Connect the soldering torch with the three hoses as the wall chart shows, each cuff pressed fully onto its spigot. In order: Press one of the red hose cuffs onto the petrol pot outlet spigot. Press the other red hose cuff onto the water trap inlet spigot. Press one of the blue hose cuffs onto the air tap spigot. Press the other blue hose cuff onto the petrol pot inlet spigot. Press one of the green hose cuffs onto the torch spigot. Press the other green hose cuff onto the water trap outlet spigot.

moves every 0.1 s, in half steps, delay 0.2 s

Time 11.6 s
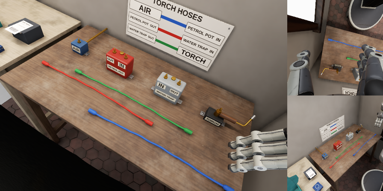C551 R591596278500600500405500532152t500408676i530590678m500590678r470590678e510485240

hold
Ri500503499r500503499
Ri500513494r500513494
Ri500520490r500520490
Ri500528483r500528483
Ri500522485r500522485
Ri500512491r500512491
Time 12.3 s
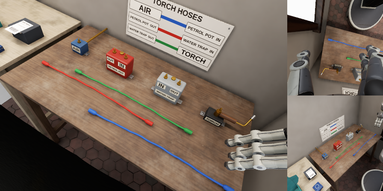C551 R591596278500600500405500532152t500408676i530610668m500590678r470610668e510485240

Ri500506495r500506495
Ri500503497r500503497
Rt500501500m500499500
R487504512500496500500t500509500i500502498m500491500r500502498
R467510529499492501500t500512500m500488500
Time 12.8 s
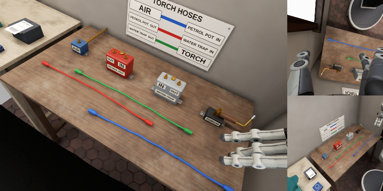C551 R591596278500600500405500532152t500408676i530622660m500590678r470622660e510485240

R448514546496486501500t500511500m500489500
R436516557496482501500t500509499m500490499
R427520562496480501500t500508499m500489499
R422522566497476500500t500507499m500489499
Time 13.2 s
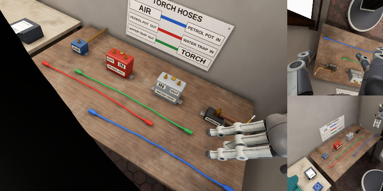C551 R582599285499600498403500524134t500419676i530622660m500577679r470622660e508483242

R421524567497474500500t500506500m500488500
R421524567496474501500t500507500m500487500
R421526570499472501500t500508500m500487500
R421528570499470501500t500509500m500488500
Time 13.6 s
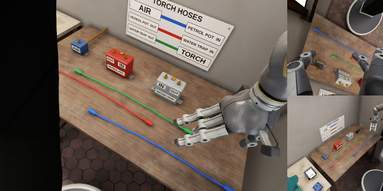C551 R565604300500600495400501506112t500427676i530622660m500563678r470622660e503479249

R421526567499468501500t500509500m500488497
R421526567500468500500t500509500m500488492
R419528566500466500500t500509500m500487487e501506528
R419528566501464501500t500510500m500487486
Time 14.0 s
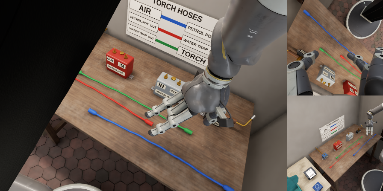C551 R545611317501600494402500479084t500437676i530622660m500545675r470622660e501479258

R421528564503466503500t500510500m500496493
R418528564504468502500t500510498m500497495
R417528563503468500500t500512492m500498498
R417526563503470500500t500512487m500497498
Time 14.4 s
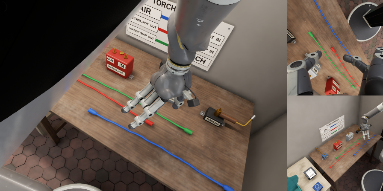C551 R529616330502600495410500456064t500447676i530622660m500534662r470622660e502481264

R417526563503472503500t500512484
R415526561503474503500t500509491m500498499
R417524560503476500500t500506500i500501499m500489496r500501499
R414522560501480501500t500495504i500503497m500499500r500503497
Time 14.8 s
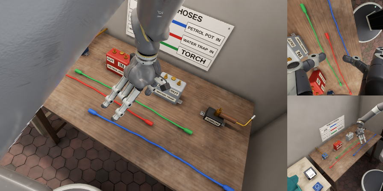C551 R510622344502600497423500437046t500463662i530622660m500532660r470622660e501484274

R414522560501482501500t500499498m500502501
R413522558503484503500t500501496
R413520558504486502500m500501500
R411520557503486500500t500506498i500501499m500488495r500501499
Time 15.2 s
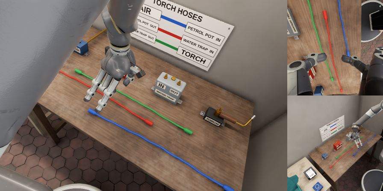C551 R491628358502600498433500425043t500464661i530621660m500529660r470621660e499489287

R410520558501488501500t500501499i500504497m500501500r500504497
R411518557501490501500i500505496r500505496e475534559
R413518555501492501500t500499500i500504496r500504496
R411520557501492501500
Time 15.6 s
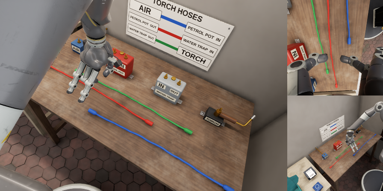C551 R468633372501600499442500419038t500467658i530623658m500528659r470623658e492497304

R409520557501494501500i500501499r500501499
R410520555503494500500i500504496r500504496
R413520555503494500500
R411520557503494500500i500503497r500503497
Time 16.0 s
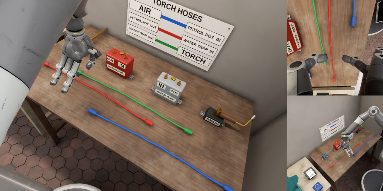C551 R448637385500600499446499416041t500466658i530622659m500531660r470622659e482505318

R410520555i500504497r500504497
R410520555500496500500
R412522554i500502498r500502498
R412526554503498500500e439560540
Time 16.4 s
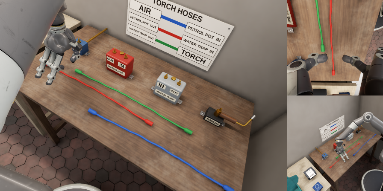C551 R428642398500600499449499414041t500466658i530624657m500531660r470624657e469516329

R412528554503498500500
R415530551503498500500
R422532548503498500500
R432534541
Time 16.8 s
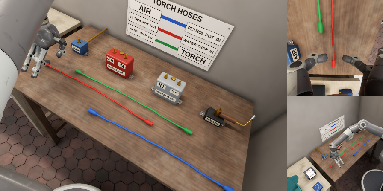C551 R410647408500600499450499413041t500466658i530625657m500531660r470625657e458527336

R450536531
R468538521
R484528512
hold
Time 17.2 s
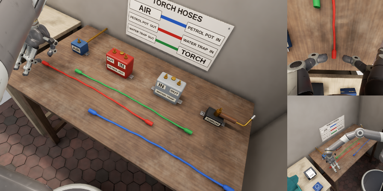C551 R396656417500600499451500413041t500466658i530625657m500531660r470625657e441544340

hold
hold
R500504500t500502500m500499500
R498518504500498500500t500506500m500495500
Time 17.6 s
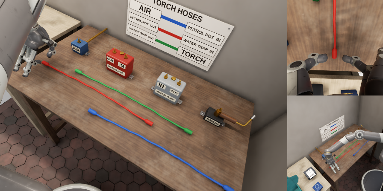C551 R395658417500600500451500413041t500466658i530625657m500531660r470625657e440545340

R497534505
R498542504t500505500m500495500
R499540501t500503500m500495500
R499526501t500503500m500495500
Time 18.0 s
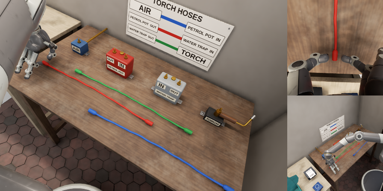C551 R395663418500600500451500413033t500471658i530625657m500527660r470625657e438549341

R500512500m500495500
Rt500503500m500495500
Rt500503500
Rt500503500m500496500
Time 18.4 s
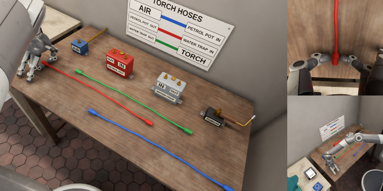C551 R395667418500600500451500413024t500474658i530625657m500521659r470625657e437554341

Rt500504501m500496501
Rm500496501
Rt500504501m500496501
Rt500503498i500499501m500494497r500499501
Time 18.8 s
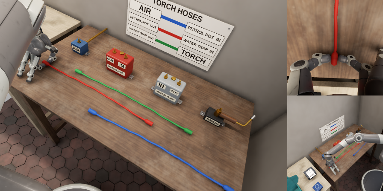C551 R395667418500600500451501413016t500477658i530625657m500517660r470625657e437554341

Rt500510494i500494505m500482489r500494505
Rt500517489i500493506m500472480r500493506
Rt500518489i500493506m500471480r500493506
R501498499t500519490i500492506m500471481r500492506
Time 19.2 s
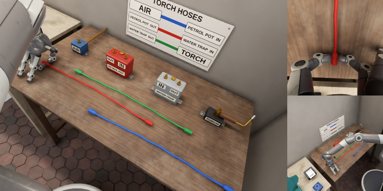C551 R395668418500600500451500413012t500479657i530622659m500515659r470622659e437554341

R510478499499498496500i500492506r500492506
R520456498496494490500i500492506r500492506
R537444497493488483500i500492505m500470480r500492505
R556446491487482474500i500492505r500492505
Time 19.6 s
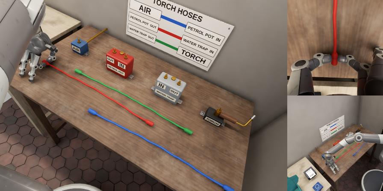C551 R396664418502600499453500412011t500480656i530615665m500515659r470615665e437553341

R567454489487478467500i500492505r500492505
R572464487485476462500i500492505r500492505
R573472486487476461500i500492505r500492505
R575480485488476460500i500493504r500492504
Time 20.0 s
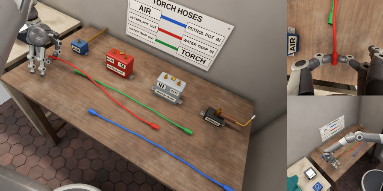C551 R409654416523597492466501406011t500480657i530606671m500515659r470606671e433546340

R576484486490476458500e476498494
R576486486493476458500e483494496
R576488486494476460500m500470479r500497501
R576486489496476459500
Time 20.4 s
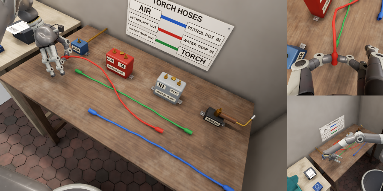C551 R427649413551585492485500401011t500480657i530598675m500514659r470597675e428545339

R573474505500478457500
R574462517500478457500
R576454526501480456500
R576450526504482456500
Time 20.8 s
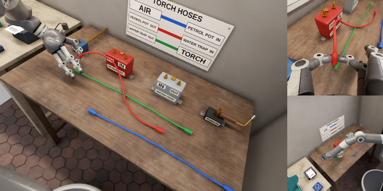C551 R446643414578563504505500400011t500480657i530598675m500514659r470594676e423541337

R575448525505482458500
R578450522507480457500
R577454520508480458500e492504499
R574458520510482460500
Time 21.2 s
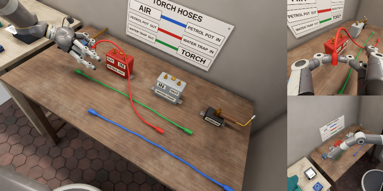C551 R464631420592535518519500402011t500480657i530598675m500514659r470594676e419540336

R568466517511484464500
R559478515510486469500
R545494511507488475500
R531506508505492482500
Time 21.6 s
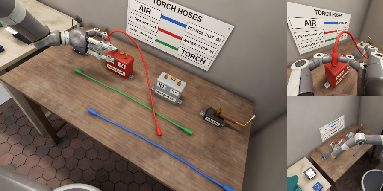C551 R479623424595509531531501405011t500480657i530598675m500514659r470594676e419543336

R517506504503496492500
R506502500500498497500
hold
hold
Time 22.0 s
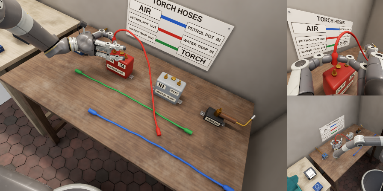C551 R483623425594500535535500406011t500480657i530598675m500514659r470594676e418548337

hold
hold
hold
hold
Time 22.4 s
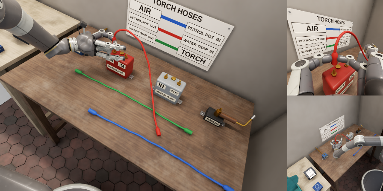C551 R483623425594500535535500406011t500480657i530598675m500514659r470594676e418548337

R503516500
R504532499
R504532499
R501522499
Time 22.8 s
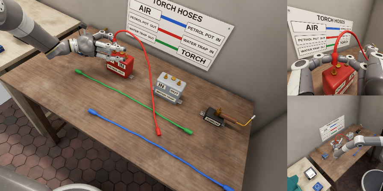C551 R484627425594500535535500406011t500480657i530598675m500514659r470594676e418551337

R500516500
R500514500
hold
hold
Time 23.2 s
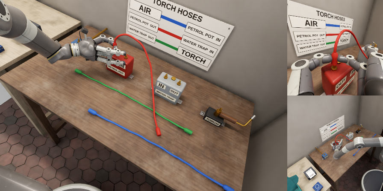C551 R484631425594500535535500406011t500480657i530598675m500514659r470594676e419555337

hold
hold
hold
hold
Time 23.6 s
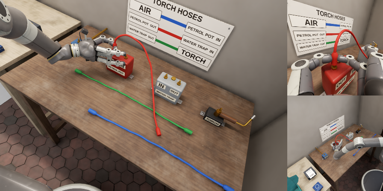C551 R484631425594500535535500406011t500480657i530598675m500514659r470594676e419555337

R500508500
R499516499
R499520499e507516502
R500524500
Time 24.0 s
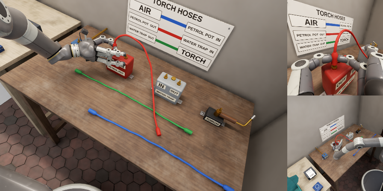C551 R484632425594500535535500406011t500480657i530598675m500514659r470594676e419556337

R501522499
R500526497
R501526499
hold
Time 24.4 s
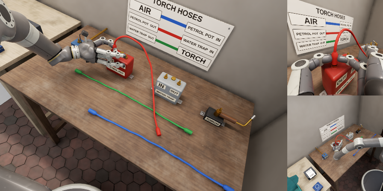C551 R483634425594500535535501406011t500480657i530598675m500514659r470594676e420558338

hold
R500510500499500498500t500514492i500499500m500477486
R500502500t500505498m500491496
Rt500499500i500501500m500500501
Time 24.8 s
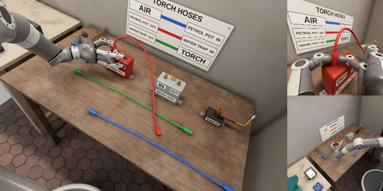C551 R483635425594500535535501406011t500480657i530598675m500514659r470594676e420559338

R501502499t500498500i500501500m500501500
Rt500497500m500502500
R499500499500500500500t500496499m500503499
R481492487498498504500t500488501i500513492m500514500r500514492
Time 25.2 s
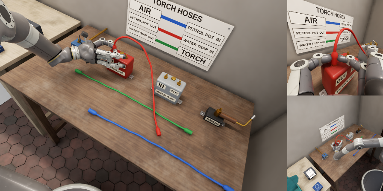C551 R483635425594500535535500406016t500477657i530598675m500516660r470594676e419559338

R465484472496496511500t500484502i500519488m500515500r500520489
R470482460492496521500t500491502i500520487m500511501r500520488
R489484451487494530500t500497500i500514489r500517488
R509490450484490536500i500509493r500512491e555370486
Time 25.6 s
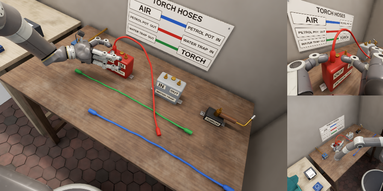C551 R478633419592509537538500407042t500465658i530615665m500530660r470612667e417546336

R520494450483488539500i500505496
R529498451482488540500t500501500i500503497r500504497
R534502451479488540500i500504496r500501499
R541508450478486538500
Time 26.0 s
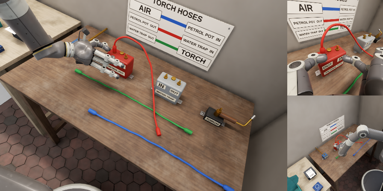C551 R481632408582539543546500411042t500466658i530622659m500531660r470624658e431518332

R546514449476484537500
R550520448476482537500r500502498
R552524447475478535500e605450456
R556532443475474532500
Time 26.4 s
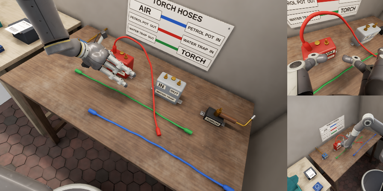C551 R488635399565563543555500417041t500466658i530625657m500531660r470622659e446505326

R562538440475470530500
R564542436474466528500
R565544432474464525500
R567542428475460520500
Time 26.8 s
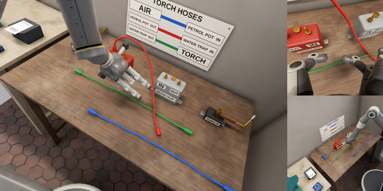C551 R500643386540582540572499430041t500466658i530625657m500531660r470622659e467497317

R567536425475458517500
R569528424474456515500
R567518419474454513500
R566510418475454508500
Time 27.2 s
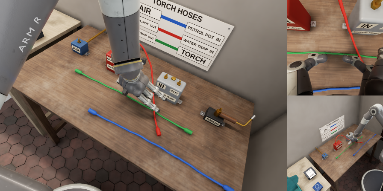C551 R514651369517594531590499455041t500466658i530625657m500531660r470622659e483497310

R563504415475454508500
R559500419476454506500
R556502421476456500500
R550510429477462499500
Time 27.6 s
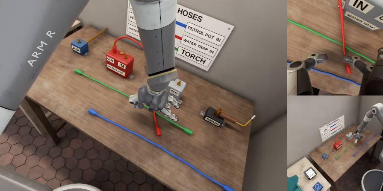C551 R529653348500599514600500495041t500466658i530625657m500531660r470622659e492499306

R539518442483468499500
R525530462489478499500
R514534480493490498500
R505524493496496498500
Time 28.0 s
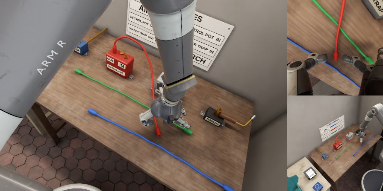C551 R537656336499600502598501519041t500466658i530625657m500531660r470622659e495501306

hold
R500500500
hold
R500502500t500505500m500496500
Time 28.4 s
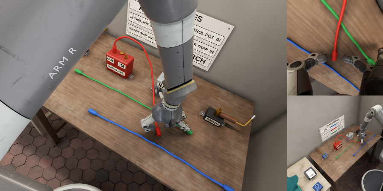C551 R538660334500600500598500522041t500466658i530625657m500531660r470622659e497505308

R499512496t500506500m500495500
R498524491501502499500m500495500
R499528493t500504500m500495500
R500526497500502500500m500495500
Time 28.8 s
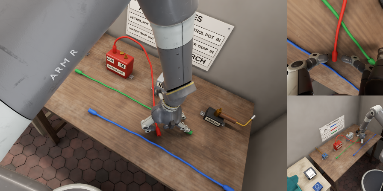C551 R538662333500600500598500522034t500470658i530625657m500527660r470622659e497506309

R500520500t500503500m500495500r500502498
R500512500t500503500m500495500r500501499
Rt500504500m500495500
Rt500504500m500495500
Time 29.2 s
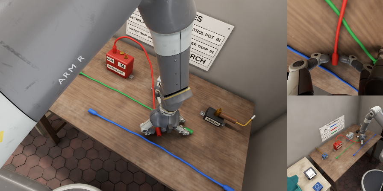C551 R538667333502600500598498520024t500474658i530625657m500521660r470625657e499510310

Rt500504500m500495500
Rt500504500m500495500
Rt500501500m500500499
Rt500506496i500497503m500488493r500498502
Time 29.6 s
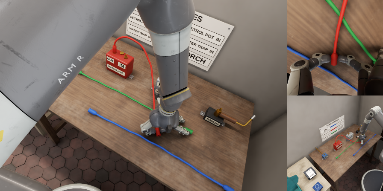C551 R538667333502600500598498520016t500477658i530625657m500516661r470625657e499510310

Rt500513492i500493506m500477485r500495505
Rt500519488i500493506m500470478r500491508
R500500500i500492506m500471480r500490508
R498478504501502507500t500519489i500492506m500470480
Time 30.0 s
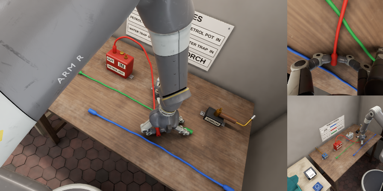C551 R538667333503600500598497520012t500479657i530620661m500514659r470625657e499510310

R498454513504508507500t500519490i500492506r500491507
R498442528512520505500i500492505r500492506
R495442542517532504500t500516492i500492505m500474484r500492505
R495452555521540503500t500513494i500492505m500479488r500492505
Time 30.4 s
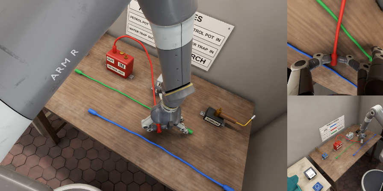C551 R538659336500600505599499511011t500480657i530610668m500514659r470614666e497503306

R495462563524546500500t500513493i500492505m500478487r500492505
R496466565524548497500t500515492i500492505m500475484r500492505
R497466566524546494500t500517490i500494503m500472481r500492505
R500466569525546492500t500519489m500470479r500494503
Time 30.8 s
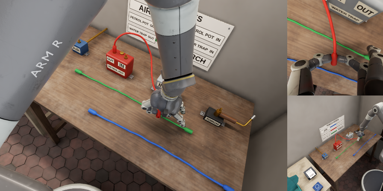C551 R537649350505598521597500477011t500479657i530601674m500514659r470604672e495497302

R502462575523546490500
R505456578523546487500i500498501
R508450578522546483500i500498501r500498501
R511446576522542480500
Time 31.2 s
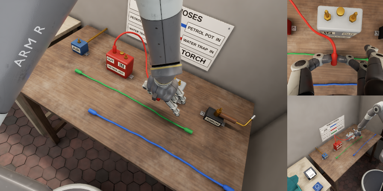C551 R538641367522592533583500444011t500480657i530597676m500514659r470598675e488493303

R512446574523540477500
R516450566522536473500
R513454558522532470500e445512535
R511462543521528466500e455518534
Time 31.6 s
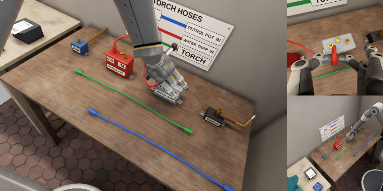C551 R540630381544582537564501423011t500480657i530596676m500514659r470596676e478492309

R509470532519522464500
R510478520519518462500
R509484513520514459500
R505490509520512459500
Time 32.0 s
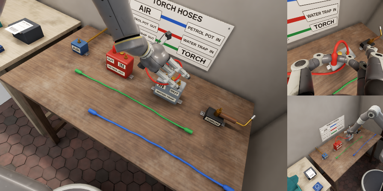C551 R544621390569562537547500412011t500480657i530595676m500514659r470596676e468496316

R504494504518510460500
R504500499517508459500
R504506496517508459500
R503512495514506461500
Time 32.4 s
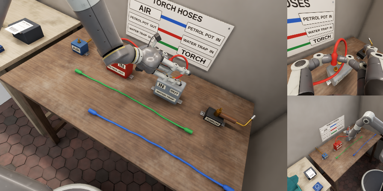C551 R545618391587534537539501408011t500480657i530595676m500514659r470596676e459506326

R503516495511504467500
R503524495509502474500
R500530494505500482500
R500520497502500490500
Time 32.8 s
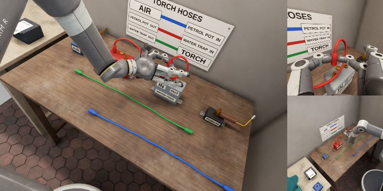C551 R546620390593507535535501406011t500480657i530595676m500514659r470596676e449525335

Rt500516491i500498500m500474483r500498501
R501500499t500513493i500496502m500479487r500495502
Rt500509495i500495502m500483491
Rt500508496i500497501m500485492r500497501
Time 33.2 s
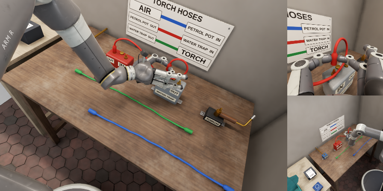C551 R546623389594500535535500406011t500479657i530594677m500514659r470596676e447534338

Ri500500499
R501510499i500502499r500501499
R504524496
R506530498i500503499r500502499e511528506
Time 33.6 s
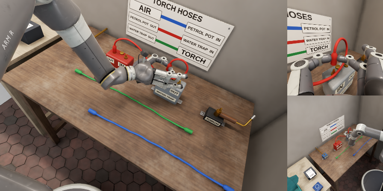C551 R546623389594500535535500406012t500479657i530591678m500514660r470592678e447534338

R503526500e510524505
R500520500e505518503
R500514500t500510496m500484492r500501500
R500508500
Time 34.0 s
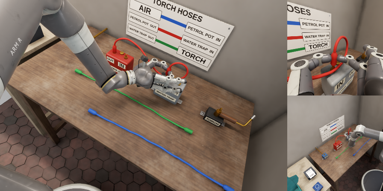C551 R547630389594500535535500406012t500479657i530594677m500514660r470593677e448539340

hold
Rt500512494m500482490
R501502499t500514493m500479488
Rt500516492m500476485
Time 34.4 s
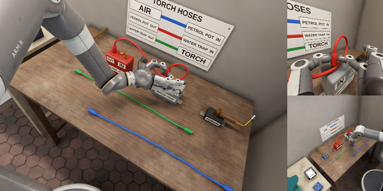C551 R547631389594500535535500406012t500479658i530594677m500514660r470594677e449541340

R500506500t500518490m500472482
R500512500t500520488m500470479
R500518500t500521488m500469478
R500522500m500469478
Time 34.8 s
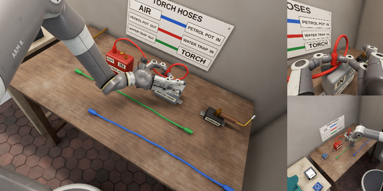C551 R547631389594500535535500406011t500479657i530594677m500513660r470594677e449542340

R500522500
R499528499
R499530499
hold
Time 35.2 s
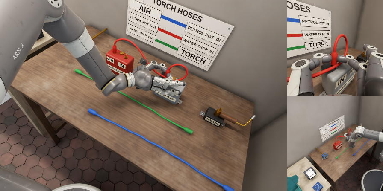C551 R547633389594500535535501406010t500480657i530594677m500513659r470594677e449544340

hold
hold
hold
R500520497
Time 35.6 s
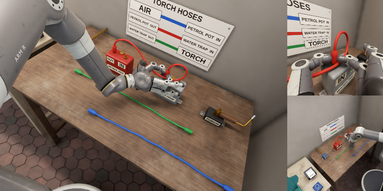C551 R547635389594500535535501406010t500480657i530594677m500513659r470594677e449545340

R501524499
hold
hold
hold
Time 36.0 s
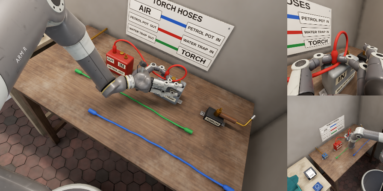C551 R547636389594500535535501406010t500480657i530594677m500513659r470594677e449546341

R500508497r500501499
R500504497t500514492i500508496m500478486r500508496
R502502499t500500499i500520489m500498496r500520488
Rt500491502i500523486m500513500r500522486
Rt500490500m500516500r500519487
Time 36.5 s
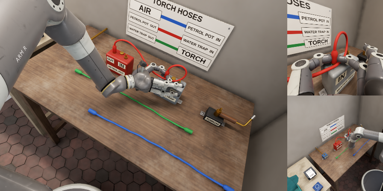C551 R547636389594501535535500406010t500480657i530595676m500513660r470596676e449546341

R497502497t500490500i500514489m500516501r500512491
R478494493t500492500m500510501r500508494
R456488486t500494500m500502501r500505496e475482498
R439482479m500498500e465474496
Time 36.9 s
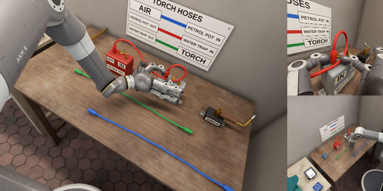C551 R547636389594501535535500406033t500471658i530618662m500527659r470620661e448546341

R435480475e458474495
R438476478t500500501m500498500e458470492
R445474480t500503500e465468491
R456478483t500504500
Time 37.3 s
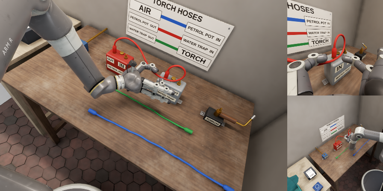C551 R535633384593501535535500407040t500466658i530624657m500529660r470624657e441540340

R465484488
R481492493
hold
hold
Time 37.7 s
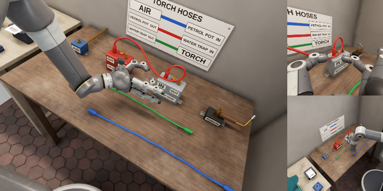C551 R523628381594501535535500406036t500469658i530624657m500528660r470624657e433533337

hold
R479492492498504507500t500497500m500503500
R460484482495508515500
R456484477493512525500m500503500
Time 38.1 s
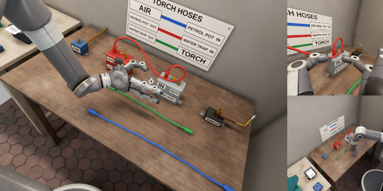C551 R523627380594501535535500406035t500469658i530624657m500528660r470624657e433531337

R463492476491516532500
R467496478491518538500
R467498478490520540500e555420462
R470500478492520542500e561428460
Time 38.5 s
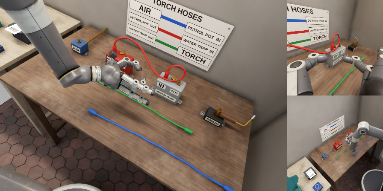C551 R514625375594522525525500403041t500467658i530624657m500531660r470624657e438513330

R474502480492520542500e559438461
R473506481495520542500
R472508480497520542500
R470512478499522544500
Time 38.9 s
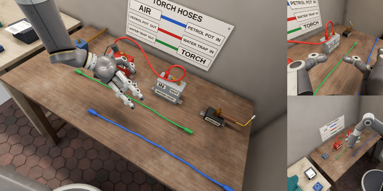C551 R507626370587548511513500401042t500466658i530624657m500531660r470624657e447502324

R469516477499522544500
R462526475500522543500
R449536473503524543500
R439542471506526543500
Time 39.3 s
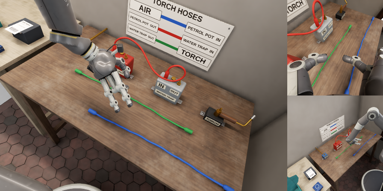C551 R499630364566575497494500400042t500466658i530624657m500531660r470624657e461493316

R434546470507528542500
R434544470509526540500
R438542472512526540500
R445540474513526539500
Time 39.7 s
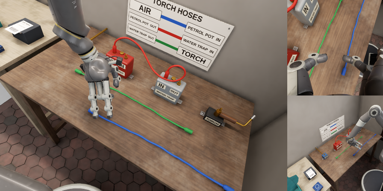C551 R486639358543590490477501403042t500466658i530624657m500531660r470624657e469493313

R448544474513524539500
R456550477513520533500
R463554482513516526500
R475552487509510519500
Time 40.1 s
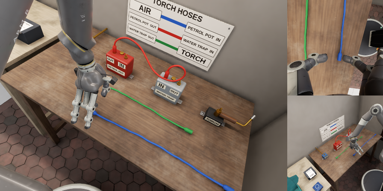C551 R472649352512599495457500410042t500466658i530624657m500531660r470624657e482496310

R488546492505506512500
R497526497
hold
hold
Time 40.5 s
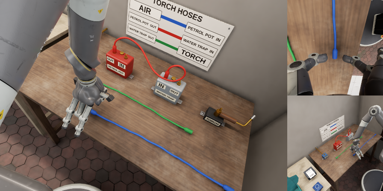C551 R467659350501600500451500413042t500466658i530624657m500531660r470624657e485500313

R500514500500498500500t500506500m500496500
R499528501500496500500t500507500m500495500
R499532501500496500500m500495500
R499526501t500504500m500495500
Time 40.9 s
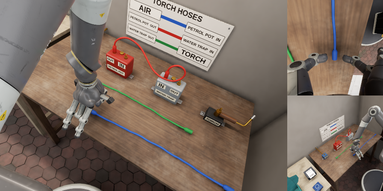C551 R467661350500600500451500413040t500467658i530624657m500531660r470624657e485502314

R500518500m500495500
R500510500t500502500m500495500
Rt500502500m500495500
Rt500503500m500495500
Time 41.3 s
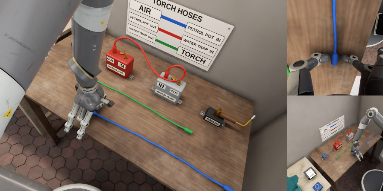C551 R466667350500600500453500412028t500473658i530624657m500524660r470624657e484506318

Rt500503500m500495500
Rt500504500m500495500
Rt500504500m500496500
Rt500504500m500499500
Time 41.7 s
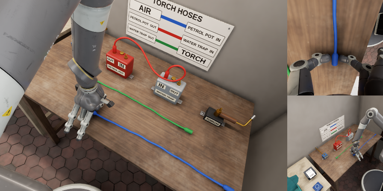C551 R466667350500600500453500412020t500476658i530624657m500519660r470624657e483506318

Rt500503498i500499501m500494497r500499501
Rt500510494i500494505m500482489r500493506
Rt500517490i500493506m500472481
Rt500518489i500492506m500471480r500492506
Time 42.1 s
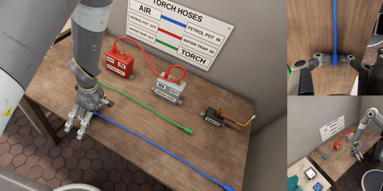C551 R466667350500600500453500412014t500478657i530624657m500516659r470624657e483506318

Rt500519490i500492506m500471481r500492506
Ri500492506r500492506
Ri500492505r500492505
Ri500492505m500471481r500492505
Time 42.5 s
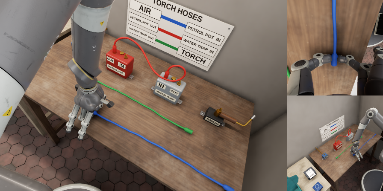C551 R466668350500600500453500412011t500479656i530616664m500514658r470615664e483506318

Ri500492505r500492505
Ri500492505r500492505
Ri500492505r500492505
R499498501500498500500i500492504r500494503
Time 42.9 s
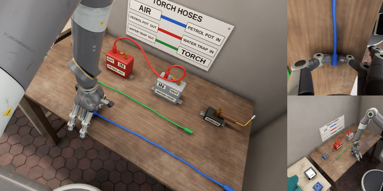C551 R466668350500600500453500412011t500480657i530605671m500514658r470605672e483506318

R495476507498496494500
R492452518495492488500
R479450534490484480500i500496502r500498501e462480502
R473460545486480472500e433496524
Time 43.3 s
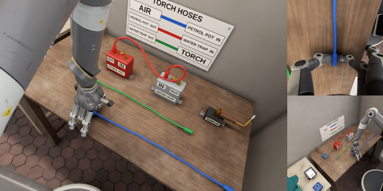C551 R466666350502600499454500411011t500480657i530599675m500514659r470598675e482505317

R467470553485476465500e407508539
R465478557487474461500
R464486559491474460500
R464490559493472458500
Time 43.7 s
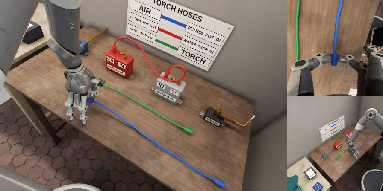C551 R461656361525596491470499405011t500480657i530595676m500514659r470596676e464504324

R465492557493472458500
R467494559496470459500
R469496562498468459500
R471494563502468460500
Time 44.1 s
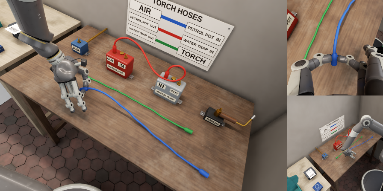C551 R455653372551586493488499401011t500480657i530595676m500514659r470596676e446511329

R473492566505466461500
R474488571508464461500
R477484576511460464500
R481478581511458467500
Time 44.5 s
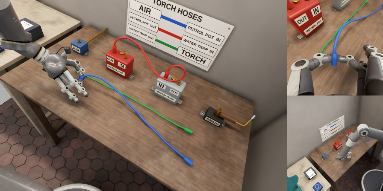C551 R449652386573568508512499401011t500480657i530595676m500514659r470596676e424522332

R485474585512456471500e450532491
R483472590513452472500e460524490
R483470592516450475500
R480466595518448478500
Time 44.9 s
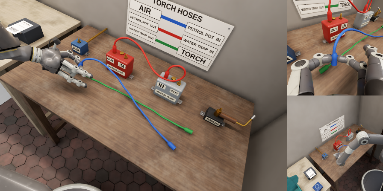C551 R445647405580547536541500409011t500480657i530595676m500514659r470596676e409531330

R479466594520448480500
R476470593521448481500
R473474593521450484500e490538504
R472476592522452486500e501546510
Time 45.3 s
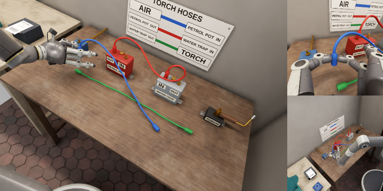C551 R441639426567527569572500430011t500480657i530595677m500514659r470596676e403535328

R475484583522454489500
R477494571519460491500e498560507
R483508553513470494500e489570502
R486516536510478496500e486564496
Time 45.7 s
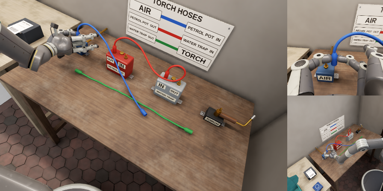C551 R435634447541509591591500459011t500480657i530595677m500514659r470596676e402545330

R489512518507486499500
R497504505
hold
R501500499
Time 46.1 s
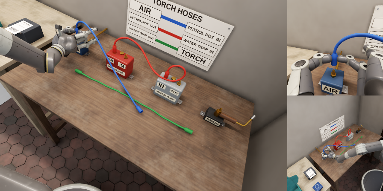C551 R431636455525500597597500475011t500480657i530595677m500514659r470596676e400557330

hold
hold
hold
hold
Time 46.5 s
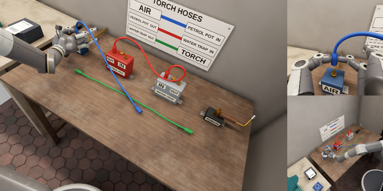C551 R431636455525500597597500475011t500480657i530595677m500514659r470596676e400558330

hold
R501514499
R503526497e482536489
R503528497e481538487
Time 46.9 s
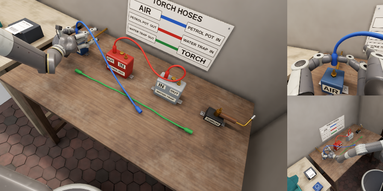C551 R431636455525500597597501475011t500480657i530595677m500514659r470596676e400558330

R496520498e486530491
R500514500e493524495
R500514500e495516494
Re496508496
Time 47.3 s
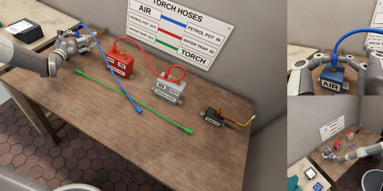C551 R432642455525500597597500475011t500480657i530595677m500514659r470596676e397566328

hold
hold
hold
hold
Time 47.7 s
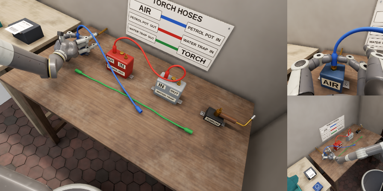C551 R431643455525500597597501475011t500480657i530595677m500514659r470596676e397567327

hold
hold
R501508499
R501516499
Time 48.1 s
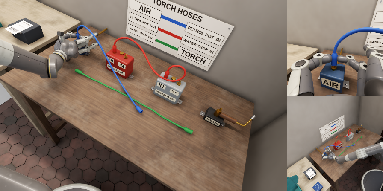C551 R431643455525500597597500475011t500480657i530595677m500514659r470596676e397567327

R501520499499500499500
R500524500
R500522500
R502528499
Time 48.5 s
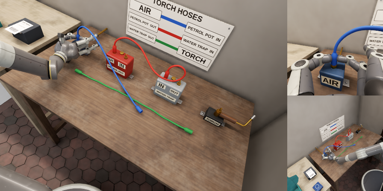C551 R431645455525500597597500475011t500480657i530595677m500514659r470596676e397569327

hold
hold
hold
hold
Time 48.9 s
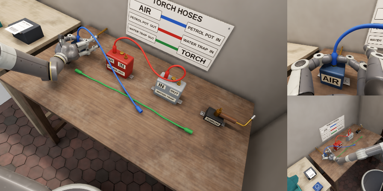C551 R431647455525500597597500475010t500480657i530595677m500514658r470596676e397571327

R500508500t500510495m500484491
R500502500t500501500m500499500
Rt500498500m500501500
R501502501t500497500m500502500
Rt500496499m500502499
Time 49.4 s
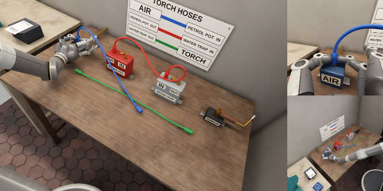C551 R431647455525500597597500475012t500479657i530595677m500514659r470596676e397570327

R500500497t500492501i500509496m500509500r500508496
R487494477499500501500t500485502i500517491m500517500r500516490
R470490451494500502500t500489502i500517490m500514501r500521487
R447494440487502503500t500495501i500514491m500508501r500519487
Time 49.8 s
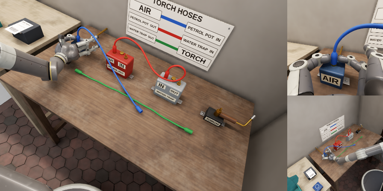C551 R431647454525500597597500475024t500473657i530600675m500521659r470600674e395569326

R430500442478502506500t500500499i500511491r500513490e458418476
R427504447465502509500i500510491
R432502450457502511500i500505496r500504497
R448496450455500513500i500504497r500505496
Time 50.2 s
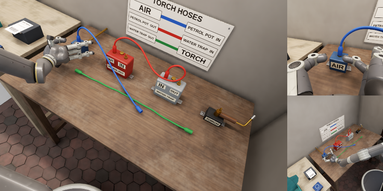C551 R419647441525514596597500475042t500466658i530617663m500531660r470621660e386552321

R468494448454498511500r500504496
R493486447452496513500i500505496
R512478444452496513500i500505496r500501499
R528474438451496511500r500504496
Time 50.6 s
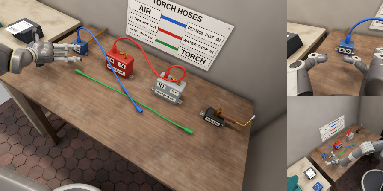C551 R409647431523543588597500475042t500466657i530620661m500532660r470624658e388533319

R541472435451494511500
R555468433451492511500r500504497
R568468429453490510500
R575470428454488508500r500502498
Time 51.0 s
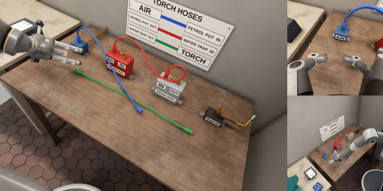C551 R414642417516572568598500478042t500466657i530624657m500532660r470622659e402510316

R582474430457486509500
R588478433460484506500
R592484435463480503500
R592488438467478502500
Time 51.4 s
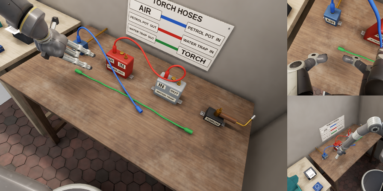C551 R430636401506590542599500487042t500466657i530625657m500532660r470625656e419495313

R593492439469478501500
R597498444473476500500
R598506448477472499500e550502512
R600512450482470497500e543508515
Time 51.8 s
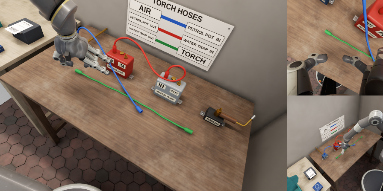C551 R450634386500598520600500503042t500466657i530625657m500532660r470625656e433490312

R599516452485468498500e547512514
R598522454487468498500
R600526457492466497500
R597530459495466497500
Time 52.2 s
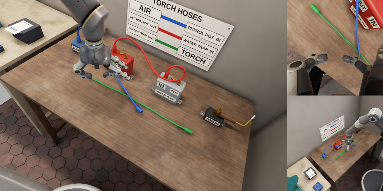C551 R472636375498600506597500526042t500466657i530625657m500532660r470625656e444491315

R596536461495466497500
R594542465497464497500
R590548469499466499500
R578550474500472500500
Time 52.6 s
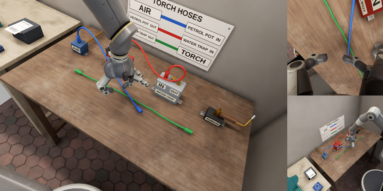C551 R494643365500600500586500551042t500466657i530625657m500532660r470625656e459495317

R562552480500476500500
R542548487501484499500e555532502
R522542494503492500500e547526499
R509524498e526516499
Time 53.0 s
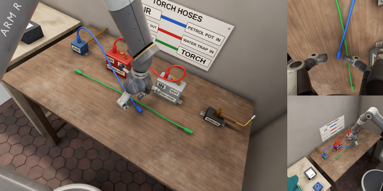C551 R512655360500600499572501570042t500466657i530625657m500532660r470625656e475503319

R503506500502500499500e507504499
hold
hold
R504514502500496500500t500505500m500496500
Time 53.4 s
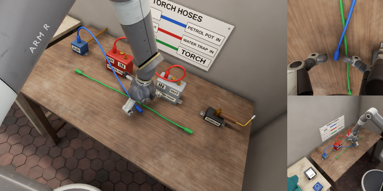C551 R515660359500600500569500573042t500466657i530625657m500532660r470625657e481507319

R508526503500492500500t500506500m500495500
R505530503500494500500m500495500
R504526502500496500500t500504500m500495500
R501518501m500495500
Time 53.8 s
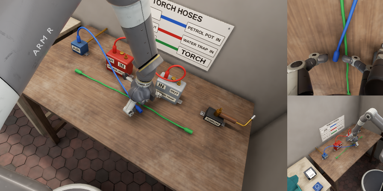C551 R516664359500600500566500575034t500470657i530625657m500528660r470624658e484511320

R501510501t500502500m500495500
R500508500t500503500
Rt500503500m500501500
Rt500504500
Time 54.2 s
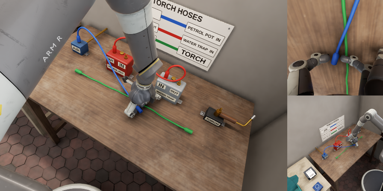C551 R516667359500600501566499576029t500473658i530625657m500525660r470621660e485512321

hold
Rt500503500m500501501
Rt500503500m500501501
Rt500503500
Rt500503500
Rt500503500m500501502
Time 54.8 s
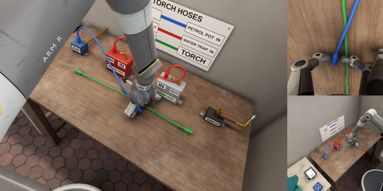C551 R516667359501600501566499576024t500478658i530625657m500526659r470622660e485512321

hold
Rt500503500
hold
hold
Rt500502499
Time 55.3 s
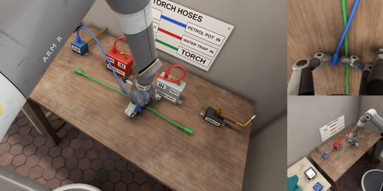C551 R516667359501600501566499576021t500481658i530625657m500526659r470622659e485512321

Rt500502499
Rt500502500
Rt500502500
Rt500502500
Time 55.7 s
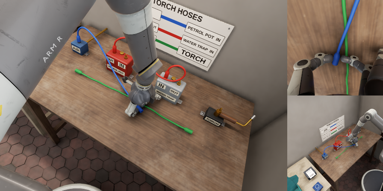C551 R516667359501600501566499576019t500483658i530625657m500526659r470622659e485512321

Rt500502500
Rt500502500
Rt500502500
Rt500501498i500499501m500494499r500502499
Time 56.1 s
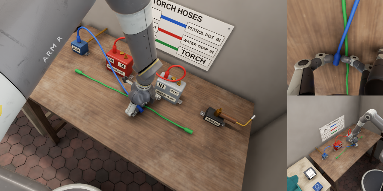C551 R516667359501600501566499576017t500485658i530625657m500526659r470622659e485512321

Rt500508493i500495505m500482492r500496503
Rt500515489i500493506m500471484r500493505
Rt500516489i500492507m500470483r500493505
Rt500516490i500491507r500495504
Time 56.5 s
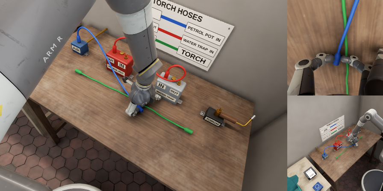C551 R516667360501600501566499575014t500487656i530624658m500524658r470621661e485512321

Ri500493505m500472485r500495504
R495502497i500493505r500495504
R488480495497504503500t500517489
R478454493497510503500i500493504m500472484r500495503
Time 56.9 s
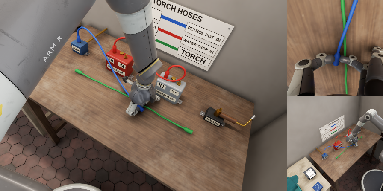C551 R517667360501600502565498576011t500488656i530614666m500522657r470614666e485512321

R463432495497518503500
R449422497500526503500i500496502r500498501
R436420497501532502500i500493504m500471483r500495503
R424422495501538504500i500493504r500494504
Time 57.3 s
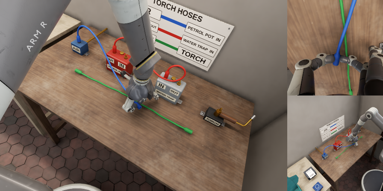C551 R510655359500600501573499568010t500488656i530606671m500521658r470608670e476500316

R418426495502544506500
R418430498504546505500
R414434499508548503500i500497501r500500499e423446456
R412436500511552504500e424448450
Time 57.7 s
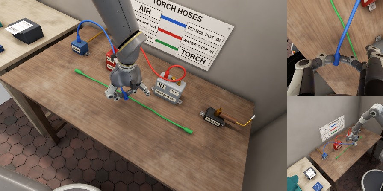C551 R493638358499600504591500542010t500488656i530600674m500521658r470603673e461486308

R415444503514554504500i500498501r500500499
R422454508518552503500i500497501r500496502
R431464510521550500500r500494503
R440474513524548497500
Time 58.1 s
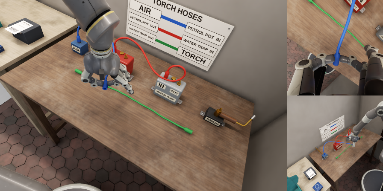C551 R474625359500599515600499503010t500488656i530597676m500521658r470602673e445475296

R454484517527542495500
R465492518527538492500r500497501
R472498519525534489500
R477504523525532486500
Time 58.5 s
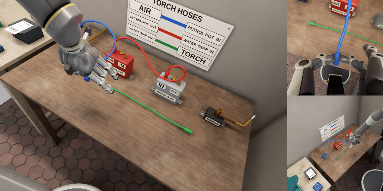C551 R462619362511594532594500467010t500488656i530594676m500521658r470597676e433472289

R481508527528532483500
R489512533532530479500
R498514537533528477500e378570522
R504516541531526472500e368590523
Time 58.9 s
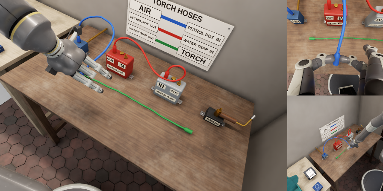C551 R458620368530584545583500444010t500488656i530594676m500521658r470594676e413479291

R510518547532520469500e379604526
R522520550532516469500
R533518556530512468500
R546514564532504467500
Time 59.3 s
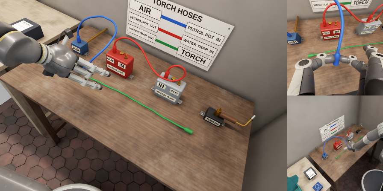C551 R460623378554563556572500430010t500488656i530594676m500521658r470594676e388500297

R558508572532494467500
R570502574529486469500
R579496574527480473500
R580494573525474478500
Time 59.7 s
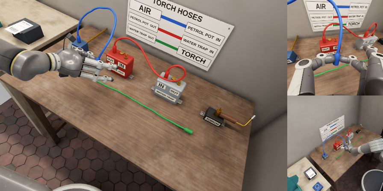C551 R469624391566537565570501429010t500488656i530594676m500521658r470594676e380520305

R581494570524470482500
R576496561519468486500
R566502551516470488500
R552514537512476492500
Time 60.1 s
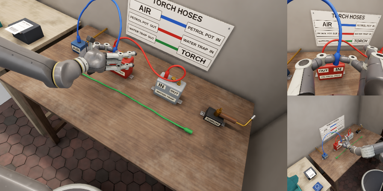C551 R486621408557511581582501442010t500488656i530594676m500521658r470594676e384544318

R537522524506484495500
R522514510503492497500
hold
hold
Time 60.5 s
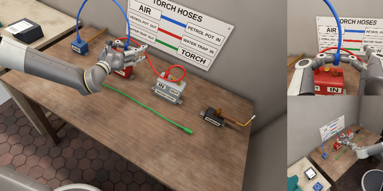C551 R497622418542500591591501458010t500488656i530594676m500521658r470594676e394562326

hold
hold
hold
R501502499
hold
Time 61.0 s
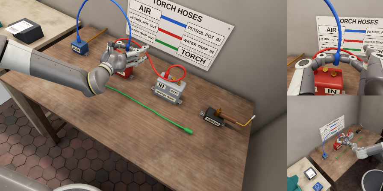C551 R498623418541500591591501459010t500488656i530594676m500521658r470594676e395564327

R503502500
hold
hold
hold
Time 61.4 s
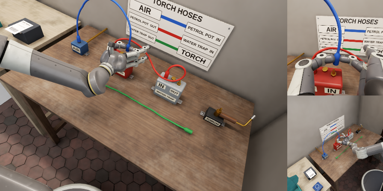C551 R498623418541500591591500459010t500488656i530594676m500521658r470594676e395564327

R494506500
R490512501
R493516501
R499516501
R500518500
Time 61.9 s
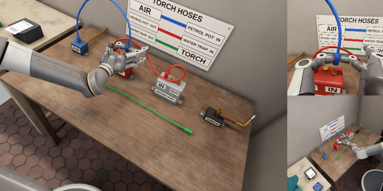C551 R497625418541500591591500459010t500488656i530594676m500521658r470594676e395565327

R500518500
R500516500
R501512499
R501506499
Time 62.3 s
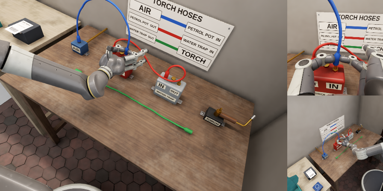C551 R496629418541500591591500459010t500488656i530594676m500521658r470594676e396568327

R500502500
hold
hold
hold
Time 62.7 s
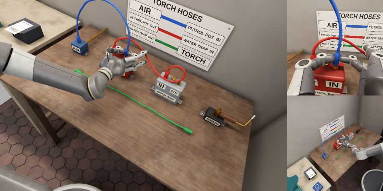C551 R496630418541500591591500459010t500488656i530594676m500521658r470594676e396569327

hold
hold
R499498501
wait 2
R500500500
hold
R497502500
R494506500
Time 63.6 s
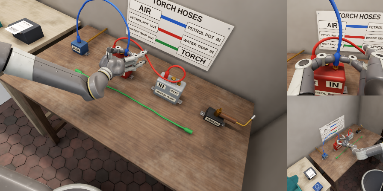C551 R496630418541500591591500459010t500488656i530594676m500521658r470594676e396569327

R494508500
R496512501
R496516501
R496520501
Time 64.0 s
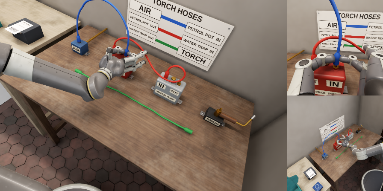C551 R496631418541500591591500459010t500488656i530594676m500521658r470594676e396569326

R497522503
R496526501
R496528501
hold
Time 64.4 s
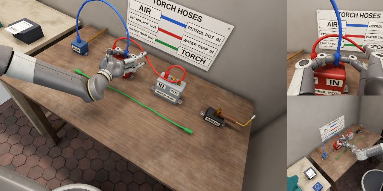C551 R496633418541499591591500459010t500488656i530594676m500521658r470594676e396572326

R499520501
Rt500518488m500471482
hold
hold
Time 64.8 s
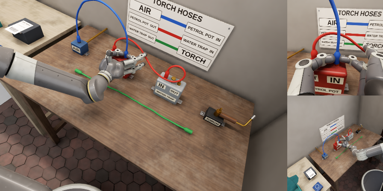C551 R496635418541499591591500459010t500488656i530594676m500521658r470594676e396572326

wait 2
R498506501t500515490i500503499m500473485r500503499
R498500501t500501497i500514492m500487493r500514493
Rt500485502i500521487m500504500r500523486
Rt500478502i500524484m500510502r500522486
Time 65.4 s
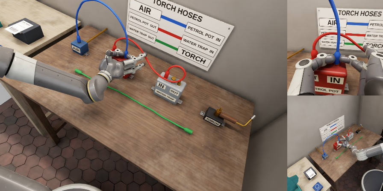C551 R496635418541500591591500459010t500488657i530595676m500521658r470595676e396572326

Rt500477502i500518487m500513502r500516489
R497498497t500487501i500511492m500511502r500510492
R492494475500502500500t500492501m500504501
R489492451497510500500m500499500
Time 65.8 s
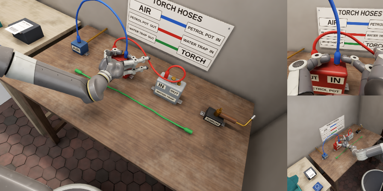C551 R496635418541500591591500459033t500472658i530619661m500529660r470619662e396572326

R501498432496526501500t500499500m500498500e475452490
R522508425494540505500t500501500e487436498
R538520429489550509500
R548526431486556512500
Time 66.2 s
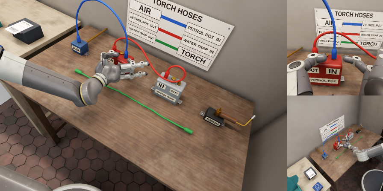C551 R495634408550502587587500450044t500465658i530624657m500532660r470624657e391566324

R554526431486558515500
R558524430486556518500
R560522429487554522500
R558520427489554523500e580430531
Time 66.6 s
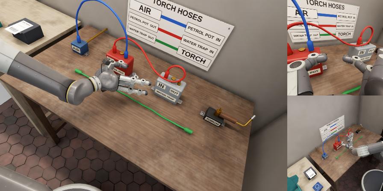C551 R507640390581515556557500418042t500466658i530624657m500531660r470624657e397549328

R556518427491554524500e593432530
R557516426494554527500
R557514428497554527500
R557512431497552527500
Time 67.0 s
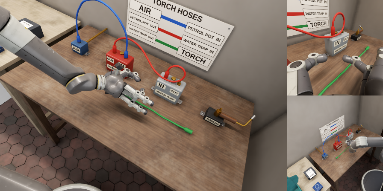C551 R518644375592531524525500403042t500466658i530624657m500531660r470624657e410538332

R555512433500552527500
R554510434504554526500
R552510441506554524500
R552508444508554525500
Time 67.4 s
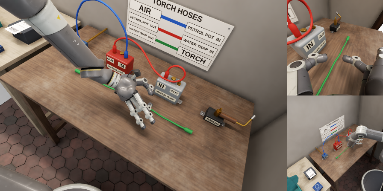C551 R530647358587548488486501401042t500466658i530624657m500531660r470624657e434527336

R549506446510554523500
R547506448513554521500
R545504455514554519500
R544504459516554518500
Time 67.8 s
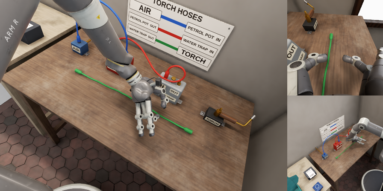C551 R541650344563565457444500417042t500466658i530624657m500531660r470624657e465522332

R541504461516554515500
R540504464516556512500
R537502470519556510500
R534502472519554507500
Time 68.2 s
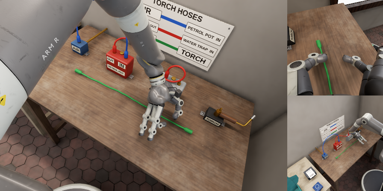C551 R549651335538576446418500443042t500466658i530624657m500531660r470624657e481521327

R533500477518554505500
R531500481518556505500
R529500485518556503500
R526500487518556500500
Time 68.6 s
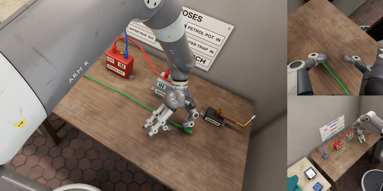C551 R556652329507585448401501488042t500466658i530624657m500531660r470624657e501524317

R523500490517556498500
R522498491517556495500
R520500496516556494500
R519498497515556492500
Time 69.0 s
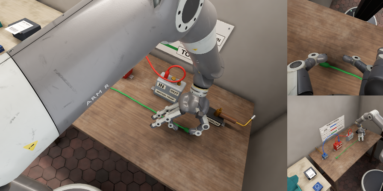C551 R561652327489591460403500526042t500466658i530624657m500531660r470624657e509524311

R517500501513556491500
R515498502513556491500
R514498504512554489500
R514500504509554489500e498484491
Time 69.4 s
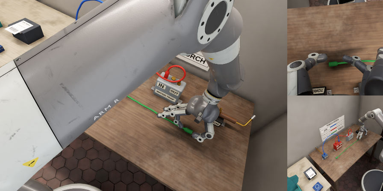C551 R565652328480596479428501569042t500466658i530624657m500531660r470624657e515521303

R512502508508556488500
R511502512507556486500
R511502512504556486500
R509504513504556486500
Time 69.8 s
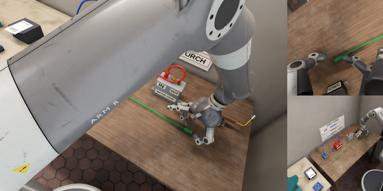C551 R569652329483598493464500593042t500466658i530624657m500531660r470624657e513518302

R509506516502556487500
R507508517499554487500
R505514517498548489500
R505520514498542489500
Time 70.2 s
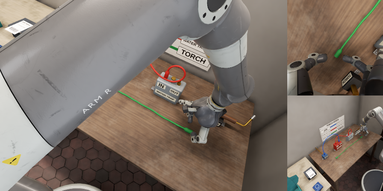C551 R571653332491600500503500600042t500466658i530624657m500531660r470624657e511517304

R505528512498532491500
R501530510499520496500
R501520504500510497500
hold
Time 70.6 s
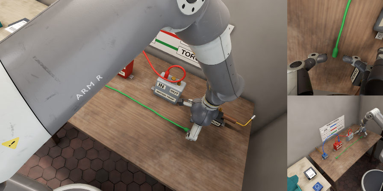C551 R572658336499600500535501594042t500466658i530624657m500531660r470624657e507520310

hold
hold
R499512501500506500500t500505500m500496500
R497524500500510500500t500506500m500495500
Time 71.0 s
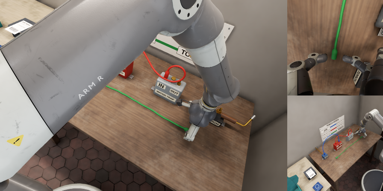C551 R572660336500600500540500592042t500466658i530624657m500531660r470624657e507522311

R497530500500508500500m500495500
R497528500t500504500m500495500
R500518500t500503500m500495500
R500510500m500495500
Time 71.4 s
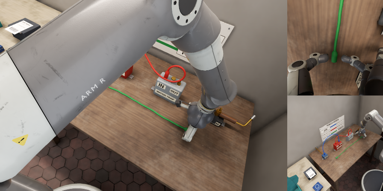C551 R572666336500600500545500589032t500471658i530624657m500527660r470624657e508526312

Rt500503499m500495500
Rt500503500m500495500
Rt500504500m500495500
Rt500504500m500495500
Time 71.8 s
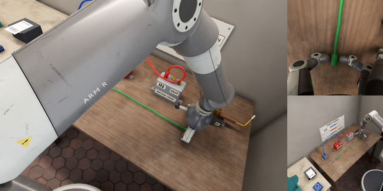C551 R572667336500600500545500589025t500473658i530624657m500522660r470625657e508527312

Rt500504500m500495500
Rt500504500m500495500
Rt500503498i500499501m500494497r500499501
Rt500510494i500494505m500483489r500493506
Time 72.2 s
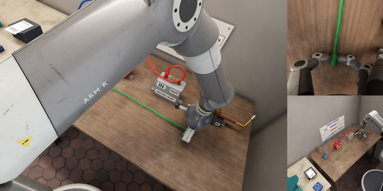C551 R572667336500600500545500589016t500477658i530624657m500516660r470625657e508526312

R497500500500502500500t500517489i500493506m500473480
R490478501501504504500t500519489i500492506m500471479r500493506
R481456503505508512500t500520489i500492506m500470480r500492506e493472493
R467452508510514520500i500492506r500492506e501466480
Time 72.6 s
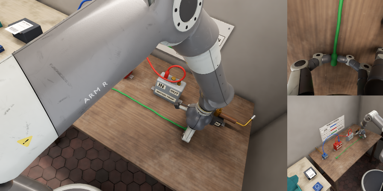C551 R571667336500600501546499589012t500479657i530619662m500514658r470622659e507525312

R453464510515520526500t500519489i500492505m500471481r500492506
R451478511518526529500i500492505r500492505
R452486513522530531500i500492505r500492505
R455492513525530531500i500492505r500492505
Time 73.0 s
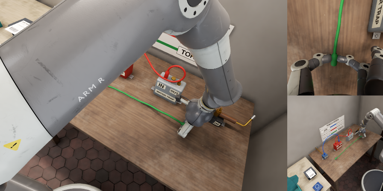C551 R564658338488599509554499584011t500479657i530611668m500514659r470613666e508519308

R461496510526530530500i500492505r500492505
R470498508528532526500i500494503r500492505
R475498508530534525500r500493504
R484496509531536523500
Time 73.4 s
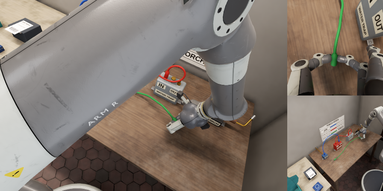C551 R554656341471591530572500569011t500479657i530601674m500514659r470604672e516517298

R495496507531536520500i500498501r500498501
R507494505532538515500
R517494504530540513500
R530490503531542510500
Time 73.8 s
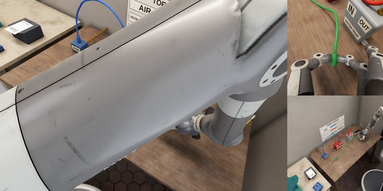C551 R550655344469576557588500548011t500479657i530597675m500514659r470597676e525518284

R541488504531544508500e532524437
R552484502531544505500
R561482502530546503500
R572480503528548499500
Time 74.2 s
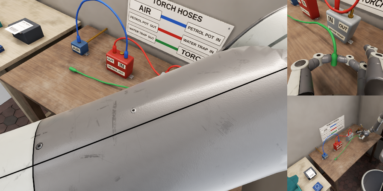C551 R557652346485558580598500518011t500479657i530596676m500514659r470597676e532522270

R578478503527548497500
R583474504526550496500
R588472505525552492500
R589468510523552490500
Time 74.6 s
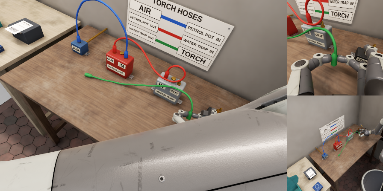C551 R572647347515540591599500484011t500479657i530596676m500514659r470597676e537527260

R587466511522550489500
R581462516521550484500
R571460520519548486500
R557464522516544485500
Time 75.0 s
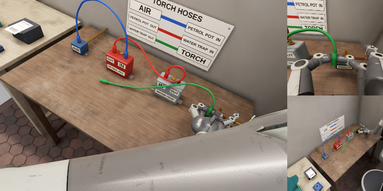C551 R593640349550522584586500449011t500479657i530596676m500514659r470597676e539533259

R541474522514538485500
R524494521511528488500e499546538
R515512516508520491500
R507512507
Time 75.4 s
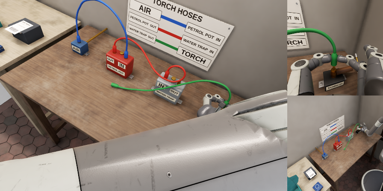C551 R606632353575505565566500424011t500479657i530596676m500514659r470597676e538539268

R500504503501504499500
hold
hold
hold
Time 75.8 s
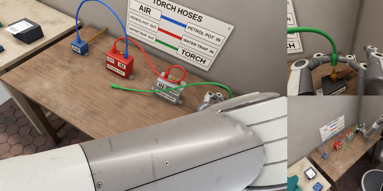C551 R608633355581500558558500419011t500479657i530596676m500514659r470597676e538545272

hold
hold
R503512500
R504526499
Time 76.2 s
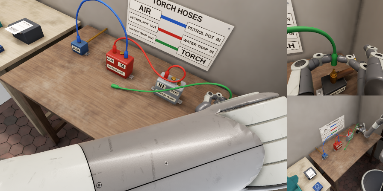C551 R608633355581500558558500419011t500479657i530596676m500514659r470597676e538545272

R503528500
R500522500
R499516501
R497514500
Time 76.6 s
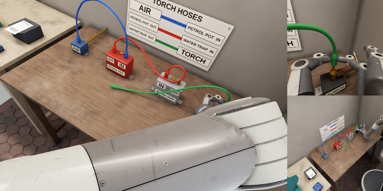C551 R609638355581500558558500419011t500479657i530596676m500514659r470597676e538550273

hold
hold
hold
hold
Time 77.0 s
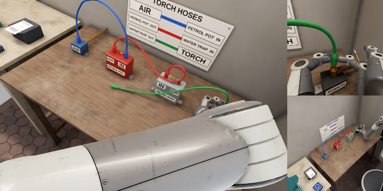C551 R609641355581500558558500419011t500479657i530596676m500514659r470597676e538552273

hold
R501508501
R501514501
R499520501
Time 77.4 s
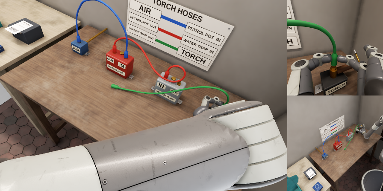C551 R609641355581500558558500419011t500479657i530596676m500514659r470597676e538552274

R499524501
R500524500
R499526499
R500526500
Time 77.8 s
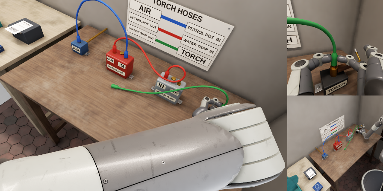C551 R609643355581499558558500419011t500479657i530596676m500514658r470597676e538555274

hold
hold
hold
hold
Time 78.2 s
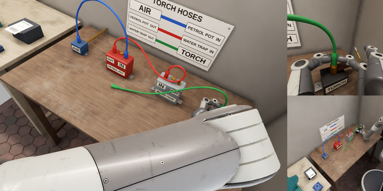C551 R609644355581500558558500419011t500480657i530596676m500514658r470597676e538556274

R500508500t500510495m500484491
R500502500t500500499m500499500
R500502500t500498500m500501500
Rt500497500m500502500
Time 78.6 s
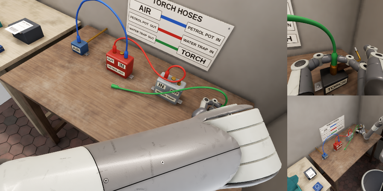C551 R609644355581500558558500419011t500479657i530596676m500514659r470597676e538555274

Rt500497500m500502500
R497500497t500493500i500508496m500509500r500508496
R478492484497496503500t500487500i500517490m500517500r500516491e506478479
R459486469494490508500t500491501i500521487m500514501r500520487e508454466
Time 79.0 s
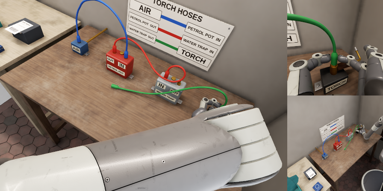C551 R608645355581500558558500419020t500475657i530597676m500518659r470599675e538555274

R450486459488484516500t500495501i500519487m500508501r500516488
R449490457482476522500i500513490r500510492
R451490460477470525500i500507494r500509493
R454494463473468527500i500504496
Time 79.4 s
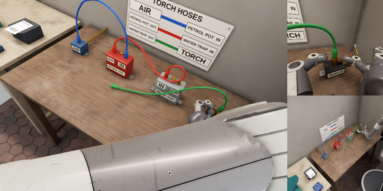C551 R598642347573514567567500426042t500466657i530620661m500531660r470616665e539540266

R455498467470470526500r500505495
R456500472469470525500r500503497e475418466
R458500476466470522500i500501499e474428470
R458500476465470520500e472434480
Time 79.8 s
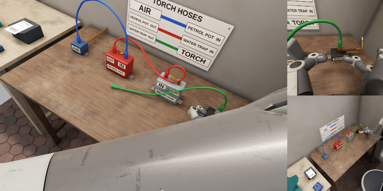C551 R589642341555538575581500441042t500466658i530624658m500531660r470623659e536525260

R453502483462470520500e472442487
R450506486461472519500
R445506489464476516500
R439508495464480513500e487476485
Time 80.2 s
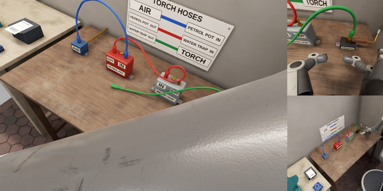C551 R577643336528567569593500462042t500466658i530624657m500531660r470624657e529508254

R426512507464486513500e484478506
R413514516464494510500e478476535
R419514523471500507500e469474565
R435512523483504507500e461472585
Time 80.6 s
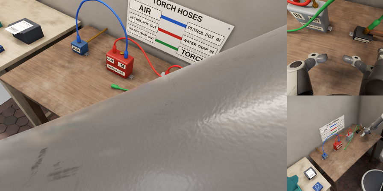C551 R561646336515585551596500472042t500466658i530624657m500531660r470624657e525503257

R452508518488508505500e456476584
R458506516491508502500e457482572
R459506517491508502500e458486564
R456506523491512502500e449488572
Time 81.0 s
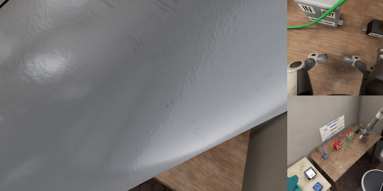C551 R550648340514590542595501467042t500466658i530624657m500531660r470624657e518498272

R452506527491516502500e440488580
R449504529491518502500e436490578
R447504531491520502500e432494574
R442506537493526504500e424498575
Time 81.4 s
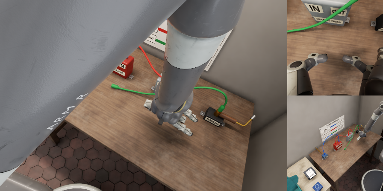C551 R540649345516592535591501458042t500466658i530624657m500531660r470624657e507495287

R433506545491532505500
R427504554490538506500
R423504560488546508500e430510554
R419502566488552511500e455516540
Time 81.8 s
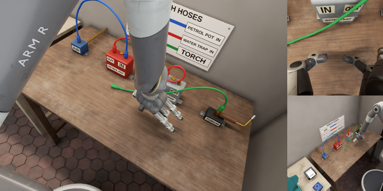C551 R526651354519595526579501439042t500466658i530624657m500531660r470624657e491494303

R424500567489554512500e484520527
R429500565491554514500e507526520
R432502562492552515500e522534518
R437504561493552517500e530542516
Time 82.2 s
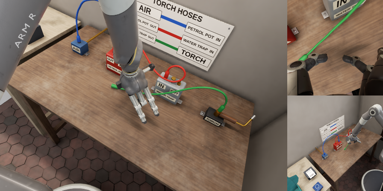C551 R509651368518598510548501412042t500466658i530624657m500531660r470624657e481497312

R440508559496552517500e537548515
R446514553499548517500e537550515
R456522547500544516500e533552516
R465530536502534511500e530550513
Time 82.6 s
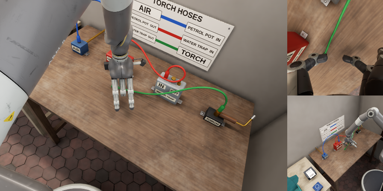C551 R494652381508600500509500400042t500466658i530624657m500531660r470624657e486507316

R477536523501520507500e526546509
R489530512501510504500e518534505
hold
R500502500
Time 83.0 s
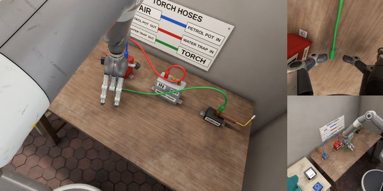C551 R487659387500600499486499401042t500466658i530624657m500531660r470624657e493518320

hold
hold
R499512501t500506500m500495500e510512499
R497526500500502500500e518526500
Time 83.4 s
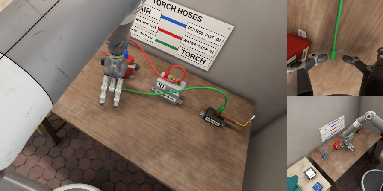C551 R487660388500600500486500401042t500467658i530624657m500531660r470624657e494520320

R497532500m500495500e521532500
R500528500t500503500m500495500e520528498
R499518501t500502500m500495500e510516499
R500510500t500502500m500495500
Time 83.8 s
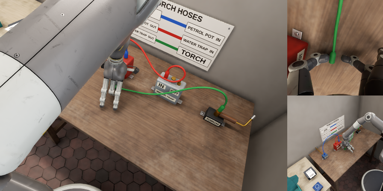C551 R487666388500600499485499401030t500472658i530624657m500526660r470624657e498526320

Rt500503500m500495500
Rt500503500m500495500
Rt500504500m500495500
Rt500504500m500495500
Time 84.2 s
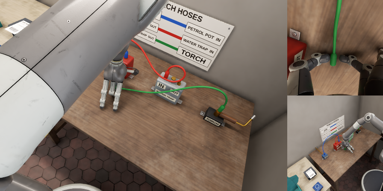C551 R487667388500600500485500401023t500474658i530624657m500521660r470624657e498527320

R499502499500500500500t500504500m500496500
Rt500500501m500499500
Rt500506497i500497503m500488494r500497503
Rt500514492i500494505m500477486r500493506
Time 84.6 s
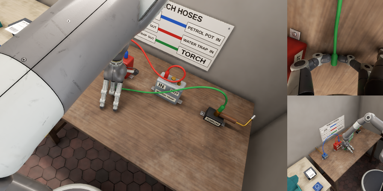C551 R487667388500600500485500401016t500477658i530624657m500516660r470624657e498527320

Rt500519488i500493506m500471479
Ri500492506m500473481r500492506
R501496499t500520489i500492506m500471481r500492506
R502476493500496497500i500492506r500492506
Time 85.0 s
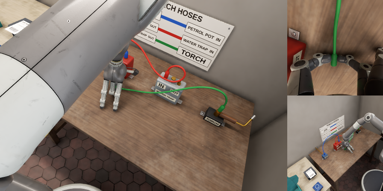C551 R487667388500600500485500401012t500479656i530620661m500514658r470620661e498527320

R502454485502492493500i500492506r500492506
R506456465501482483500i500492505r500492505
R512472447499474472500i500492505r500492505
R519486446498470464500i500492505r500492505
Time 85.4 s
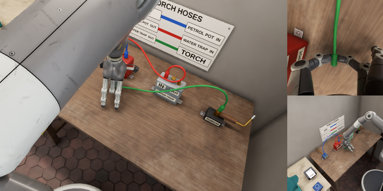C551 R487661385504600500490501401011t500479657i530611667m500514659r470611667e497522319

R527492455501470462500i500492505m500470480r500492505
R536490468502472460500i500491504r500492504
R544482483504472459500
R551472498508474458500e427480514
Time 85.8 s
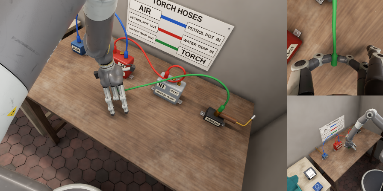C551 R494657373533594506516500401011t500479657i530600674m500514659r470600674e479507320

R559462509511476458500i500498501r500497501
R565454520512476460500
R569450524515476460500
R573448526518476460500
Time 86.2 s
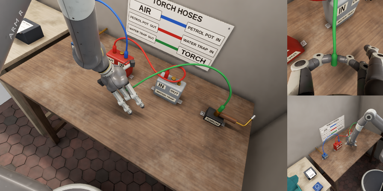C551 R506651374555581519533500406011t500479657i530596675m500514659r470596676e468504322

R575448525519474462500e510506502
R574450520521472463500e528510499
R574452515523470466500
R573456505523466469500
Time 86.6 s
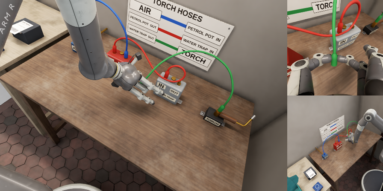C551 R522639380569560541551500414011t500479657i530595676m500514659r470595676e466503322

R572460497525462470500
R570468486527460473500
R567474479528458478500
R564480473528456481500
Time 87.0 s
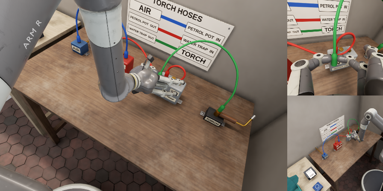C551 R540628381564532570574499433011t500479657i530595676m500514659r470595676e482509320

R561486470528456483500
R556494472525458489500
R548498476522462491500
R539506487517470493500
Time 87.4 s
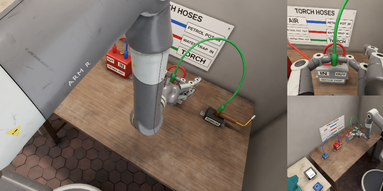C551 R552624376540510591591500459011t500479657i530595676m500514659r470595676e504520313

R531514499512478495500e544554483
R518510503507488496500e520536496
hold
hold
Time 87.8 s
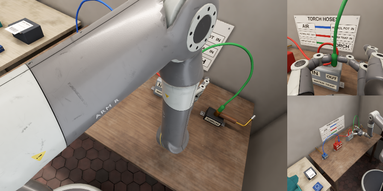C551 R558626374525501597597500475011t500479657i530595676m500514659r470595676e513529309

hold
hold
hold
hold
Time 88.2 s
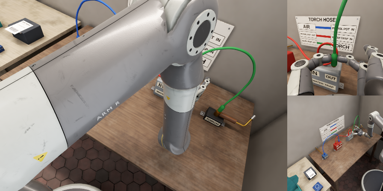C551 R559626374525500597597500475011t500479657i530595676m500514659r470595676e514531308

R506500513
R513502523
R514502528
R512504529
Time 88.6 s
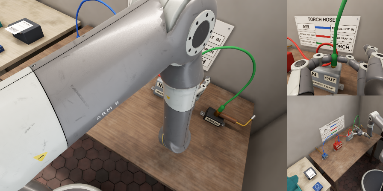C551 R560626377525500597597499475011t500479657i530595676m500514659r470595676e513532309

R510502529
R507500529
R503500524
R500500518
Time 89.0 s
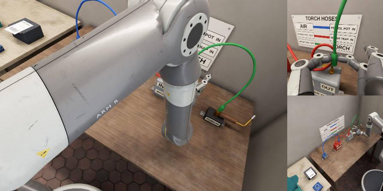C551 R562626383524500597597500476011t500479657i530595676m500514659r470595676e512533311

R496498511
R494498502
R493500493e496498504
R495500486
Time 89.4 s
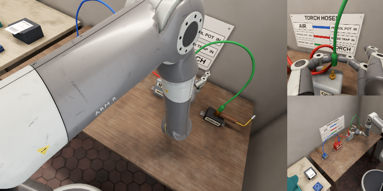C551 R562626386525500597597499475011t500479657i530595676m500514659r470595676e511534312

R495500486
R498498489
R499500493
hold
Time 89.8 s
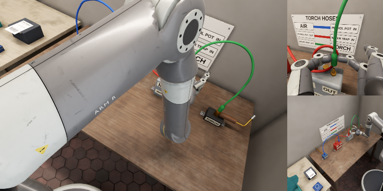C551 R561626383525500597597499475011t500479657i530595676m500514659r470595676e511533312

hold
hold
R499502499
R500504497
R500510497
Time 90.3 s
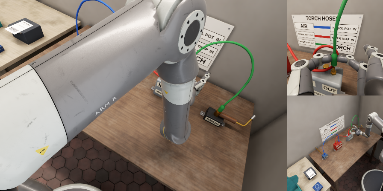C551 R561626383525500597597499475011t500479657i530595676m500514659r470595676e511533312

R500516500
R500516500
R500512500
R500508500
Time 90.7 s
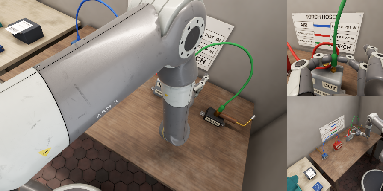C551 R561629383525500597597499475011t500479657i530595676m500514659r470595676e512535312

hold
hold
hold
hold
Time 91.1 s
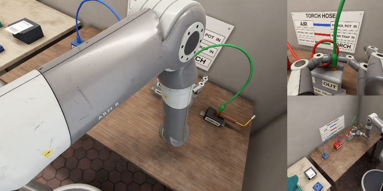C551 R561630383525500597597500475011t500479657i530595676m500514659r470595676e513537312

hold
R500506500
R501514499
R500520497
R499524499
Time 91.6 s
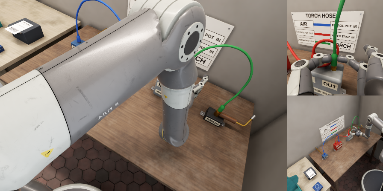C551 R561631383525500597597499475011t500479657i530595676m500514659r470595676e513537312

R500522500
R501526499e500522506
hold
R500516500
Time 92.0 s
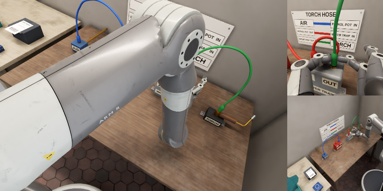C551 R561633383525499597597499475011t500479657i530595676m500514659r470595676e513540312

hold
hold
hold
hold
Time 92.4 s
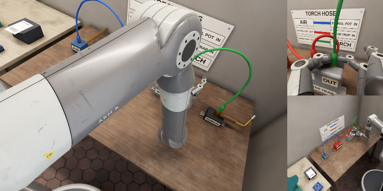C551 R561634383525499597597499475011t500479657i530595676m500514659r470595676e513541312

hold
hold
R500508500t500510495m500483491
R500502500t500499500m500499500
R500502500t500498500m500501500
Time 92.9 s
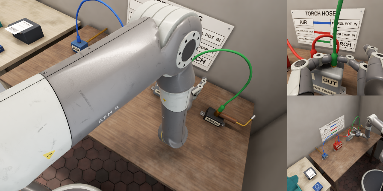C551 R561634383525500597597499475011t500479657i530595676m500514659r470595676e513541312

R500502500t500498500m500502500
Rt500497499m500503499
R499500499t500493500i500508496m500509500r500508496
R494492478t500489501i500517491m500513500r500517491
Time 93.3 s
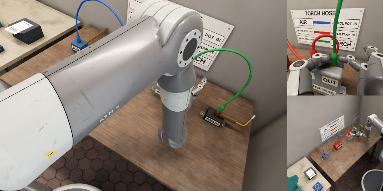C551 R561634382525500597597500475017t500476657i530595676m500516659r470595676e513540312

R489482457t500494501i500517491m500510501r500517490
R485470444t500498501i500516490m500505501r500516489e510464478
R485460441t500501500i500514489r500514489e507458478
R486456445i500511491
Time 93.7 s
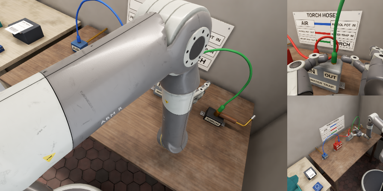C551 R559631376525500597597500475036t500468658i530611668m500528660r470611668e515537310

R488456450
R490464458i500504497r500504497
R492472470
R495484483
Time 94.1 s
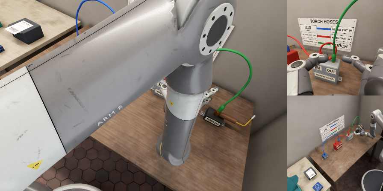C551 R556622364525500597597499475036t500469657i530623658m500528660r470622658e516527304

R499496496501500501500
hold
hold
hold
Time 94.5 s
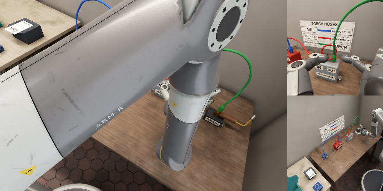C551 R555619361525500597597500475036t500469658i530625657m500528660r470625657e516523301

hold
hold
hold
hold
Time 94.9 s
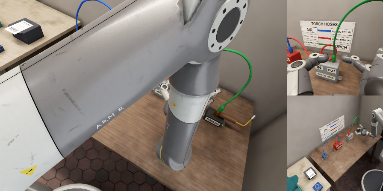C551 R555619361525500597597500475036t500469658i530625657m500528660r470625657e517523301

hold
hold
hold
hold
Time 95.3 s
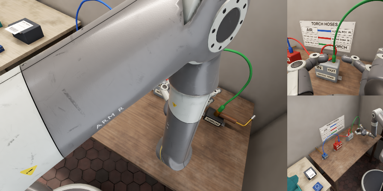C551 R555619361525500597597500475036t500469658i530625657m500528660r470625657e517523301

done
